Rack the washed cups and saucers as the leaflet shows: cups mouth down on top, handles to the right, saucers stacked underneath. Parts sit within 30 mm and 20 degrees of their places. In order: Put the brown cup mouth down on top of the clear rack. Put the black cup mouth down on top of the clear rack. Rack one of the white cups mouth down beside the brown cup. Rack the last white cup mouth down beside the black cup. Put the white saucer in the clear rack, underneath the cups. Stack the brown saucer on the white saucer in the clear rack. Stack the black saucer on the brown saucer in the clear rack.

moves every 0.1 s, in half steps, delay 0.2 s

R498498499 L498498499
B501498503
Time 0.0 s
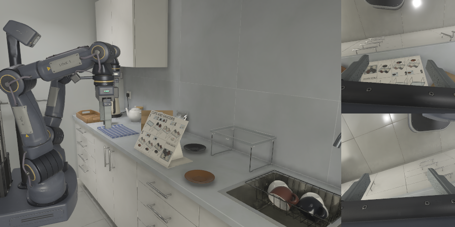C512 R447556461500600500463500593110e373520468 L425551605500600500463500593110e354523602

B503493510
R498500499 L498500499 B506485520
B510477531
B514470541
B517465550
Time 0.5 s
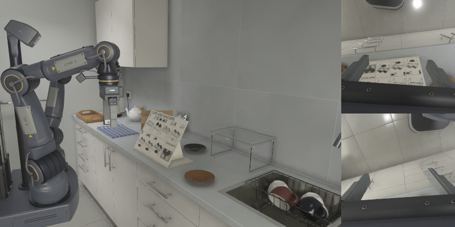C512 R453556462500600500459500591110e377520466 L425551605500600500459500591110e354523600

B519460557
B522455564
B525450570
B526447575
B527445579
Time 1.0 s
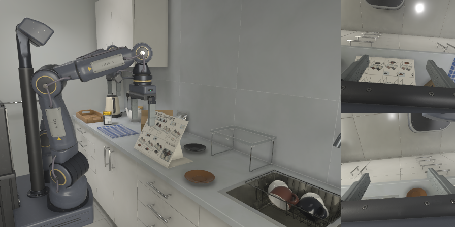C512 R482556470500600500441500581110e404520459 L425551604500600500441500581110e356523586

B528445579
B529444580
B529443581
B527445578
B525449572
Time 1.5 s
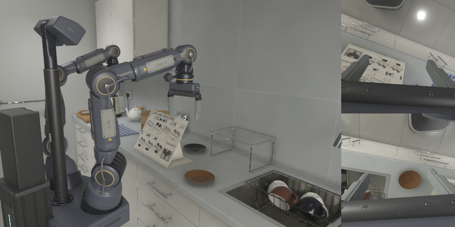C512 R519556492500600500420500560110e447520458 L425551603500600500420500560110e364523566

B524451569
B521457562
B519461556
B516466548
B512473538
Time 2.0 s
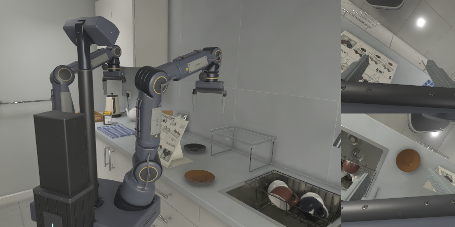C512 R545556519500600500407500537110e486520468 L425551602500600500407500537110e376523549

B509480528
B506487518
hold
hold
hold
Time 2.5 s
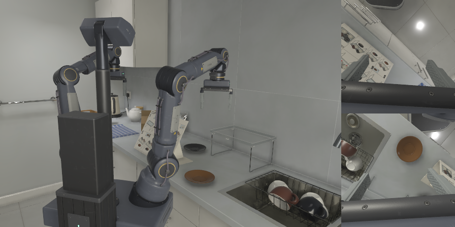C512 R554556533500600500404500526110e503520477 L426551602500600500404500526110e384523543

hold
hold
hold
hold
E499500
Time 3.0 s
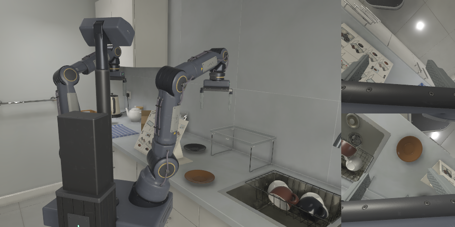C512 R553556533500600500404500527110e503520477 L425551602500600500404500527110e384523543

E485501
E458503
E423506
E393509
E371511
E364511
E374510
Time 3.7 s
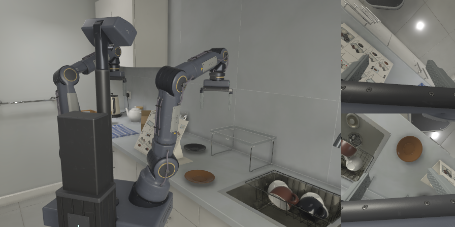C512 R553556533500600500404500527110e503520477 L425551602500600500404500527110e384523543

E398508
E433505
hold
hold
hold
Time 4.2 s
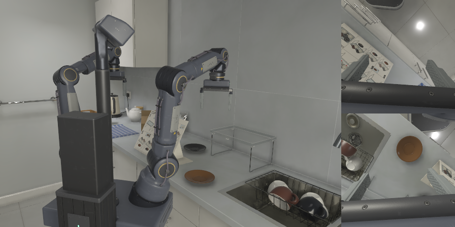C512 R553556533500600500404500527110e503520477 L425551602500600500404500527110e384523543

hold
hold
hold
R515518495497490501500
R533538493494480504500
R550558493492472505500
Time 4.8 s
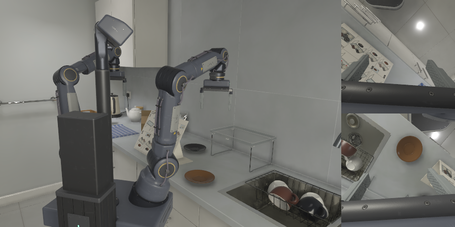C512 R554556533500600500403500526110e503520477 L425551602500600500404500527110e384523543

R559568492490468505500
R562570489490464505500
R560568488489464507500
R554564488489464507500
R547558488490464505500
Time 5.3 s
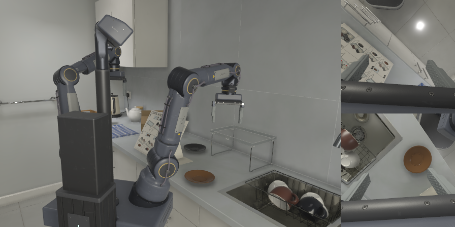C512 R568573531496599490400496497110e513521481 L425551602500600500404500527110e384523543

R544552486490464505500
R541550488490464505500
R539548487488464504500
R535544486487466506500
R535542487489466507500
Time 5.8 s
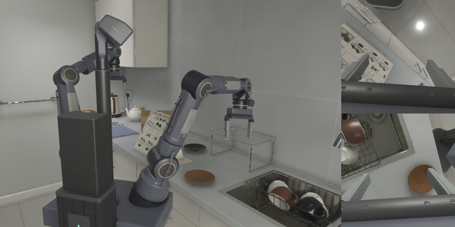C512 R581589528496598478407488465110e526524486 L425551602500600500404500527110e384523543

R535542487489464507500
R533542487488464504500
R533542487488464504500
R533542487489464507500
R535542487489464507500
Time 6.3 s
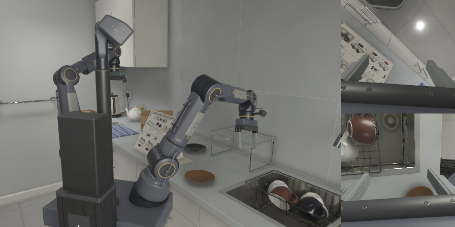C512 R591601525499594466424477439110e536529490 L425551602500600500404500527110e384523543

R534540489490464505500e532522506
R534542489488464504500
R535542487487464506500
R534542489489464507500
R536542490489464507500
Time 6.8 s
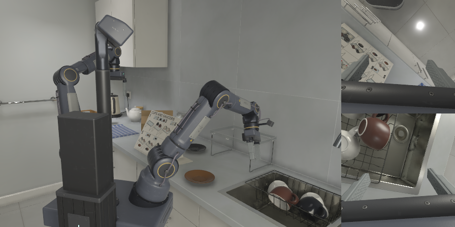C512 R601613522507590457451465420110e544534493 L425551602500600500404500527110e384523543

R536542490489464507500
R535542492489464507500
R534542494490464505500
R536544494490464505500
R537544493489464507500
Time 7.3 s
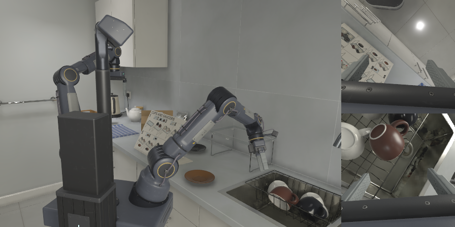C512 R611625520516586451482454413110e552541496 L426551602500600500404500527110e384523543

R536542494489466507500
R532538495489468507500
R526530495492474505500
R518520496495482502500
R510510497497490501500
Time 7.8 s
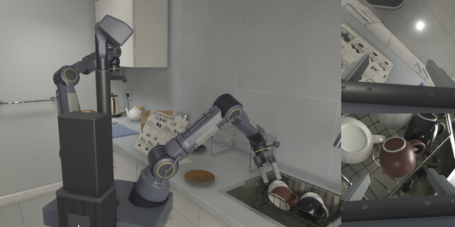C512 R621637518527582449513445418110e559548499 L426551602500600500404500527110e384523543

R503502499500496500500
hold
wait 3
R496496499
R494494498
hold
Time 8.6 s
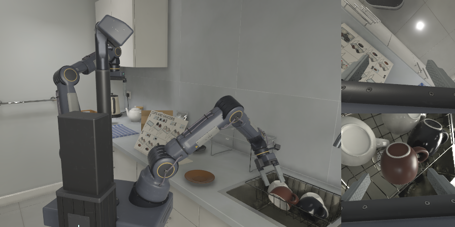C512 R623639518529581450519444420110e560550499 L426551602500600500404500527110e384523543

hold
hold
R506518485501500498500
R513536471503498499500
R515544467503498499500
R513540471
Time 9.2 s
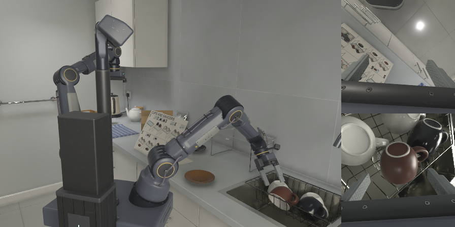C512 R623640517529581450519444420110e560550499 L425551602500600500404500527110e384523543

R511534476e517520489
R510528480
R509524482
R508520486
R503510493
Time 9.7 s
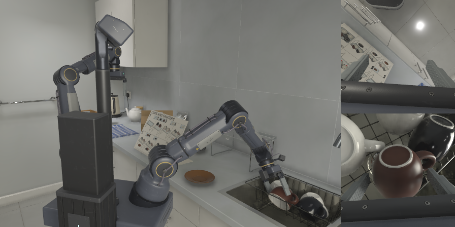C512 R627651510530582451519444419110e564554496 L426551602500600500404500527110e384523543

hold
hold
R498498499501500498478
hold
R498498499500500500500
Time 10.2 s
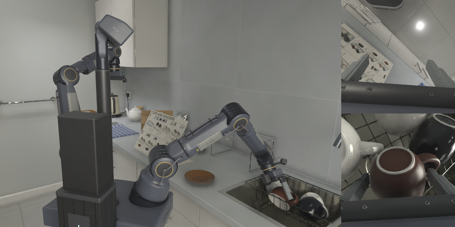C512 R628654508530582451519444419110e565556496 L426551602500600500404500527110e384523543

hold
hold
hold
R498492499
R498482499
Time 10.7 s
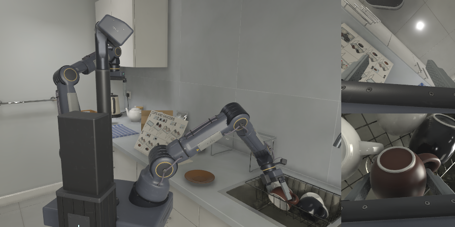C512 R628654508530582451519444419097e565556496 L426551602500600500404500527110e384523543

R498466499
R498454499
R498450499
R498450499
R498464499
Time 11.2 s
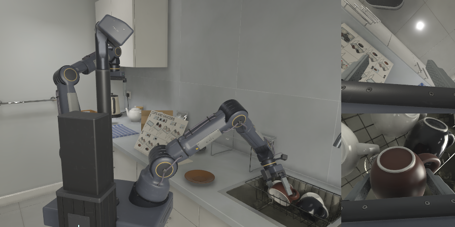C512 R628647508530582451519445419097e563553495 L426551602500600500404500527110e384523543

R498482499
hold
hold
R501474515505502491500
R505450538512502485500
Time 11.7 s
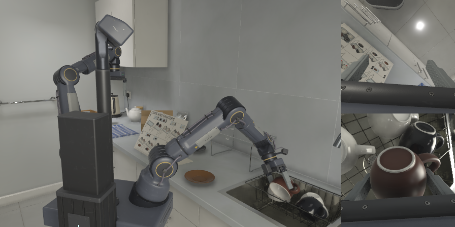C512 R628641508530582451519445419097e561550494 L426551602500600500404500527110e384523543

R508428559517504478500
R510418566521504474500
R509412572523504472500
R509410572523504474500e476478502
R510412574521504474500
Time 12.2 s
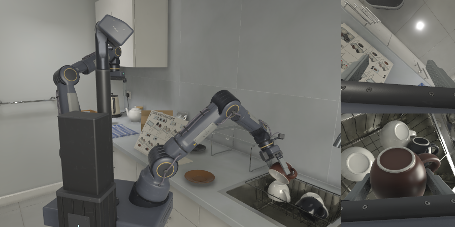C512 R630626521543582461508454412097e555544495 L426551602500600500404500527110e384523543

R510414576521502474500
R508416582522496476500
R505418583519492477500
R501424588518488481500
R497436593515484482500
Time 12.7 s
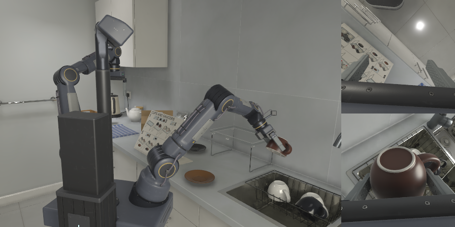C512 R633603543561576477499472404097e550539497 L426551602500600500404500527110e384523543

R495448603516482480500
R493462610517480478500e510510525
R489482609515478478500
R486496612518478475500
R482512611519480473500
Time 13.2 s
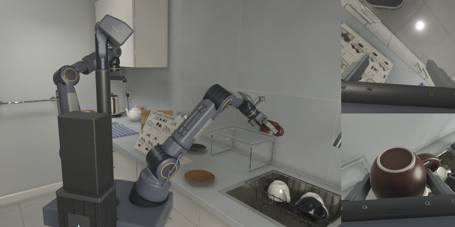C512 R633590570575566499511486402097e549539503 L426551602500600500404500527110e384523543

R480522604519482473500
R481530595518484475500
R483534579514486480500e518536543
R489536545509492488500
R498534512504498495500
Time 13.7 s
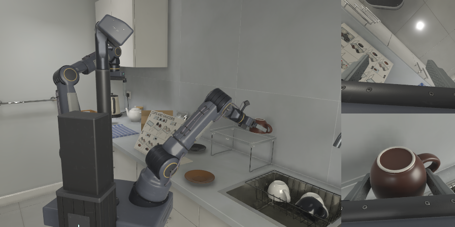C512 R629596599587545522526498403097e552544514 L425551602500600500404500527110e384523543

R498526499
R498518495500500500513
R499508497
R499500497
hold
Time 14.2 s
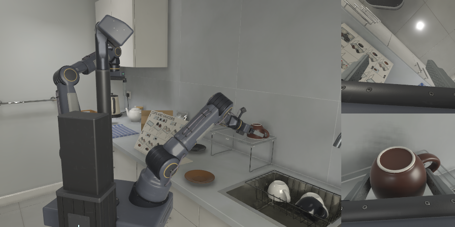C512 R628604602588541525528500404097e555549518 L426551602500600500404500527110e384523543

hold
hold
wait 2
R476488491
R451476482498502499495
R433468468494506500500
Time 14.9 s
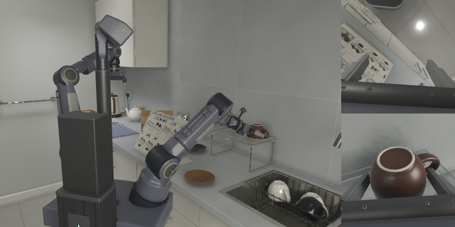C512 R628604602588541525528499404110e555549519 L426551602500600500404500527110e384523543

R426470453489512500500
R428472435485522501500
R430472420478528500500
R431474412476530502500e475476486
R432476413476532502500
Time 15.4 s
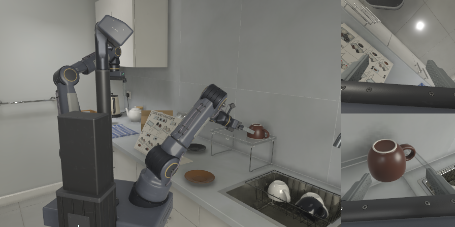C512 R610596590590543511516490402105e547540514 L425551602500600500404500527110e384523543

R438482408473532503500
R447488407473530503500
R459498404473530505500
R473506402471528508500
R487516399470526510500
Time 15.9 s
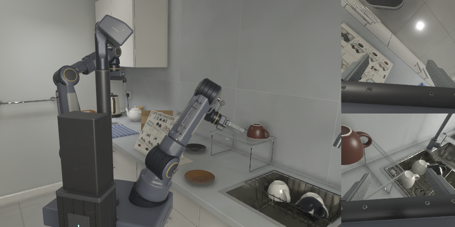C512 R594592567587543477490468406105e540534510 L425551602500600500404500527110e384523543

R500524397470524510500
R513534398474522514500
R524540402477520517500e516506485
R535544406481518521500
R545550410487516523500
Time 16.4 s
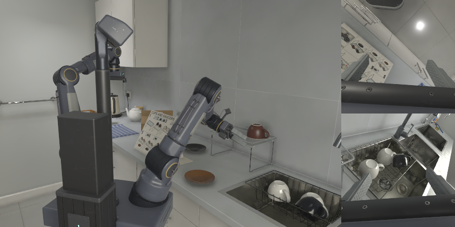C512 R594598540575541448476443421105e539532505 L425551602500600500404500527110e384523543

R554550420495514524500
R560552426503512527500
R566554433509508527500
R570554439515508529500
R572552446519506529500
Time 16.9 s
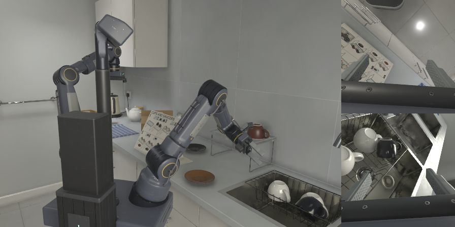C512 R608612518556552436481433428105e544534501 L425551602500600500404500527110e384523543

R574552451521506529500
R574552451521506529500e546540481
R576554452523506530500e553552477
R573552453524506528500
R567546457522504527500
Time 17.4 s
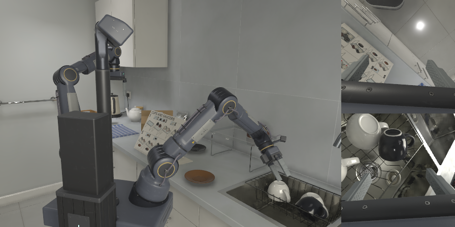C512 R628627504534576444493443418105e553541497 L425551602500600500404500527110e384523543

R553536467518502522500
R539526476511502515500
R518512487506502507500
R504502495
R498496499500500500500
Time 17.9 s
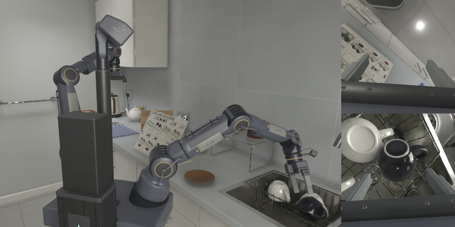C512 R644638495515589456500456410105e566557492 L426551602500600500404500527110e384523543

R498496499
hold
R499500497
R502518490499502502500
R505540481499504504500
R505550476499504504500
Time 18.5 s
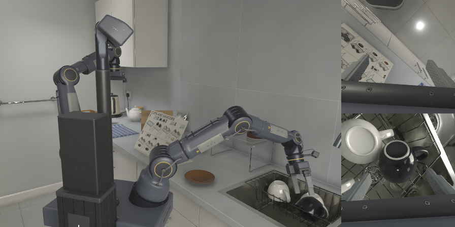C512 R644638494514589457500456410105e567559492 L426551602500600500404500527110e384523543

R504544478499502502500
R503536480
R502532484
R502526484500500500500
R500522487
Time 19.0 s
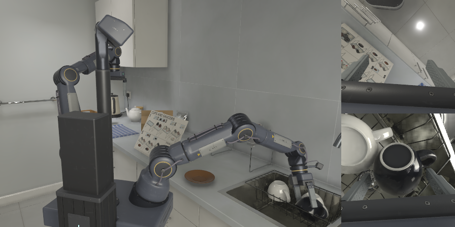C512 R646650489511589456499456410105e571566492 L426551602500600500404500527110e384523543

R499510491
R497502497
hold
R498498499500500500483
hold
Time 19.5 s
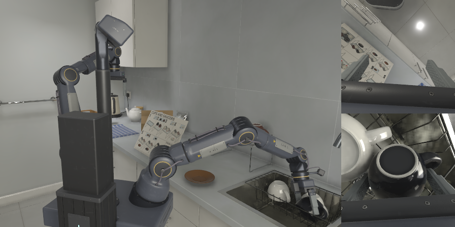C512 R646655487511589456499455410105e572569491 L426551602500600500404500527110e384523543

hold
hold
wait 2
R498496499
R498486499
R498474499
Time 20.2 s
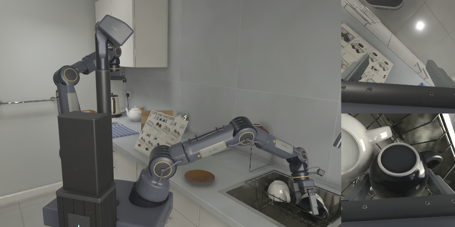C512 R646655487511589456499455411098e572569491 L426551602500600500404500527110e384523543

R498458499
R498450499
R498450499
R498456499
R498472499
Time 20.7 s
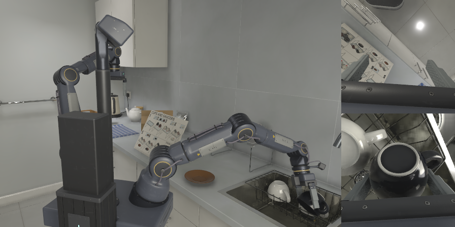C512 R646647487511589456499455410098e571566491 L426551602500600500404500527110e384523543

hold
hold
hold
hold
R482480514496504492500
R462464533493508485500e472450507
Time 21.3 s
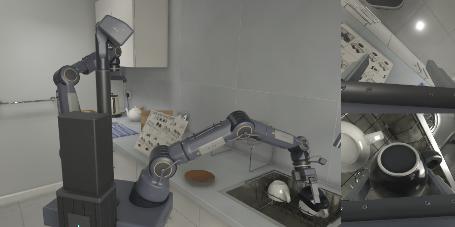C512 R646642487510589456499456410098e569563491 L426551602500600500404500527110e384523543

R445448550489510477500
R435442559489512472500
R431440559487512472500
R427438562485512471500
R429436563485514471500
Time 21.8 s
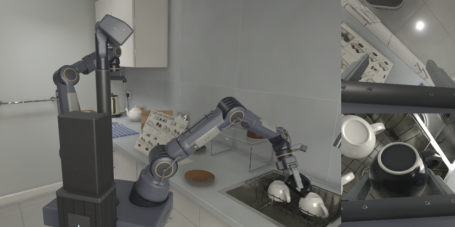C512 R634632498522582448483450415098e561550494 L425551602500600500404500527110e384523543

R429436563487514472500
R428436561487514472500
R430438561486514474500
R432440566488510474500
R435444572491506478500
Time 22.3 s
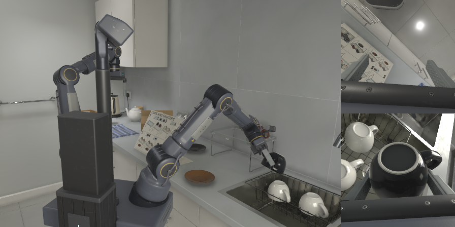C512 R615615515536567435459448425098e549539501 L426551602500600500404500527110e384523543

R434446578495502479500e489500528
R437450581496496482500
R442454585499490487500
R447458591502486490500
R449464596505482493500
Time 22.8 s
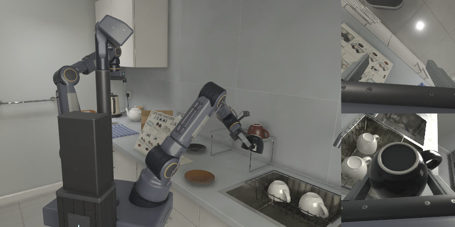C512 R598601536547555431449453428098e545537509 L425551602500600500404500527110e384523543

R451468601508478495500
R458472602511472498500e476498540
R462474606513468500500
R469478612512466502500
R476482615515464501500
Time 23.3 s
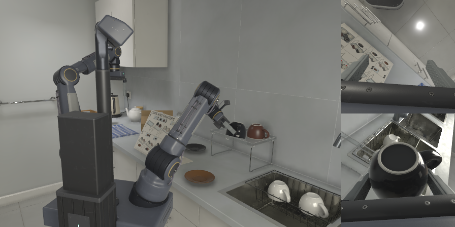C512 R586593563562557446463461416098e541537519 L425551602500600500404500527110e384523543

R491488616515464499500
R505492617517464500500
R524500618517464500500
R539506613520466499500
R554512601520470499500e520538531
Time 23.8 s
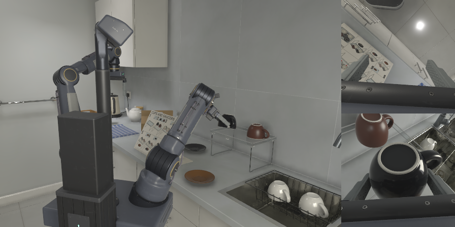C512 R583590595574563477493473404098e537540530 L425551602500600500404500527110e384523543

R567516596518470498500e527544530
R573520590518472498500
R571522589518474496500
R558528569514478497500
R542534548511484498500
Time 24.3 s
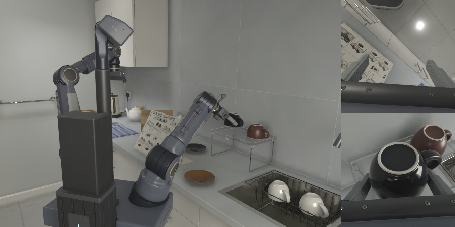C512 R599595622576564508520489403098e542550539 L425551602500600500404500527110e384523543

R523534524507492498500
R509532505
R501524496
R502518494500500500510
R501508498500500500507
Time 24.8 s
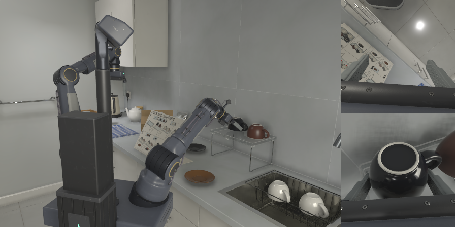C512 R606604632576562519529495404098e545558544 L425551602500600500404500527110e384523543

R499502497
hold
hold
hold
hold
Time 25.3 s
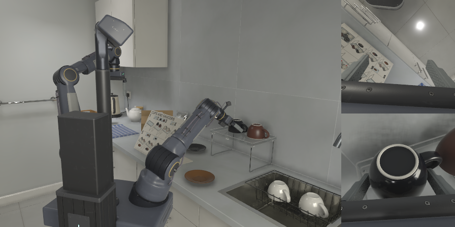C512 R607606632576562519529495404105e546559544 L425551602500600500404500527110e384523543

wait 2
R479482492
R456464486500500500505
R441454469496504499500
R435456452490512498500e482462480
R432460432483520500500e478466483
R431466416477526500500e473468488
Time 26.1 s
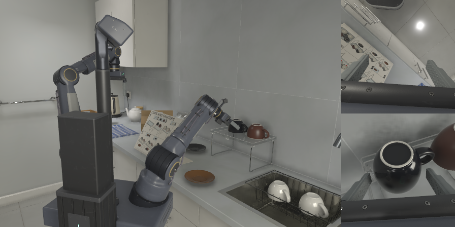C512 R599600629576562518528494404106e543553541 L425551602500600500404500527110e384523543

R431468406475530499500e472470489
R434470403475532499500
R443476397476534502500
R454484395479534505500
R469494390485536507500
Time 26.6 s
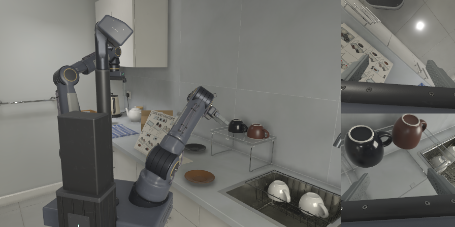C512 R581591607578562489506475403110e537544536 L425551602500600500404500527110e384523543

R484504389488538508500
R500512387491538512500e502478460
R514520390497538514500
R522526391501538515500
R529532394503538516500
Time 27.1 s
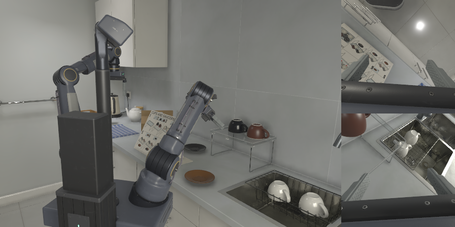C512 R575591579565563457478462410110e535537527 L425551602500600500404500527110e384523543

R532534399503536514500
R535534402505534515500
R537536403507534515500
R542538407510532514500
R548544418512528513500
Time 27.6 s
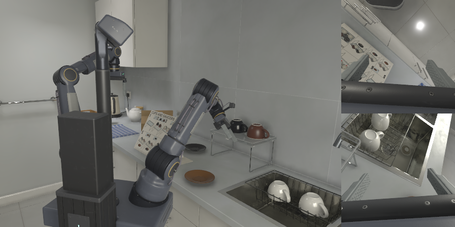C512 R582599551538572442455459421110e539534514 L425551602500600500404500527110e384523543

R556550431515522512500
R565556446518516509500
R572562461523510507500
R580566481528502504500
R584568499529496502500
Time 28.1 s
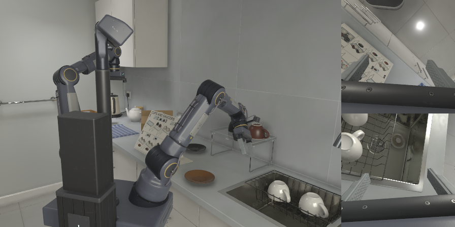C512 R597613531515582445441462428110e544535506 L425551602500600500404500527110e384523543

R585568513530490499500
R584566521533486497500
R582566527534486496500e547548488
R579562528532486495500
R562548521526488495500
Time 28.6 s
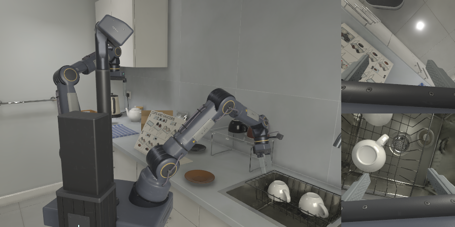C512 R620631530514594469445481418110e554544505 L426551602500600500404500527110e384523543

R545534517518490496500
R522516510511494498500
R504502506
hold
hold
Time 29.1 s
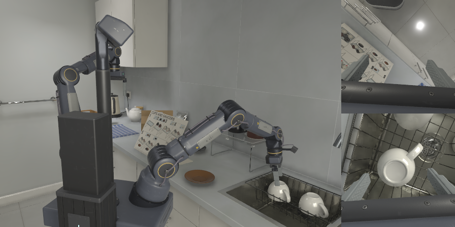C512 R635643535518598490453500412110e563554502 L426551602500600500404500527110e384523543

hold
hold
R503522499
R505544498500498500500
R508552496
R506548496500498500500
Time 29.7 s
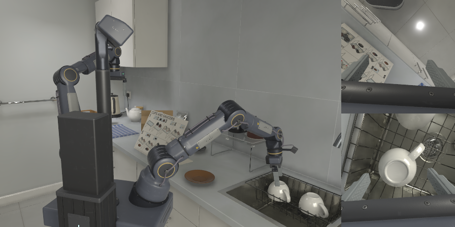C512 R635645536519598491453500412110e564556503 L425551602500600500404500527110e384523543

R506542496
R506534496
R503528497
R501524496
R501512498
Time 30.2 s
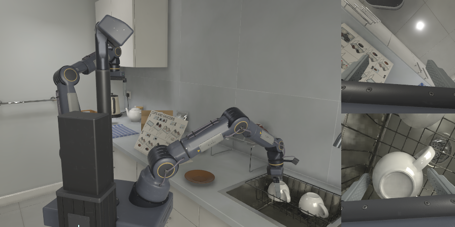C512 R638658535518598491454500411110e568563504 L426551602500600500404500527110e384523543

hold
hold
R498498499500500500478
hold
hold
hold
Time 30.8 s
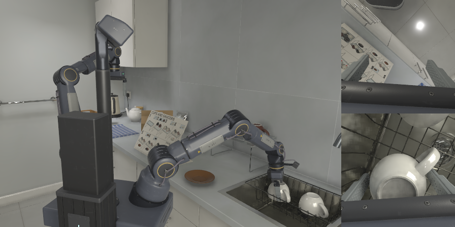C512 R638662535518598491454500411110e569565504 L426551602500600500404500527110e384523543

hold
hold
R497494497
R497486497
R498474499
R498460499
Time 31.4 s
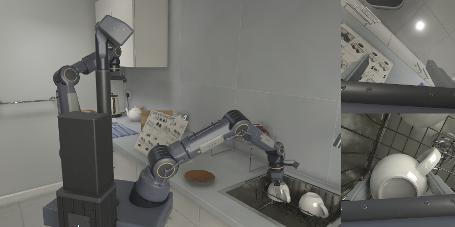C512 R638662535518598491454500411096e569565504 L426551602500600500404500527110e384523543

R498448499
R498448499
R498454499
R498472499
hold
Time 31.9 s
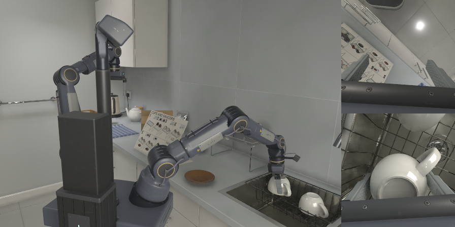C512 R638652535518598491454500411096e567560503 L426551602500600500404500527110e384523543

hold
hold
hold
R490470492492502499500
R480442484484504498500
R472416477475506497500
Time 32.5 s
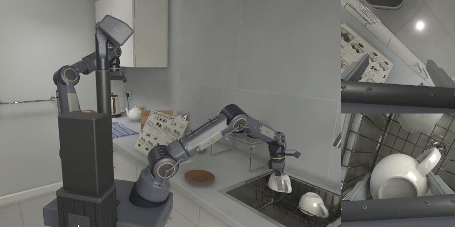C512 R638649535518598491454500411096e566559503 L426551602500600500404500527110e384523543

R469404469471506498500
R467394468468506499500
R464394470468508499500
R463394473468508499500
R462394477470506499500
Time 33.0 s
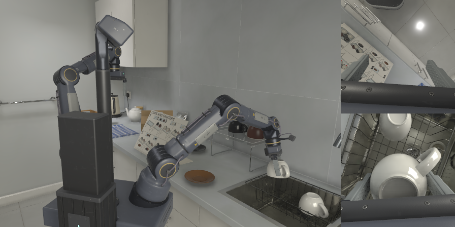C512 R631628528519593468450482415096e558548506 L425551602500600500404500527110e384523543

R458394486476504502500
R455398500484502503500
R450408524497498507500
R447424551508494512500
R451450578518486513500
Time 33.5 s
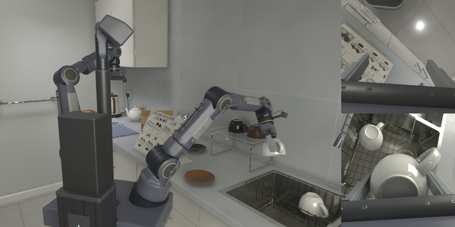C512 R621601525517583447446463424096e550540508 L426551602500600500404500527110e384523543

R462474597524480511500
R474494603525476507500e507510515
R480506610526474505500
R484514610525472503500
R486518610525470501500
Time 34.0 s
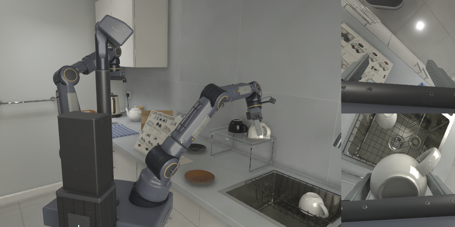C512 R611590546515592464461472412096e547539511 L426551602500600500404500527110e384523543

R490518612525470501500
R491522610525470501500
R491526597521474501500
R491530580517478500500
R494534545511488500500
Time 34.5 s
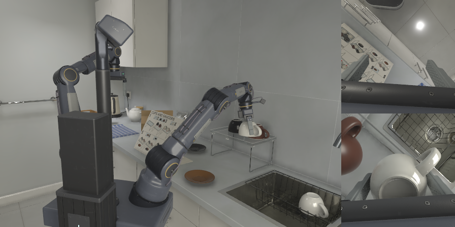C512 R608595576519598490487492401096e550544519 L426551602500600500404500527110e384523543

R495532513
R499524497
R500516496500500500514
R499508497
hold
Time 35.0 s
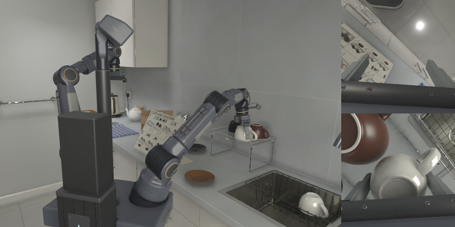C512 R607604587519598500497500400096e552548522 L426551602500600500404500527110e384523543

hold
hold
hold
hold
hold
hold
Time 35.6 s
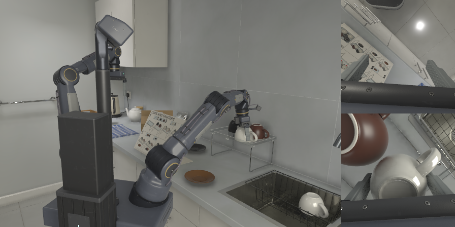C512 R607606587519598500497500400096e552548522 L425551602500600500404500527110e384523543

hold
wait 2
R493472497
R489448496503502499500
R489436494506508502500
R492438493510514508500
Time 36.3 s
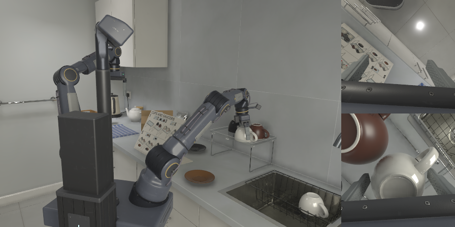C512 R606602587519598500497500400110e551547522 L426551602500600500404500527110e384523543

R497456490515522512500
R503470486517528513500
R506476485518530513500
R506478485518530513500
R507478488518530513500
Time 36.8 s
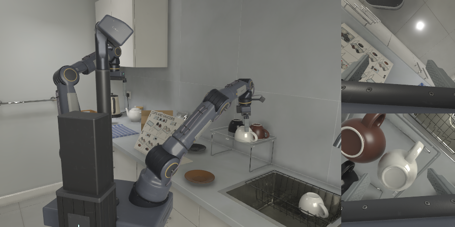C512 R606590585511599509478511403110e551545520 L425551602500600500404500527110e384523543

R508478486518528515500
R506482483516528515500
R508486478516530515500
R508496473517532513500
R510506467514532514500
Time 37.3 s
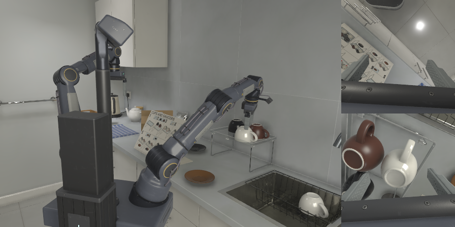C512 R608585581503597523450521416110e552545514 L426551602500600500404500527110e384523543

R512512462514532514500
R514520456514532514500
R515530448512532513500
R515538444510532514500
R518548436510532514500
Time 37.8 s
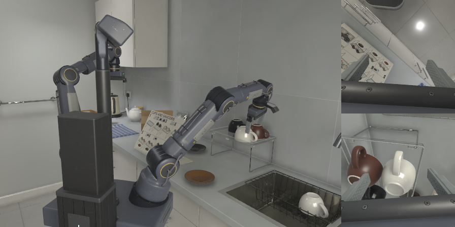C512 R612589571499593536425523438110e552541503 L426551602500600500404500527110e384523543

R519554432510532514500
R520558431508532514500
R524560430508534514500
R529560428506534513500
R531558428504534512500
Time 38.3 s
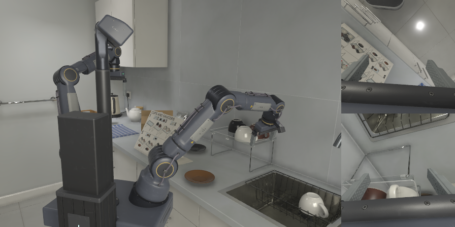C512 R618604554499590544407516466110e550539492 L426551602500600500404500527110e384523543

R536558428505536510500
R543558426505536508500e521522474
R546554428504536508500
R549552431500536506500
R554552431498536506500
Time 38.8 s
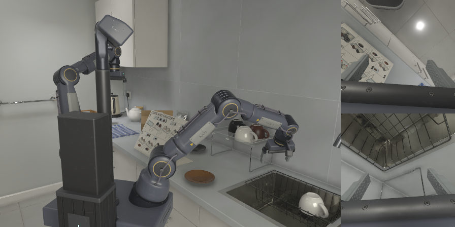C512 R628620534505588548400506499110e554542486 L426551602500600500404500527110e384523543

R556548431499536504500
R560550426499538504500
R560546431499536502500
R560546431499536502500
R556542436497534503500
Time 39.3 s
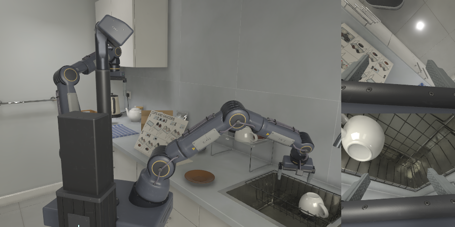C512 R644635515516589543406501533110e561552482 L426551602500600500404500527110e384523543

R546536447497528503500
R531524463499520502500
R514510480500510500500
hold
R498496499
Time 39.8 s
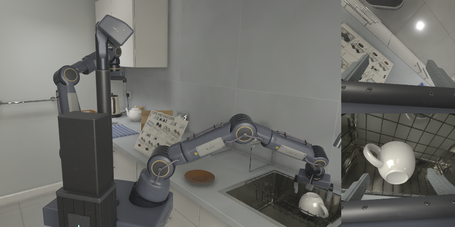C512 R657644502524590537417499556110e569564481 L426551602500600500404500527110e384523543

hold
R500500500
R507518509
R513538518501500498500
R513548522
R514544520
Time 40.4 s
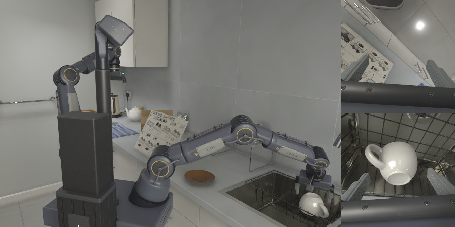C512 R658646502524590537417500556110e570566481 L425551602500600500404500527110e384523543

R510536514
R508532514
R507528511
R505522508
R501510503
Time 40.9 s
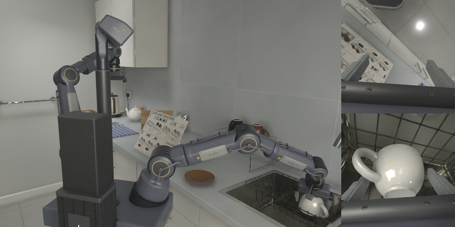C512 R661658507525590537417500556110e574575483 L426551602500600500404500527110e384523543

hold
R498498499
R498498499500500500478
hold
hold
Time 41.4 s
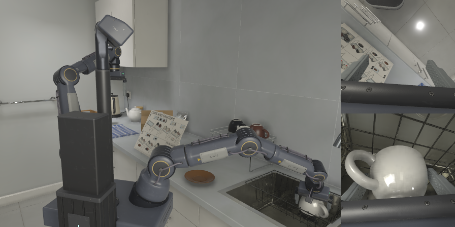C512 R662661509525589537417500556110e575578484 L426551602500600500404500527110e384523543

hold
R498496499
hold
R498494499
R498486499
R498474499
R498460499
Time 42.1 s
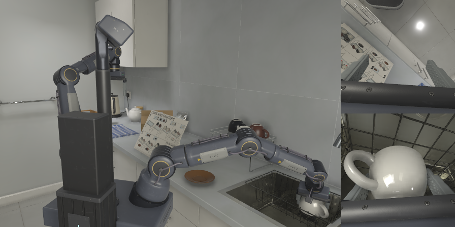C512 R662661509525590537417500556097e575578484 L426551602500600500404500527110e384523543

R499448497
R499448497
R498454499
R496474499
R498488499
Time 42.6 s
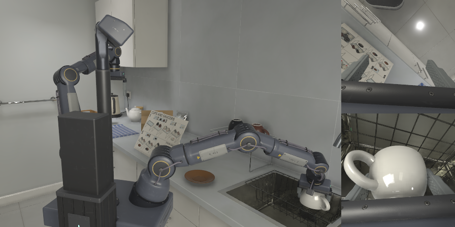C512 R663652509525590537417500556097e574573485 L426551602500600500404500527110e384523543

hold
hold
R480478514507494498500
R458458531514486497500
R443438545519478494500
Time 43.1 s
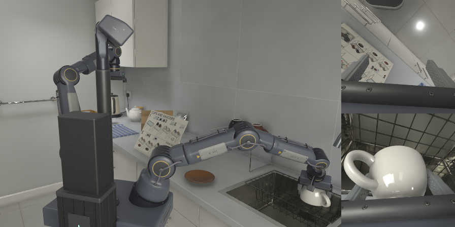C512 R663649509525590537417500556097e573572485 L426551602500600500404500527110e384523543

R433432552523474496500
R428426556527472497500
R425424557527472497500
R425424557527470497500
R424424559527470497500
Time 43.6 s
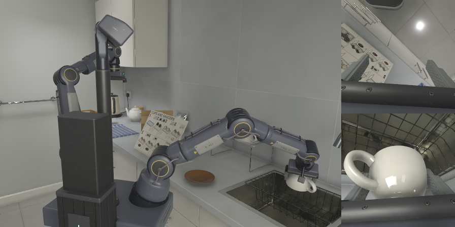C512 R648634521519580557408495538097e565557479 L426551602500600500404500527110e384523543

R425426557527472497500
R423422557527472495500
R424424555526472495500
R424424555525470497500
R423428557524470498500
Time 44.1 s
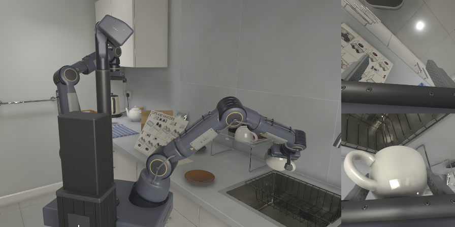C512 R628615537504563577401492511097e556547475 L426551602500600500404500527110e384523543

R421430558521472501500
R419436557516474504500
R416442558511474504500
R413450561505474508500
R413456561498476510500
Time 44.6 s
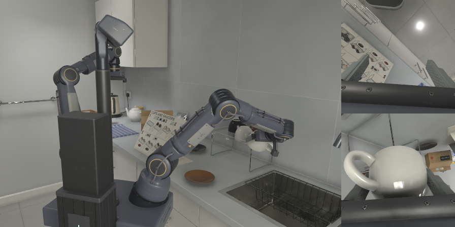C512 R608596553482547586402493484097e549540477 L426551602500600500404500527110e384523543

R411464561493476512500
R410468562488478515500
R412476563481480516500
R414482564477482517500
R419488572474486514500e518510532
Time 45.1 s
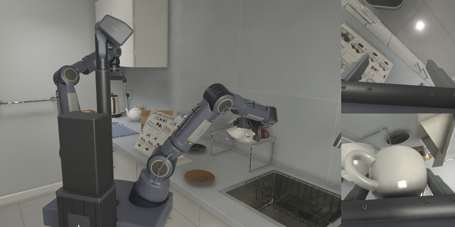C512 R584586570459546578409482463097e546536482 L426551602500600500404500527110e384523543

R430494578471492508500
R458504578470504501500
R480510576471514493500
R505514566476522485500
R523518553480526480500
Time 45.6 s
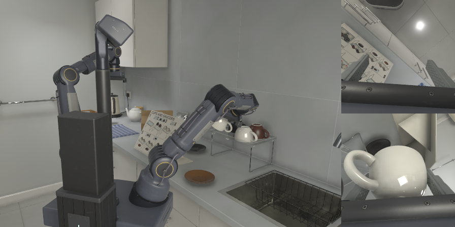C512 R566585590447560560415463463097e550538493 L426551602500600500404500527110e384523543

R534520545483528477500
R538520540485528477500
R540520536485526477500
R540518536483526477500
R540518536484526475500
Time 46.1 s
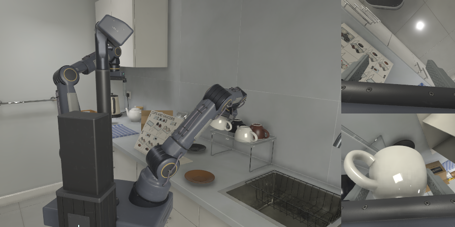C512 R571590606472578556404473490097e549539504 L425551602500600500404500527110e384523543

R538520536486526475500
R537524533487526478500
R532528529488522481500
R518532515492512488500
R504532501
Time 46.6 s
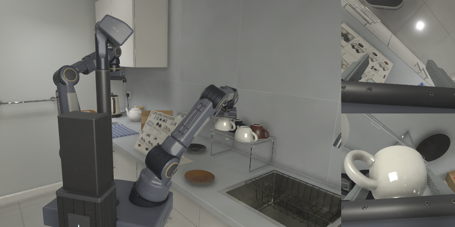C512 R582597616502588547401494516097e547541518 L425551602500600500404500527110e384523543

R500526496
R500520496500500500513
R499510497
hold
hold
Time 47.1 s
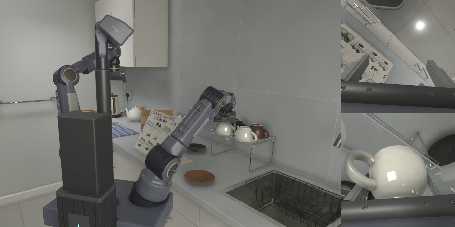C512 R584605618509590544402500521097e547543522 L425551602500600500404500527110e384523543

hold
R499498497
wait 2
R496476488
R496450477
R499428474497502497500
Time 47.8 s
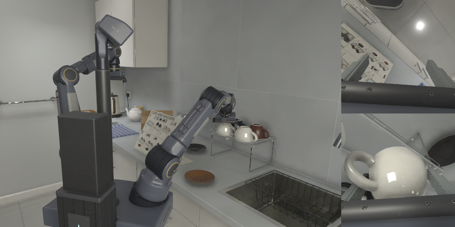C512 R584605618509590543402500521110e547543522 L425551602500600500404500527110e384523543

R501418481493502495500
R499408491493500497500
R497408497494496500500
R494424498503498503500
R492446493509502504500
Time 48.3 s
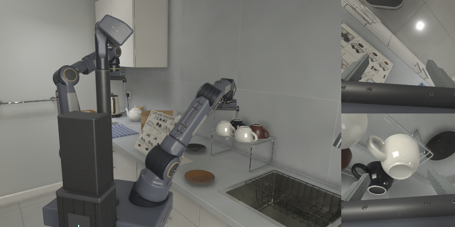C512 R584584614511591540402503521110e543539520 L425551602500600500404500527110e384523543

R495468492507502503500
hold
hold
hold
hold
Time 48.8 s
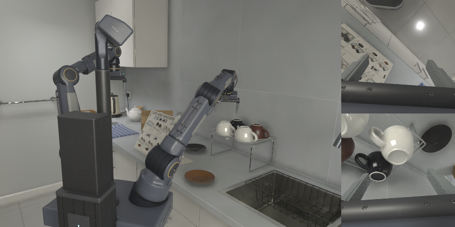C512 R583575613509590543402500521110e542538520 L425551602500600500404500527110e384523543

R499498497
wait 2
R499498497
hold
R499498497
hold
R499496497 L499496497
R499486497e504490500 L499486497e501488503
R498472499e504474500 L498472499e501472503
R496458499e502462501 L498460499e502460501
R496448499e499460504 L497450497e503458503
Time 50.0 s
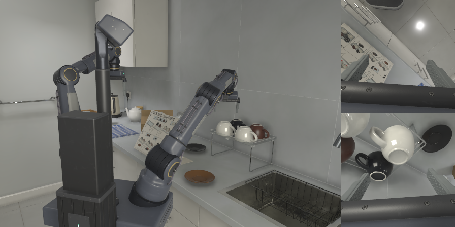C512 R584574613509590543402500521110e542537520 L426549602500600500404500527110e384522543

R499446497e498460506 L497446497e505458504
R499452497e500460504 L498452499e503458503
R498454499e501460503 L499456497e503458503
R498456499e501460503 L499458497e501460503
R498458499e499460502 L499460497e502458501
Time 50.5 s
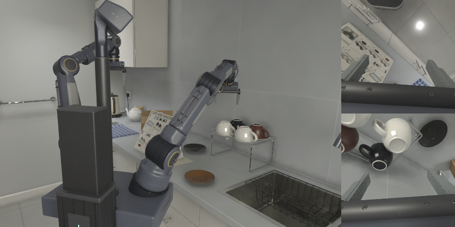C512 R584561613509590543402500521110e542526520 L425537602500600500404500527110e384511543

R499460497e500458500 L496462499e500458500
R499456497e500460500 L497458497e501458503
R499454497e500458500 L498456499e501458503
R499458497e500458500 L499456497e501458503
R499462497e500458500 L499462497e500458500
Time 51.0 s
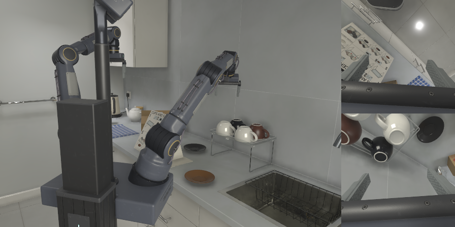C512 R584549613509590543402500521110e542515520 L425525602500600500404500527110e384499543

R499468497e501458496 L497470497e497458497
R496482499e501476498 L497484497e498474499
hold
L498500499
hold
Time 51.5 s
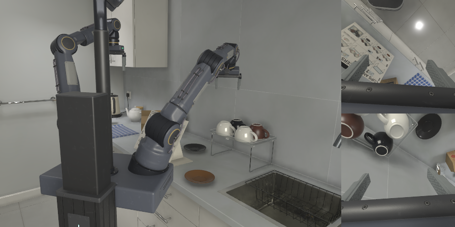C512 R584541613509590543402500521110e543504519 L425517601500600500404500527110e383489543

hold
hold
B503503502
R499498497 B509510505
B518519510
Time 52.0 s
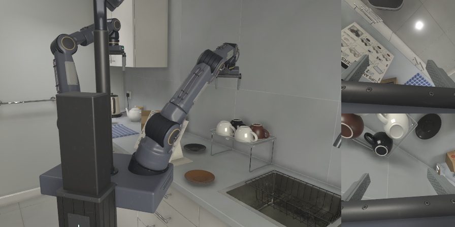C512 R584541613509590543402500521110e542505520 L425517602500600500404500527110e384489543

B527528515
B534535520
B539541523
B542544525
B544546525
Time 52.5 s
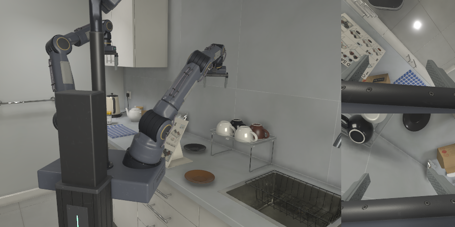C512 R567541637507590544401500516110e533505538 L409517617500600500402500521110e373489554

B543545525
B539541523
B535536521
B527529516
B520521512
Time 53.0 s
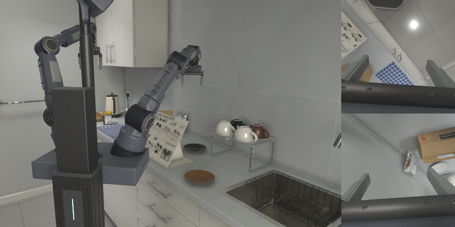C512 R535541675503590544400500507110e511505574 L380517642500600500401500512110e350489575

B510511506
B506505503
B510507505
B520514510
B531522514
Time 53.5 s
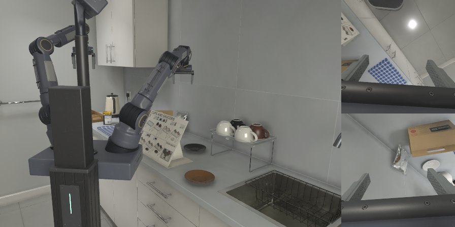C512 R524541687502590544400500504110e500504588 L370517648500600500400500509110e340489583

B540528518
B545532522
B549536524
B550537524
B551537524
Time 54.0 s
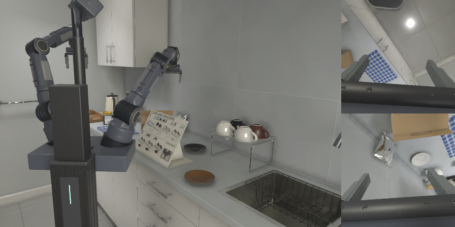C512 R502541716499590544400500497110e487505612 L351517667500600500400500503110e327489598

B548535524
B543531521
B535525517
B525518512
B514510507
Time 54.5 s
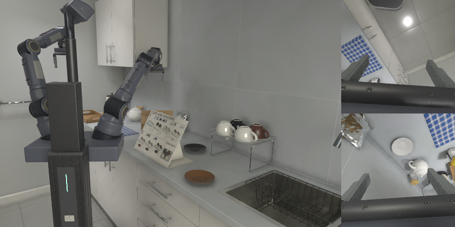C512 R470541750495590544401500489110e463505646 L324517689500600500400500494110e305489617

hold
hold
hold
hold
hold
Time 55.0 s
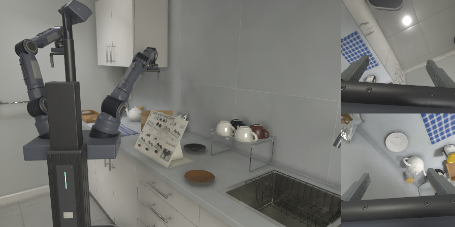C512 R464541756494590544401500487110e457504654 L319517691500600500400500493110e299489622

hold
hold
R493522505501496493460
R488550514499494486460
R482574521500490479460 L498500499
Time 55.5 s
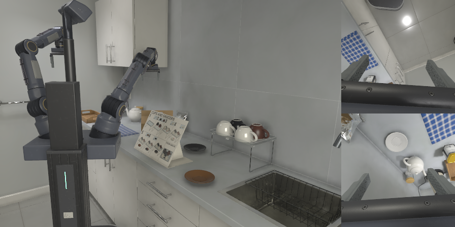C512 R464541756494590544401500487110e457505654 L319517692500600500400500492110e299489623

R478586526499488476500
R477594527499488473460
R478594529499488473460
R479592527501488472460
R479594527501488472463
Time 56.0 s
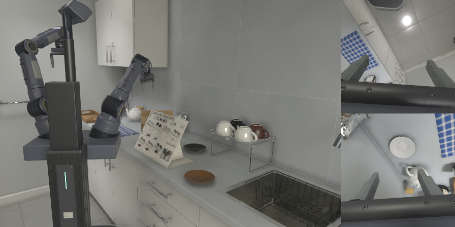C512 R459564764509590543405521477066e454506659 L319517692500600500400500492110e299489623

R475594529499488473500
R477594530499488473500
R478592529499486473500
R477592527499486473500
R478592529502488473500e457550553
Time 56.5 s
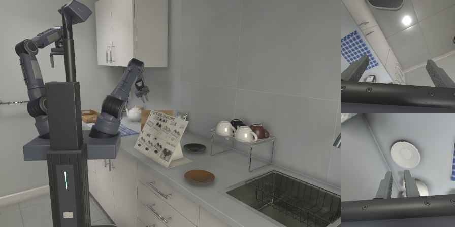C512 R453590772527586544417544466022e447513671 L319517692500600500400500492110e299489623

R477594530501488472500
R478590529499488473500
R477592527499488473500
R479588527501488474500
R479584527501488474500
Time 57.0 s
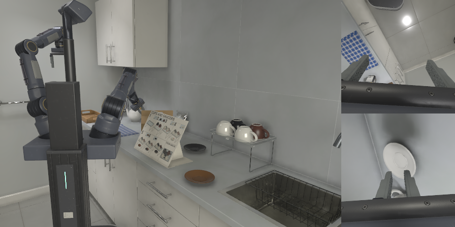C512 R447616780542577548435562457022e434527685 L319517692500600500400500492110e299489623

R483568523501490480500
R487546515502494486500
R492524506
R497506500500498497500
hold
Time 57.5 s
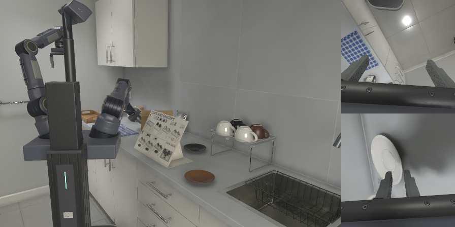C512 R442634787551568552452573452022e421545694 L319517692500600500400500492110e299489622

hold
R509512505
R515528513
R520536517500502500500
R521532518
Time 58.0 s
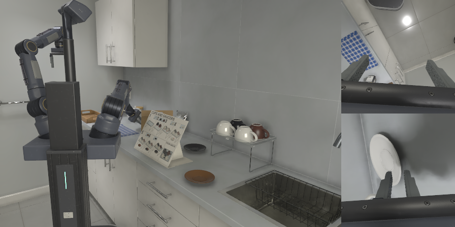C512 R444636788551568552452573451022e421548695 L318517692500600500400500492110e299489622

R519518518
R518508516502500501500
R515500513
R513498509
R505498504
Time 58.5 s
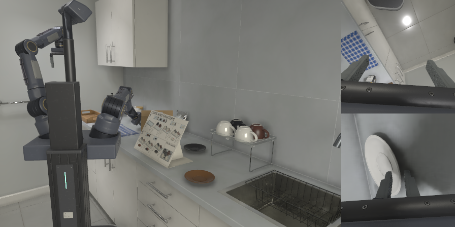C512 R449643793552568552451573452022e423559697 L319517692500600500400500492110e299489622

hold
hold
R501496498500500500478
hold
hold
R500498497
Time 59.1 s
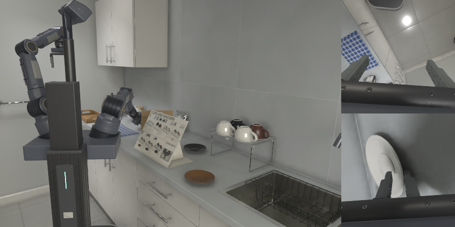C512 R450643794552568552451573452022e425562697 L319517692500600500400500492110e299489622

hold
hold
hold
hold
R498502496
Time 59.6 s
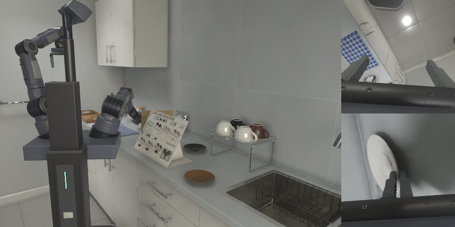C512 R450642795552568552452574452006e424561697 L318517692500600500400500492110e299489622

R498490496
R498472496
R498454496
R498444493
R498440496
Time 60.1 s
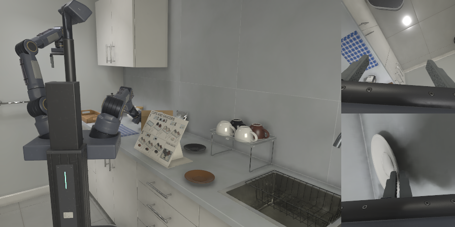C512 R450639795552567552452574453004e424559697 L319517692500600500400500492110e299489623

R501440498
R500464497
R500484497
hold
hold
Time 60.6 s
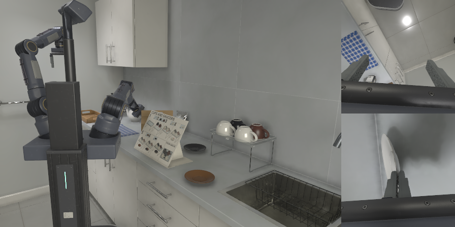C512 R450626794551569552451573452002e426549695 L319517692500600500400500492110e299489622

hold
R499474486
R498448475e509446484
R494422464
R494414455
R493406452
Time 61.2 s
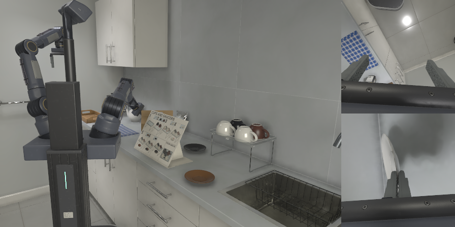C512 R449621792551568552451573452002e427543693 L319517692500600500400500492110e299489622

R495406454
R495404454
R493406452
R492404451
R493406452
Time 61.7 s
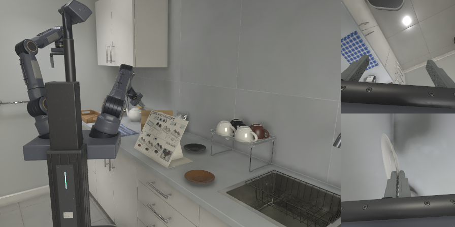C512 R448597780551569552451573452002e429520681 L319517692500600500400500492110e299489622

R495406454
R494412458
R496428465
R495450475
R499472486
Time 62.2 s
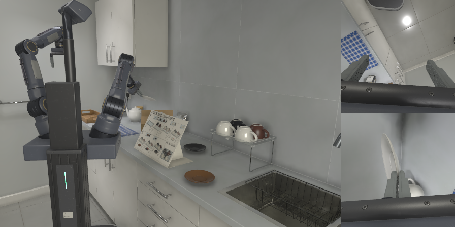C512 R446572768551569552451573452002e432504666 L319517692500600500400500492110e299489623

R500488494
hold
hold
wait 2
B500500495
B501501485
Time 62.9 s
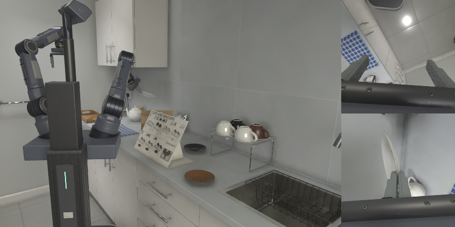C512 R446566765551569551451573452002e433501662 L319517692500600500400500492110e299489623

B501503474
B502504465
B502504456
B503505446
B503506438
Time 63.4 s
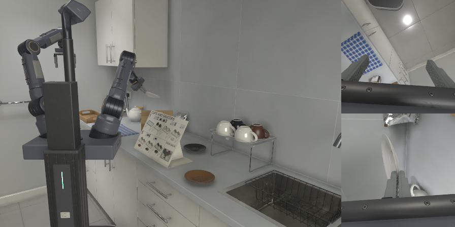C512 R456566759555569548448573455002e436501658 L325517696500600500400500500110e300489628

B504506432
B504506427
B504507423
B504508420
B505508421
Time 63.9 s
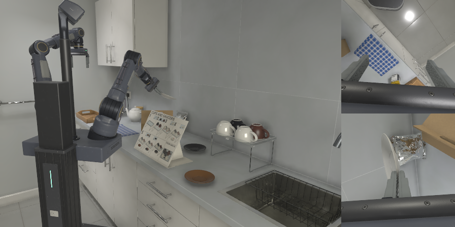C512 R490566737565569533439573469002e447501642 L347517706500600500403500523110e307489646

B505507420
B504507424
B504507427
B504506433
B503505438
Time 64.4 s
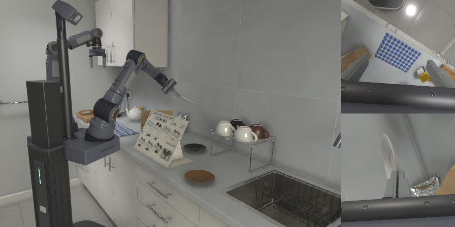C512 R523566698572569513432573488002e453501621 L377517711500600500414500551110e322489665

B502505445
B502504456
B502503465
B502503474
B501502484
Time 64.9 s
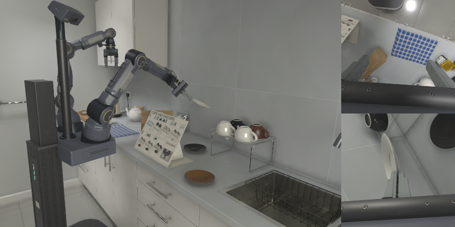C512 R539566664573569497431573503002e454501604 L400517708500600500427500568110e335489676

hold
hold
hold
hold
R497496482491498495500
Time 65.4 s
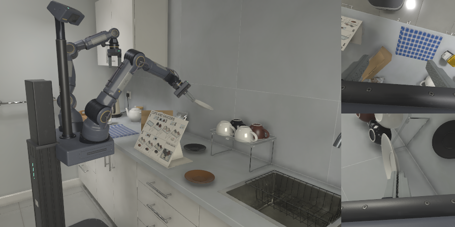C512 R542566655572569493432573507002e454501600 L405517707500600500431500572110e339489678

R496494464481496493500
R493490448472494491500
R491488441466494490500
R492488434464494490500
R493488436464494490500
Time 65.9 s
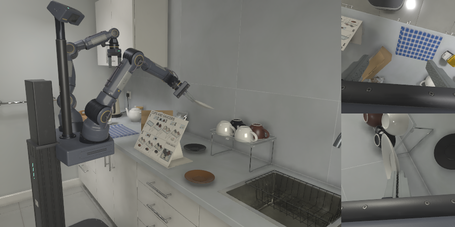C512 R541565649575564487435576496002e452499598 L405517707500600500431500572110e339489678

R492488434461494489500
R492490434464494490500
R495494426464492492500
R499504413464490494500
R505518404474492501500
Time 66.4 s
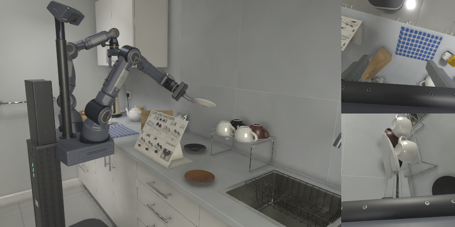C512 R539563632582550472443574465002e448496594 L405517707500600500431500572110e339489678

R512532398485492509500
R519546401497494517500
R520554409506496521500
R523562415515496526500
R524568420521496527500
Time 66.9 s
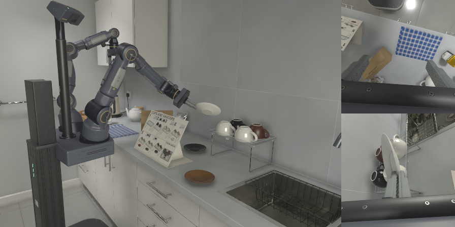C512 R542570606582548470443563447002e447494583 L405517707500600500431500572110e339489678

R528574428527494524500
R530578438528492519500
R531582448531488513500
R532586462532486507500
R528582477530484499500
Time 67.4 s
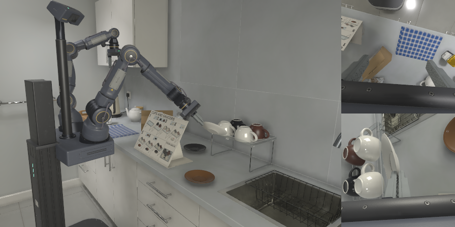C512 R550590586569571486432558455002e453497575 L405517707500600500431500572110e339489678

R525570492527484491500
R523564506526484487500e562556542
R526564510527484483500e568570514
R524570508529482483500e569582500
R522568510527482481500
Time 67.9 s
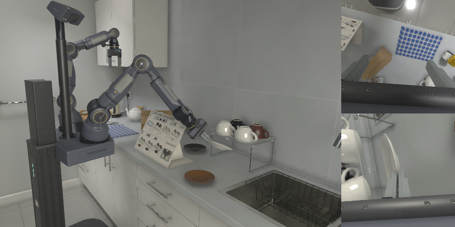C512 R558611581570570516439570463002e469509579 L405517707500600500431500572110e339489678

R518560511523484484500
R514546510520488486500
R507528507515492491500
hold
hold
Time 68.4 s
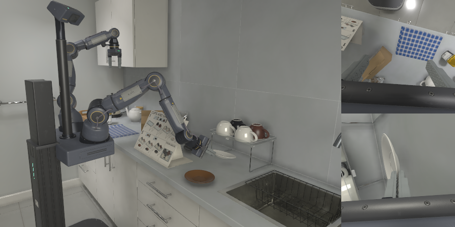C512 R564629583575552541455585473002e484531576 L405517707500600500431500572110e339489678

hold
hold
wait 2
R498496502
hold
hold
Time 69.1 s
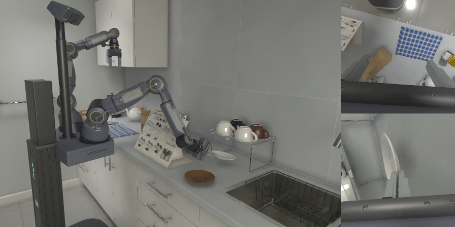C512 R565631583575550543457586475002e485533576 L405517707500600500431500572110e339489678

hold
R521504513
R547512526
R561518536502498498500
R566518539
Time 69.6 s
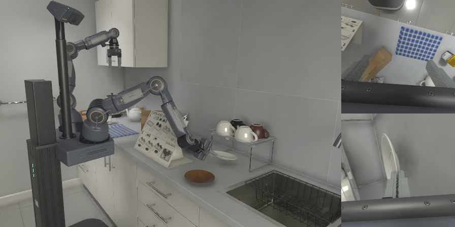C512 R568632585575550543457586475002e486535576 L405517707500600500431500572110e339489678

R566520537
R561518536
R550520532
R541520525
R527516515
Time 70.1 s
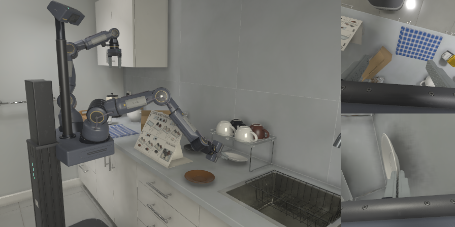C512 R586638595575550544457587475002e491549580 L405517707500600500431500572110e339489678

R514514510500502500520
R505508503
hold
hold
hold
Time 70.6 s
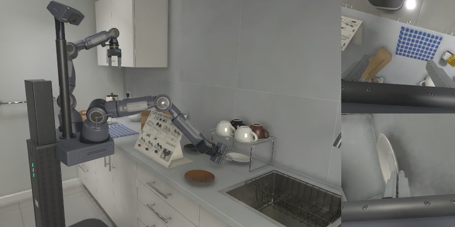C512 R592642599575549544458587475003e492558582 L405517707500600500431500572110e339489678

R496496499
hold
hold
hold
R482490491
R466484482
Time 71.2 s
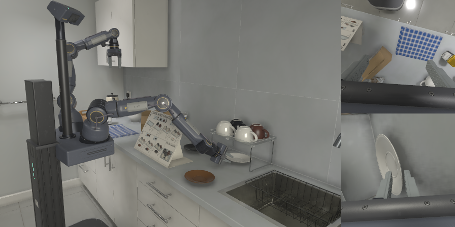C512 R592642599575550544457587475022e492558582 L405517707500600500431500572110e339489678

R455476476
R448470473
R434464463
R421464453500504500500
R411470443502512502500
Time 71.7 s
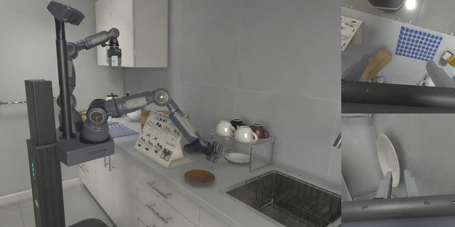C512 R583638594575550544457587475022e491548580 L405517707500600500431500572110e339489678

R408478439504520501500
R411482437506524501500
R411484433508526501500
R408484431508524499500
R411486435506520497500
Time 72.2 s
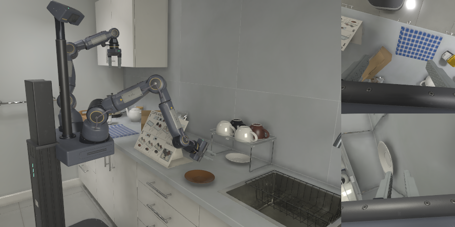C512 R561631579580549535454587484022e484531575 L405517707500600500431500572110e339489678

R410486431503514491500
R413486432500508488500
R410494431496506489500
R413506432495506493500
R419522435495510505500
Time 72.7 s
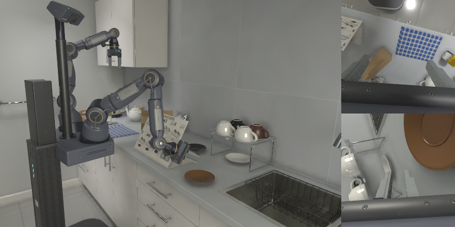C512 R537627560587543523457590495022e481526567 L405517707500600500431500572110e339489678

R421534435494516513500
R438532448495516515500
R455524461496512513500
R474514478497506509500
hold
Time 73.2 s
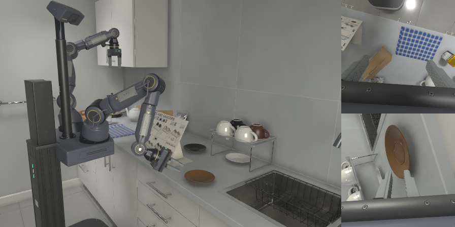C512 R516633543587548511452588495022e482531559 L405517707500600500431500572110e339489678

hold
hold
R513512502
R527526501
R533530502
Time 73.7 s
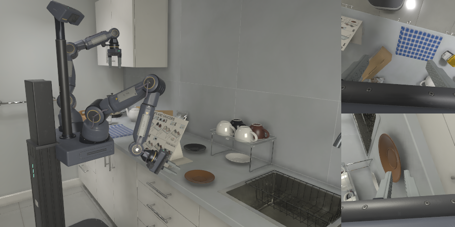C512 R513635540585552508448586495022e482532558 L405517707500600500431500572110e339489678

R533526504
R531514503
R529504503
R523500502
R517498503
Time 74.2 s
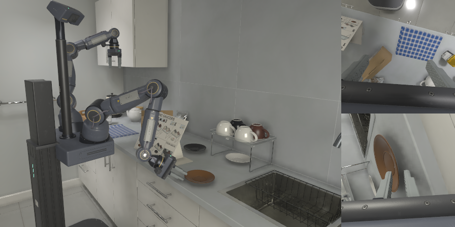C512 R522642541585552508448586495022e485538559 L405517707500600500431500572110e339489678

R508496501
R502496500
hold
R498498500500500498478
hold
hold
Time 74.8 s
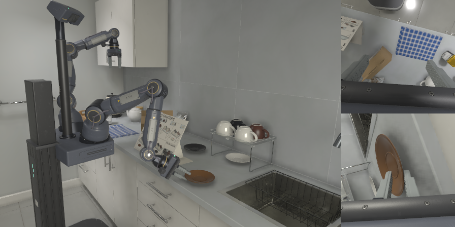C512 R526642541585552508448586495022e485538561 L405517707500600500431500572110e339489678

R496498499
hold
hold
R498498500
R498492500
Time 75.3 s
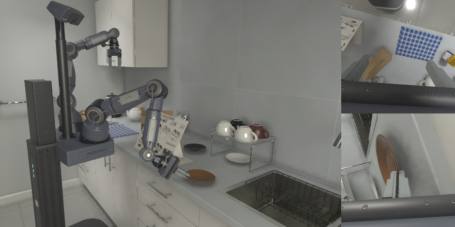C512 R526642541586551508450586495002e485538560 L405517707500600500431500572110e339489678

R496482499
R496468499
R498456500
R500454502
R498458500
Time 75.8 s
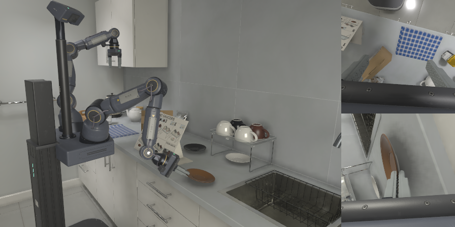C512 R526638541585552508449586495002e484534561 L405517707500600500431500572110e339489678

R498474500
R498488500
hold
hold
hold
R519494517501496492500
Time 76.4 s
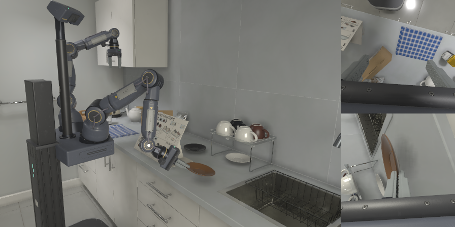C512 R526631541585552508449586495002e480526562 L405517707500600500431500572110e339489678

R541492537498490486500
R561490558497484484500
R573486566497480482500
R578486571499476482500
R578488571502476487500
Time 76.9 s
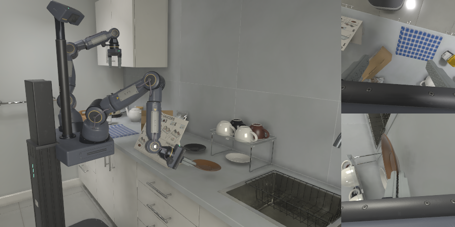C512 R536630551589544515457590489002e482529565 L405517707500600500431500572110e339489678

R578492575505474495500
R574496572509474503500
R574498572507474507500
R574500572503474508500
R573504568499476504500
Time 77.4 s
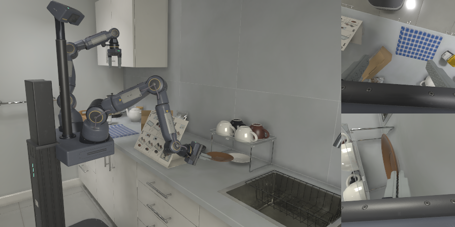C512 R558629570584539538464592484002e485534570 L405517707500600500431500572110e339489678

R573506566496480503500
R567510559496486501500
R562512552
R556516543500498498500
R554518539
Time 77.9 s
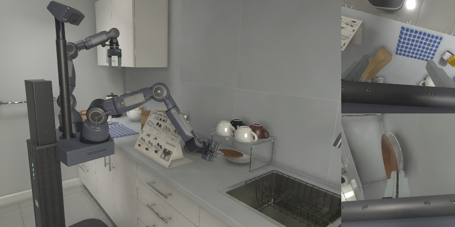C512 R578631588574544551464590475002e489543575 L405517707500600500431500572110e339489678

R546520532
R535520526
R521516517
R509512506502500500512
R502504502
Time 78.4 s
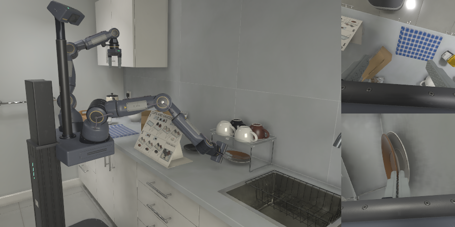C512 R591638598574544552464590475002e492557580 L405517707500600500431500572110e339489678

hold
hold
hold
hold
hold
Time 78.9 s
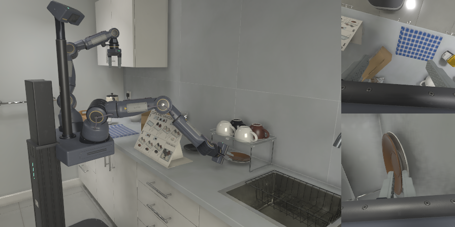C512 R592639598574543552464590476014e493560580 L405517707500600500431500572110e339489678

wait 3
R496500499
hold
hold
R484494489498500502500
R472490481496502503500
R463484474
R456478471
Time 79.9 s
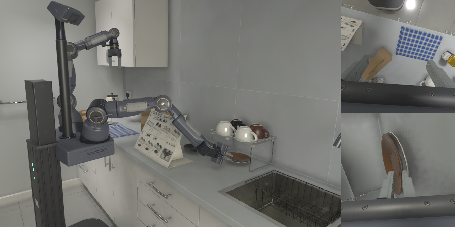C512 R590638597573544552464590475014e493559580 L405517707500600500431500572110e339489678

R442464462
R436448459500502502508
R446424473499512506500
R465404496500524510500
R480394512499532514500
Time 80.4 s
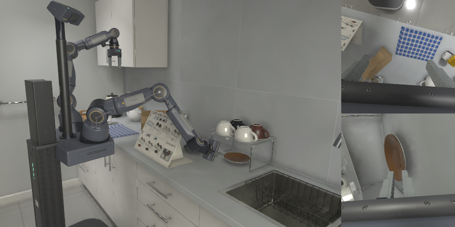C512 R577630587574545549462589476014e489543576 L405517707500600500431500572110e339489678

R487390519499534518500
R486394527497534519500
R482404538493534518500
R474426561489530518500
R468446581485526519500
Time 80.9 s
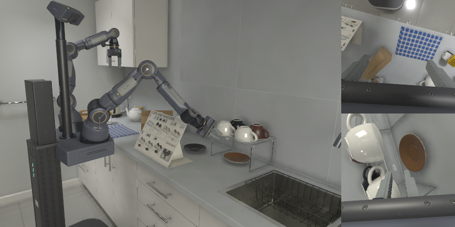C512 R572602591578557526444582488022e473515581 L405517707500600500431500572110e339489678

R463474590481518518500e482484513
R461494598478512516500e498500533
R462514596478508514500
R461526598478504514500
R460534594482508513500
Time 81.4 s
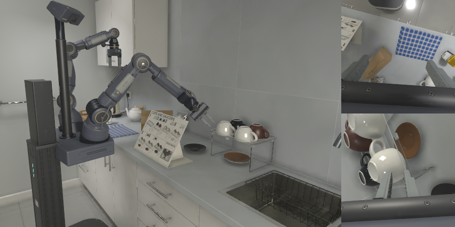C512 R563594614570571501430570487022e464505586 L405517707500600500431500572110e339489678

R458540593486512513500
R453546590492520514500
R450550584496526513500
R453550567502532510500
R455550555507536507500
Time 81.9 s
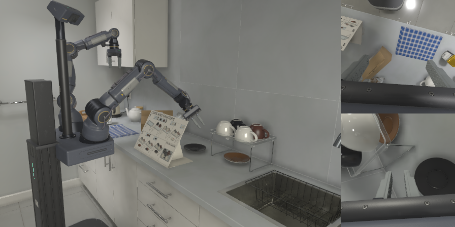C512 R552605640560579484420558488022e467514605 L405517707500600500431500572110e339489678

R461546542511536506500
R464546535515536503500
R464544529515536503500
R464544529513536504500
R464542529513536504500
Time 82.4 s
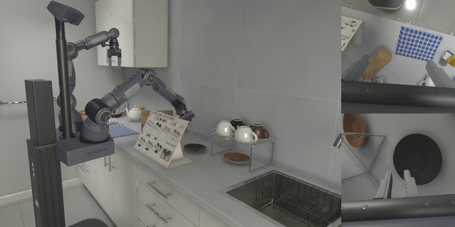C512 R541618653547584473418553521022e467525620 L405517707500600500431500572110e339489678

R463544531515538503500
R465542531515536503500
R466540528513534504500
R474532523511528504500
R481522518509520503500
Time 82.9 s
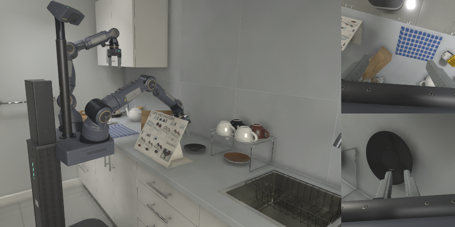C512 R532630661534589470429546554022e468535628 L405517707500600500431500572110e339489678

R489512508
hold
R498498498500500500500
hold
R502502498
R507518493
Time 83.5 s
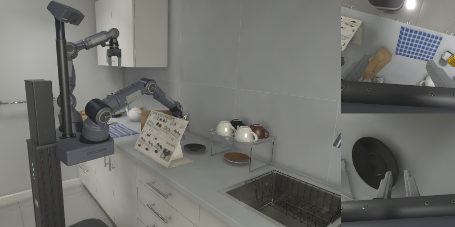C512 R529635665529591470436542564022e468540631 L405517707500600500431500572110e339489678

R512538486
R517544483500500498500
R519538480
R517522483
R513506483
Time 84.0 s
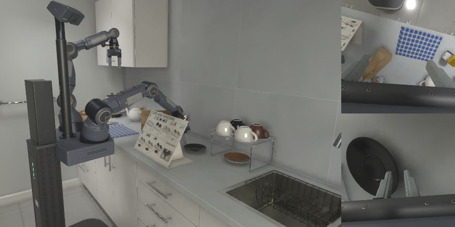C512 R532642662530591470436542564022e470545631 L405517707500600500431500572110e339489678

R508498488
hold
hold
R498498500500500500478
hold
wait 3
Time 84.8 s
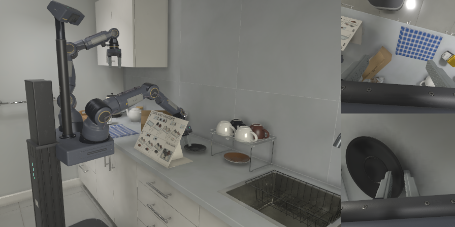C512 R535644660530591470436542564022e471548630 L405517707500600500431500572110e339489678

hold
R498502498502500502500
R498492498
R498478498
R498460498
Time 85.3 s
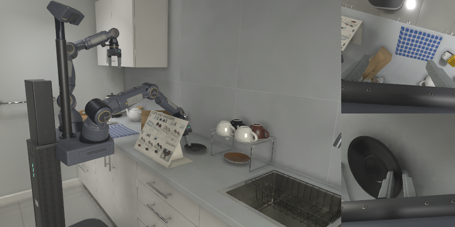C512 R535643660531590469436544563016e471547631 L405517707500600500431500572110e339489678

R496448499
R494442499
R496438501
R496436501
R498436500
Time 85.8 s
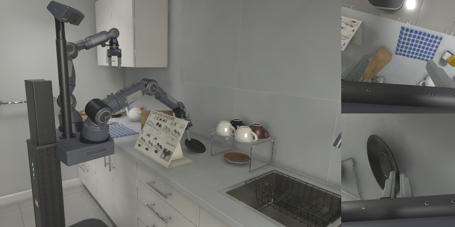C512 R535632659531590469436544563006e470540629 L405517707500600500431500572110e339489678

R498442498
R500446498
R498466498
R498486498
hold
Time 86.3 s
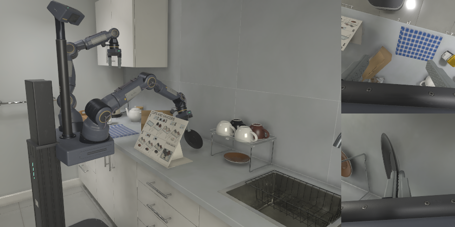C512 R535617660530591470436542564002e468531625 L405517707500600500431500572110e339489678

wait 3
R500498498
hold
R500498498
hold
hold
R498484480498490502500
R499468458499482504500
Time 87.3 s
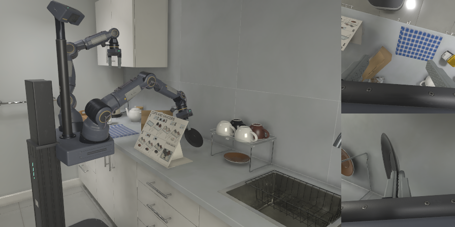C512 R535616660530591470436542564002e467531625 L405517707500600500431500572110e339489678

R497452438499474508500
R495446426498468511500
R498446419497466509500e497442415
R499448417497464509500
R501452413497464507500
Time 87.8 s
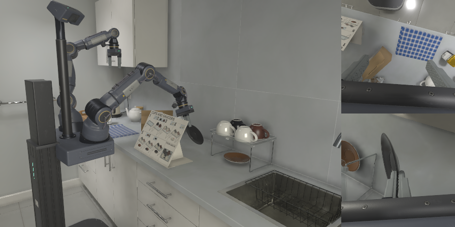C512 R534606646530592476421538548002e467518613 L405517707500600500431500572110e339489678

R501456413499464504500
R502462408498464502500
R507468403500464500500
R513478402502464498500
R519486399503464493500
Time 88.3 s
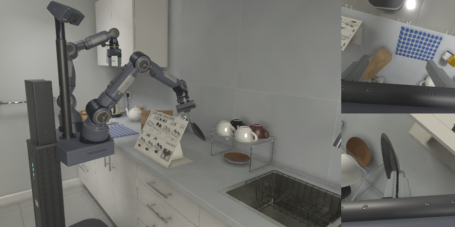C512 R535595622532594486408534517002e462505588 L405517707500600500431500572110e339489678

R523494402505466491500
R528500406506466489500
R534510415508466486500
R538518426510468486500
R546526437511468484500
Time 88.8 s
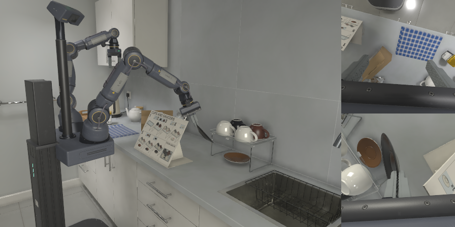C512 R542593596541591503409541489002e456500568 L405517707500600500431500572110e339489678

R550534450513470479500
R551542465514474477500
R549546477516478475500
R547554490515482471500
R543556501514486467500
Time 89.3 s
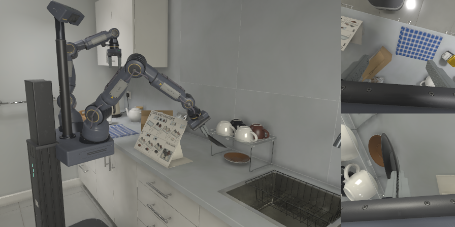C512 R556603582552581526424558472002e462509552 L405517707500600500431500572110e339489678

R539560511514488467500
R536564518514492465500
R533562525512496463500
R534560531512498465500
R543552537510498474500
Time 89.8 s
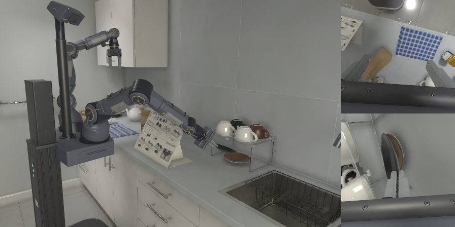C512 R567620583570559541447581474002e470536529 L405517707500600500431500572110e339489678

R554542541505498483500
R557530545
R554524543
R547520536
R538520530
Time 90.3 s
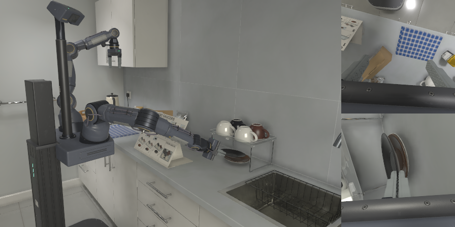C512 R582632592578544545462590478002e476568527 L405517707500600500431500572110e339489678

R524518520
R510512512502498498512
R501504506
hold
hold
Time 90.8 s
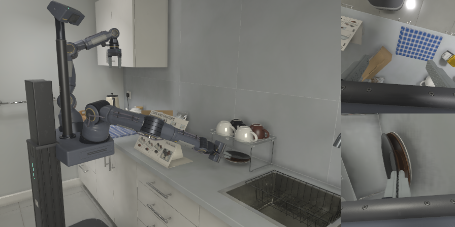C512 R590637598578544545462590478002e482577536 L405517707500600500431500572110e339489678

R498498500
hold
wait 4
R496496503
hold
hold
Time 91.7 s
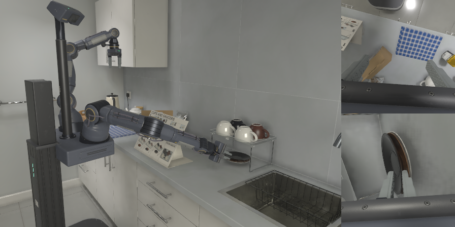C512 R590637598578543546463590478014e482579536 L405517707500600500431500572110e339489678

hold
R487490494500502500500
R475486486
R466486480
R460486479
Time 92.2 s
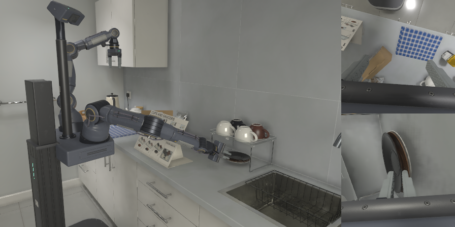C512 R588636597578544545462590478014e482577536 L405517707500600500431500572110e339489678

R448476473
R437462465500500500540
R430448460500500500540
R428440460500500500540
R433434463500498500540
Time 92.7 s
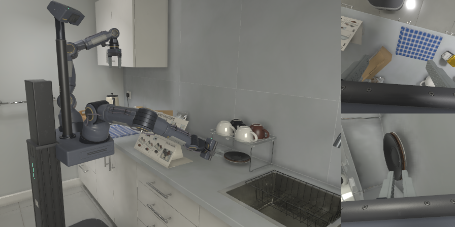C512 R575630589578544545462590478014e475567525 L405517707500600500431500572110e339489678

R439434468500498500540e444442461
R451444474500500500540
R466460482500500500540
R482476491500500500526
hold
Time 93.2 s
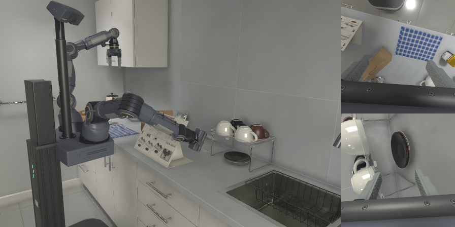C512 R559615581578544544462590478071e461549514 L405517707500600500431500572110e339489678

hold
R498498500
hold
hold
hold
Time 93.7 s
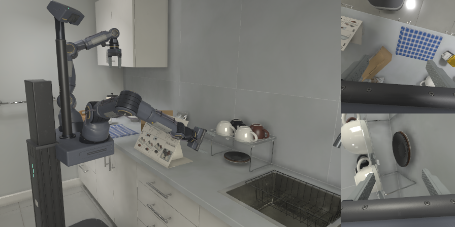C512 R558613580578544545462590478090e459546513 L405517707500600500431500572110e339489678

hold
hold
hold
hold
hold
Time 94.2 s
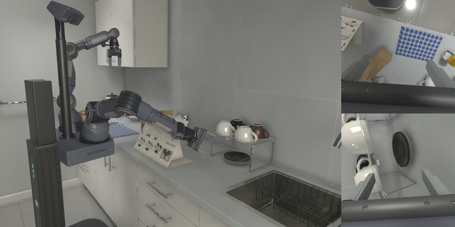C512 R558613580578544545462590478090e459546513 L405517707500600500431500572110e339489678

done
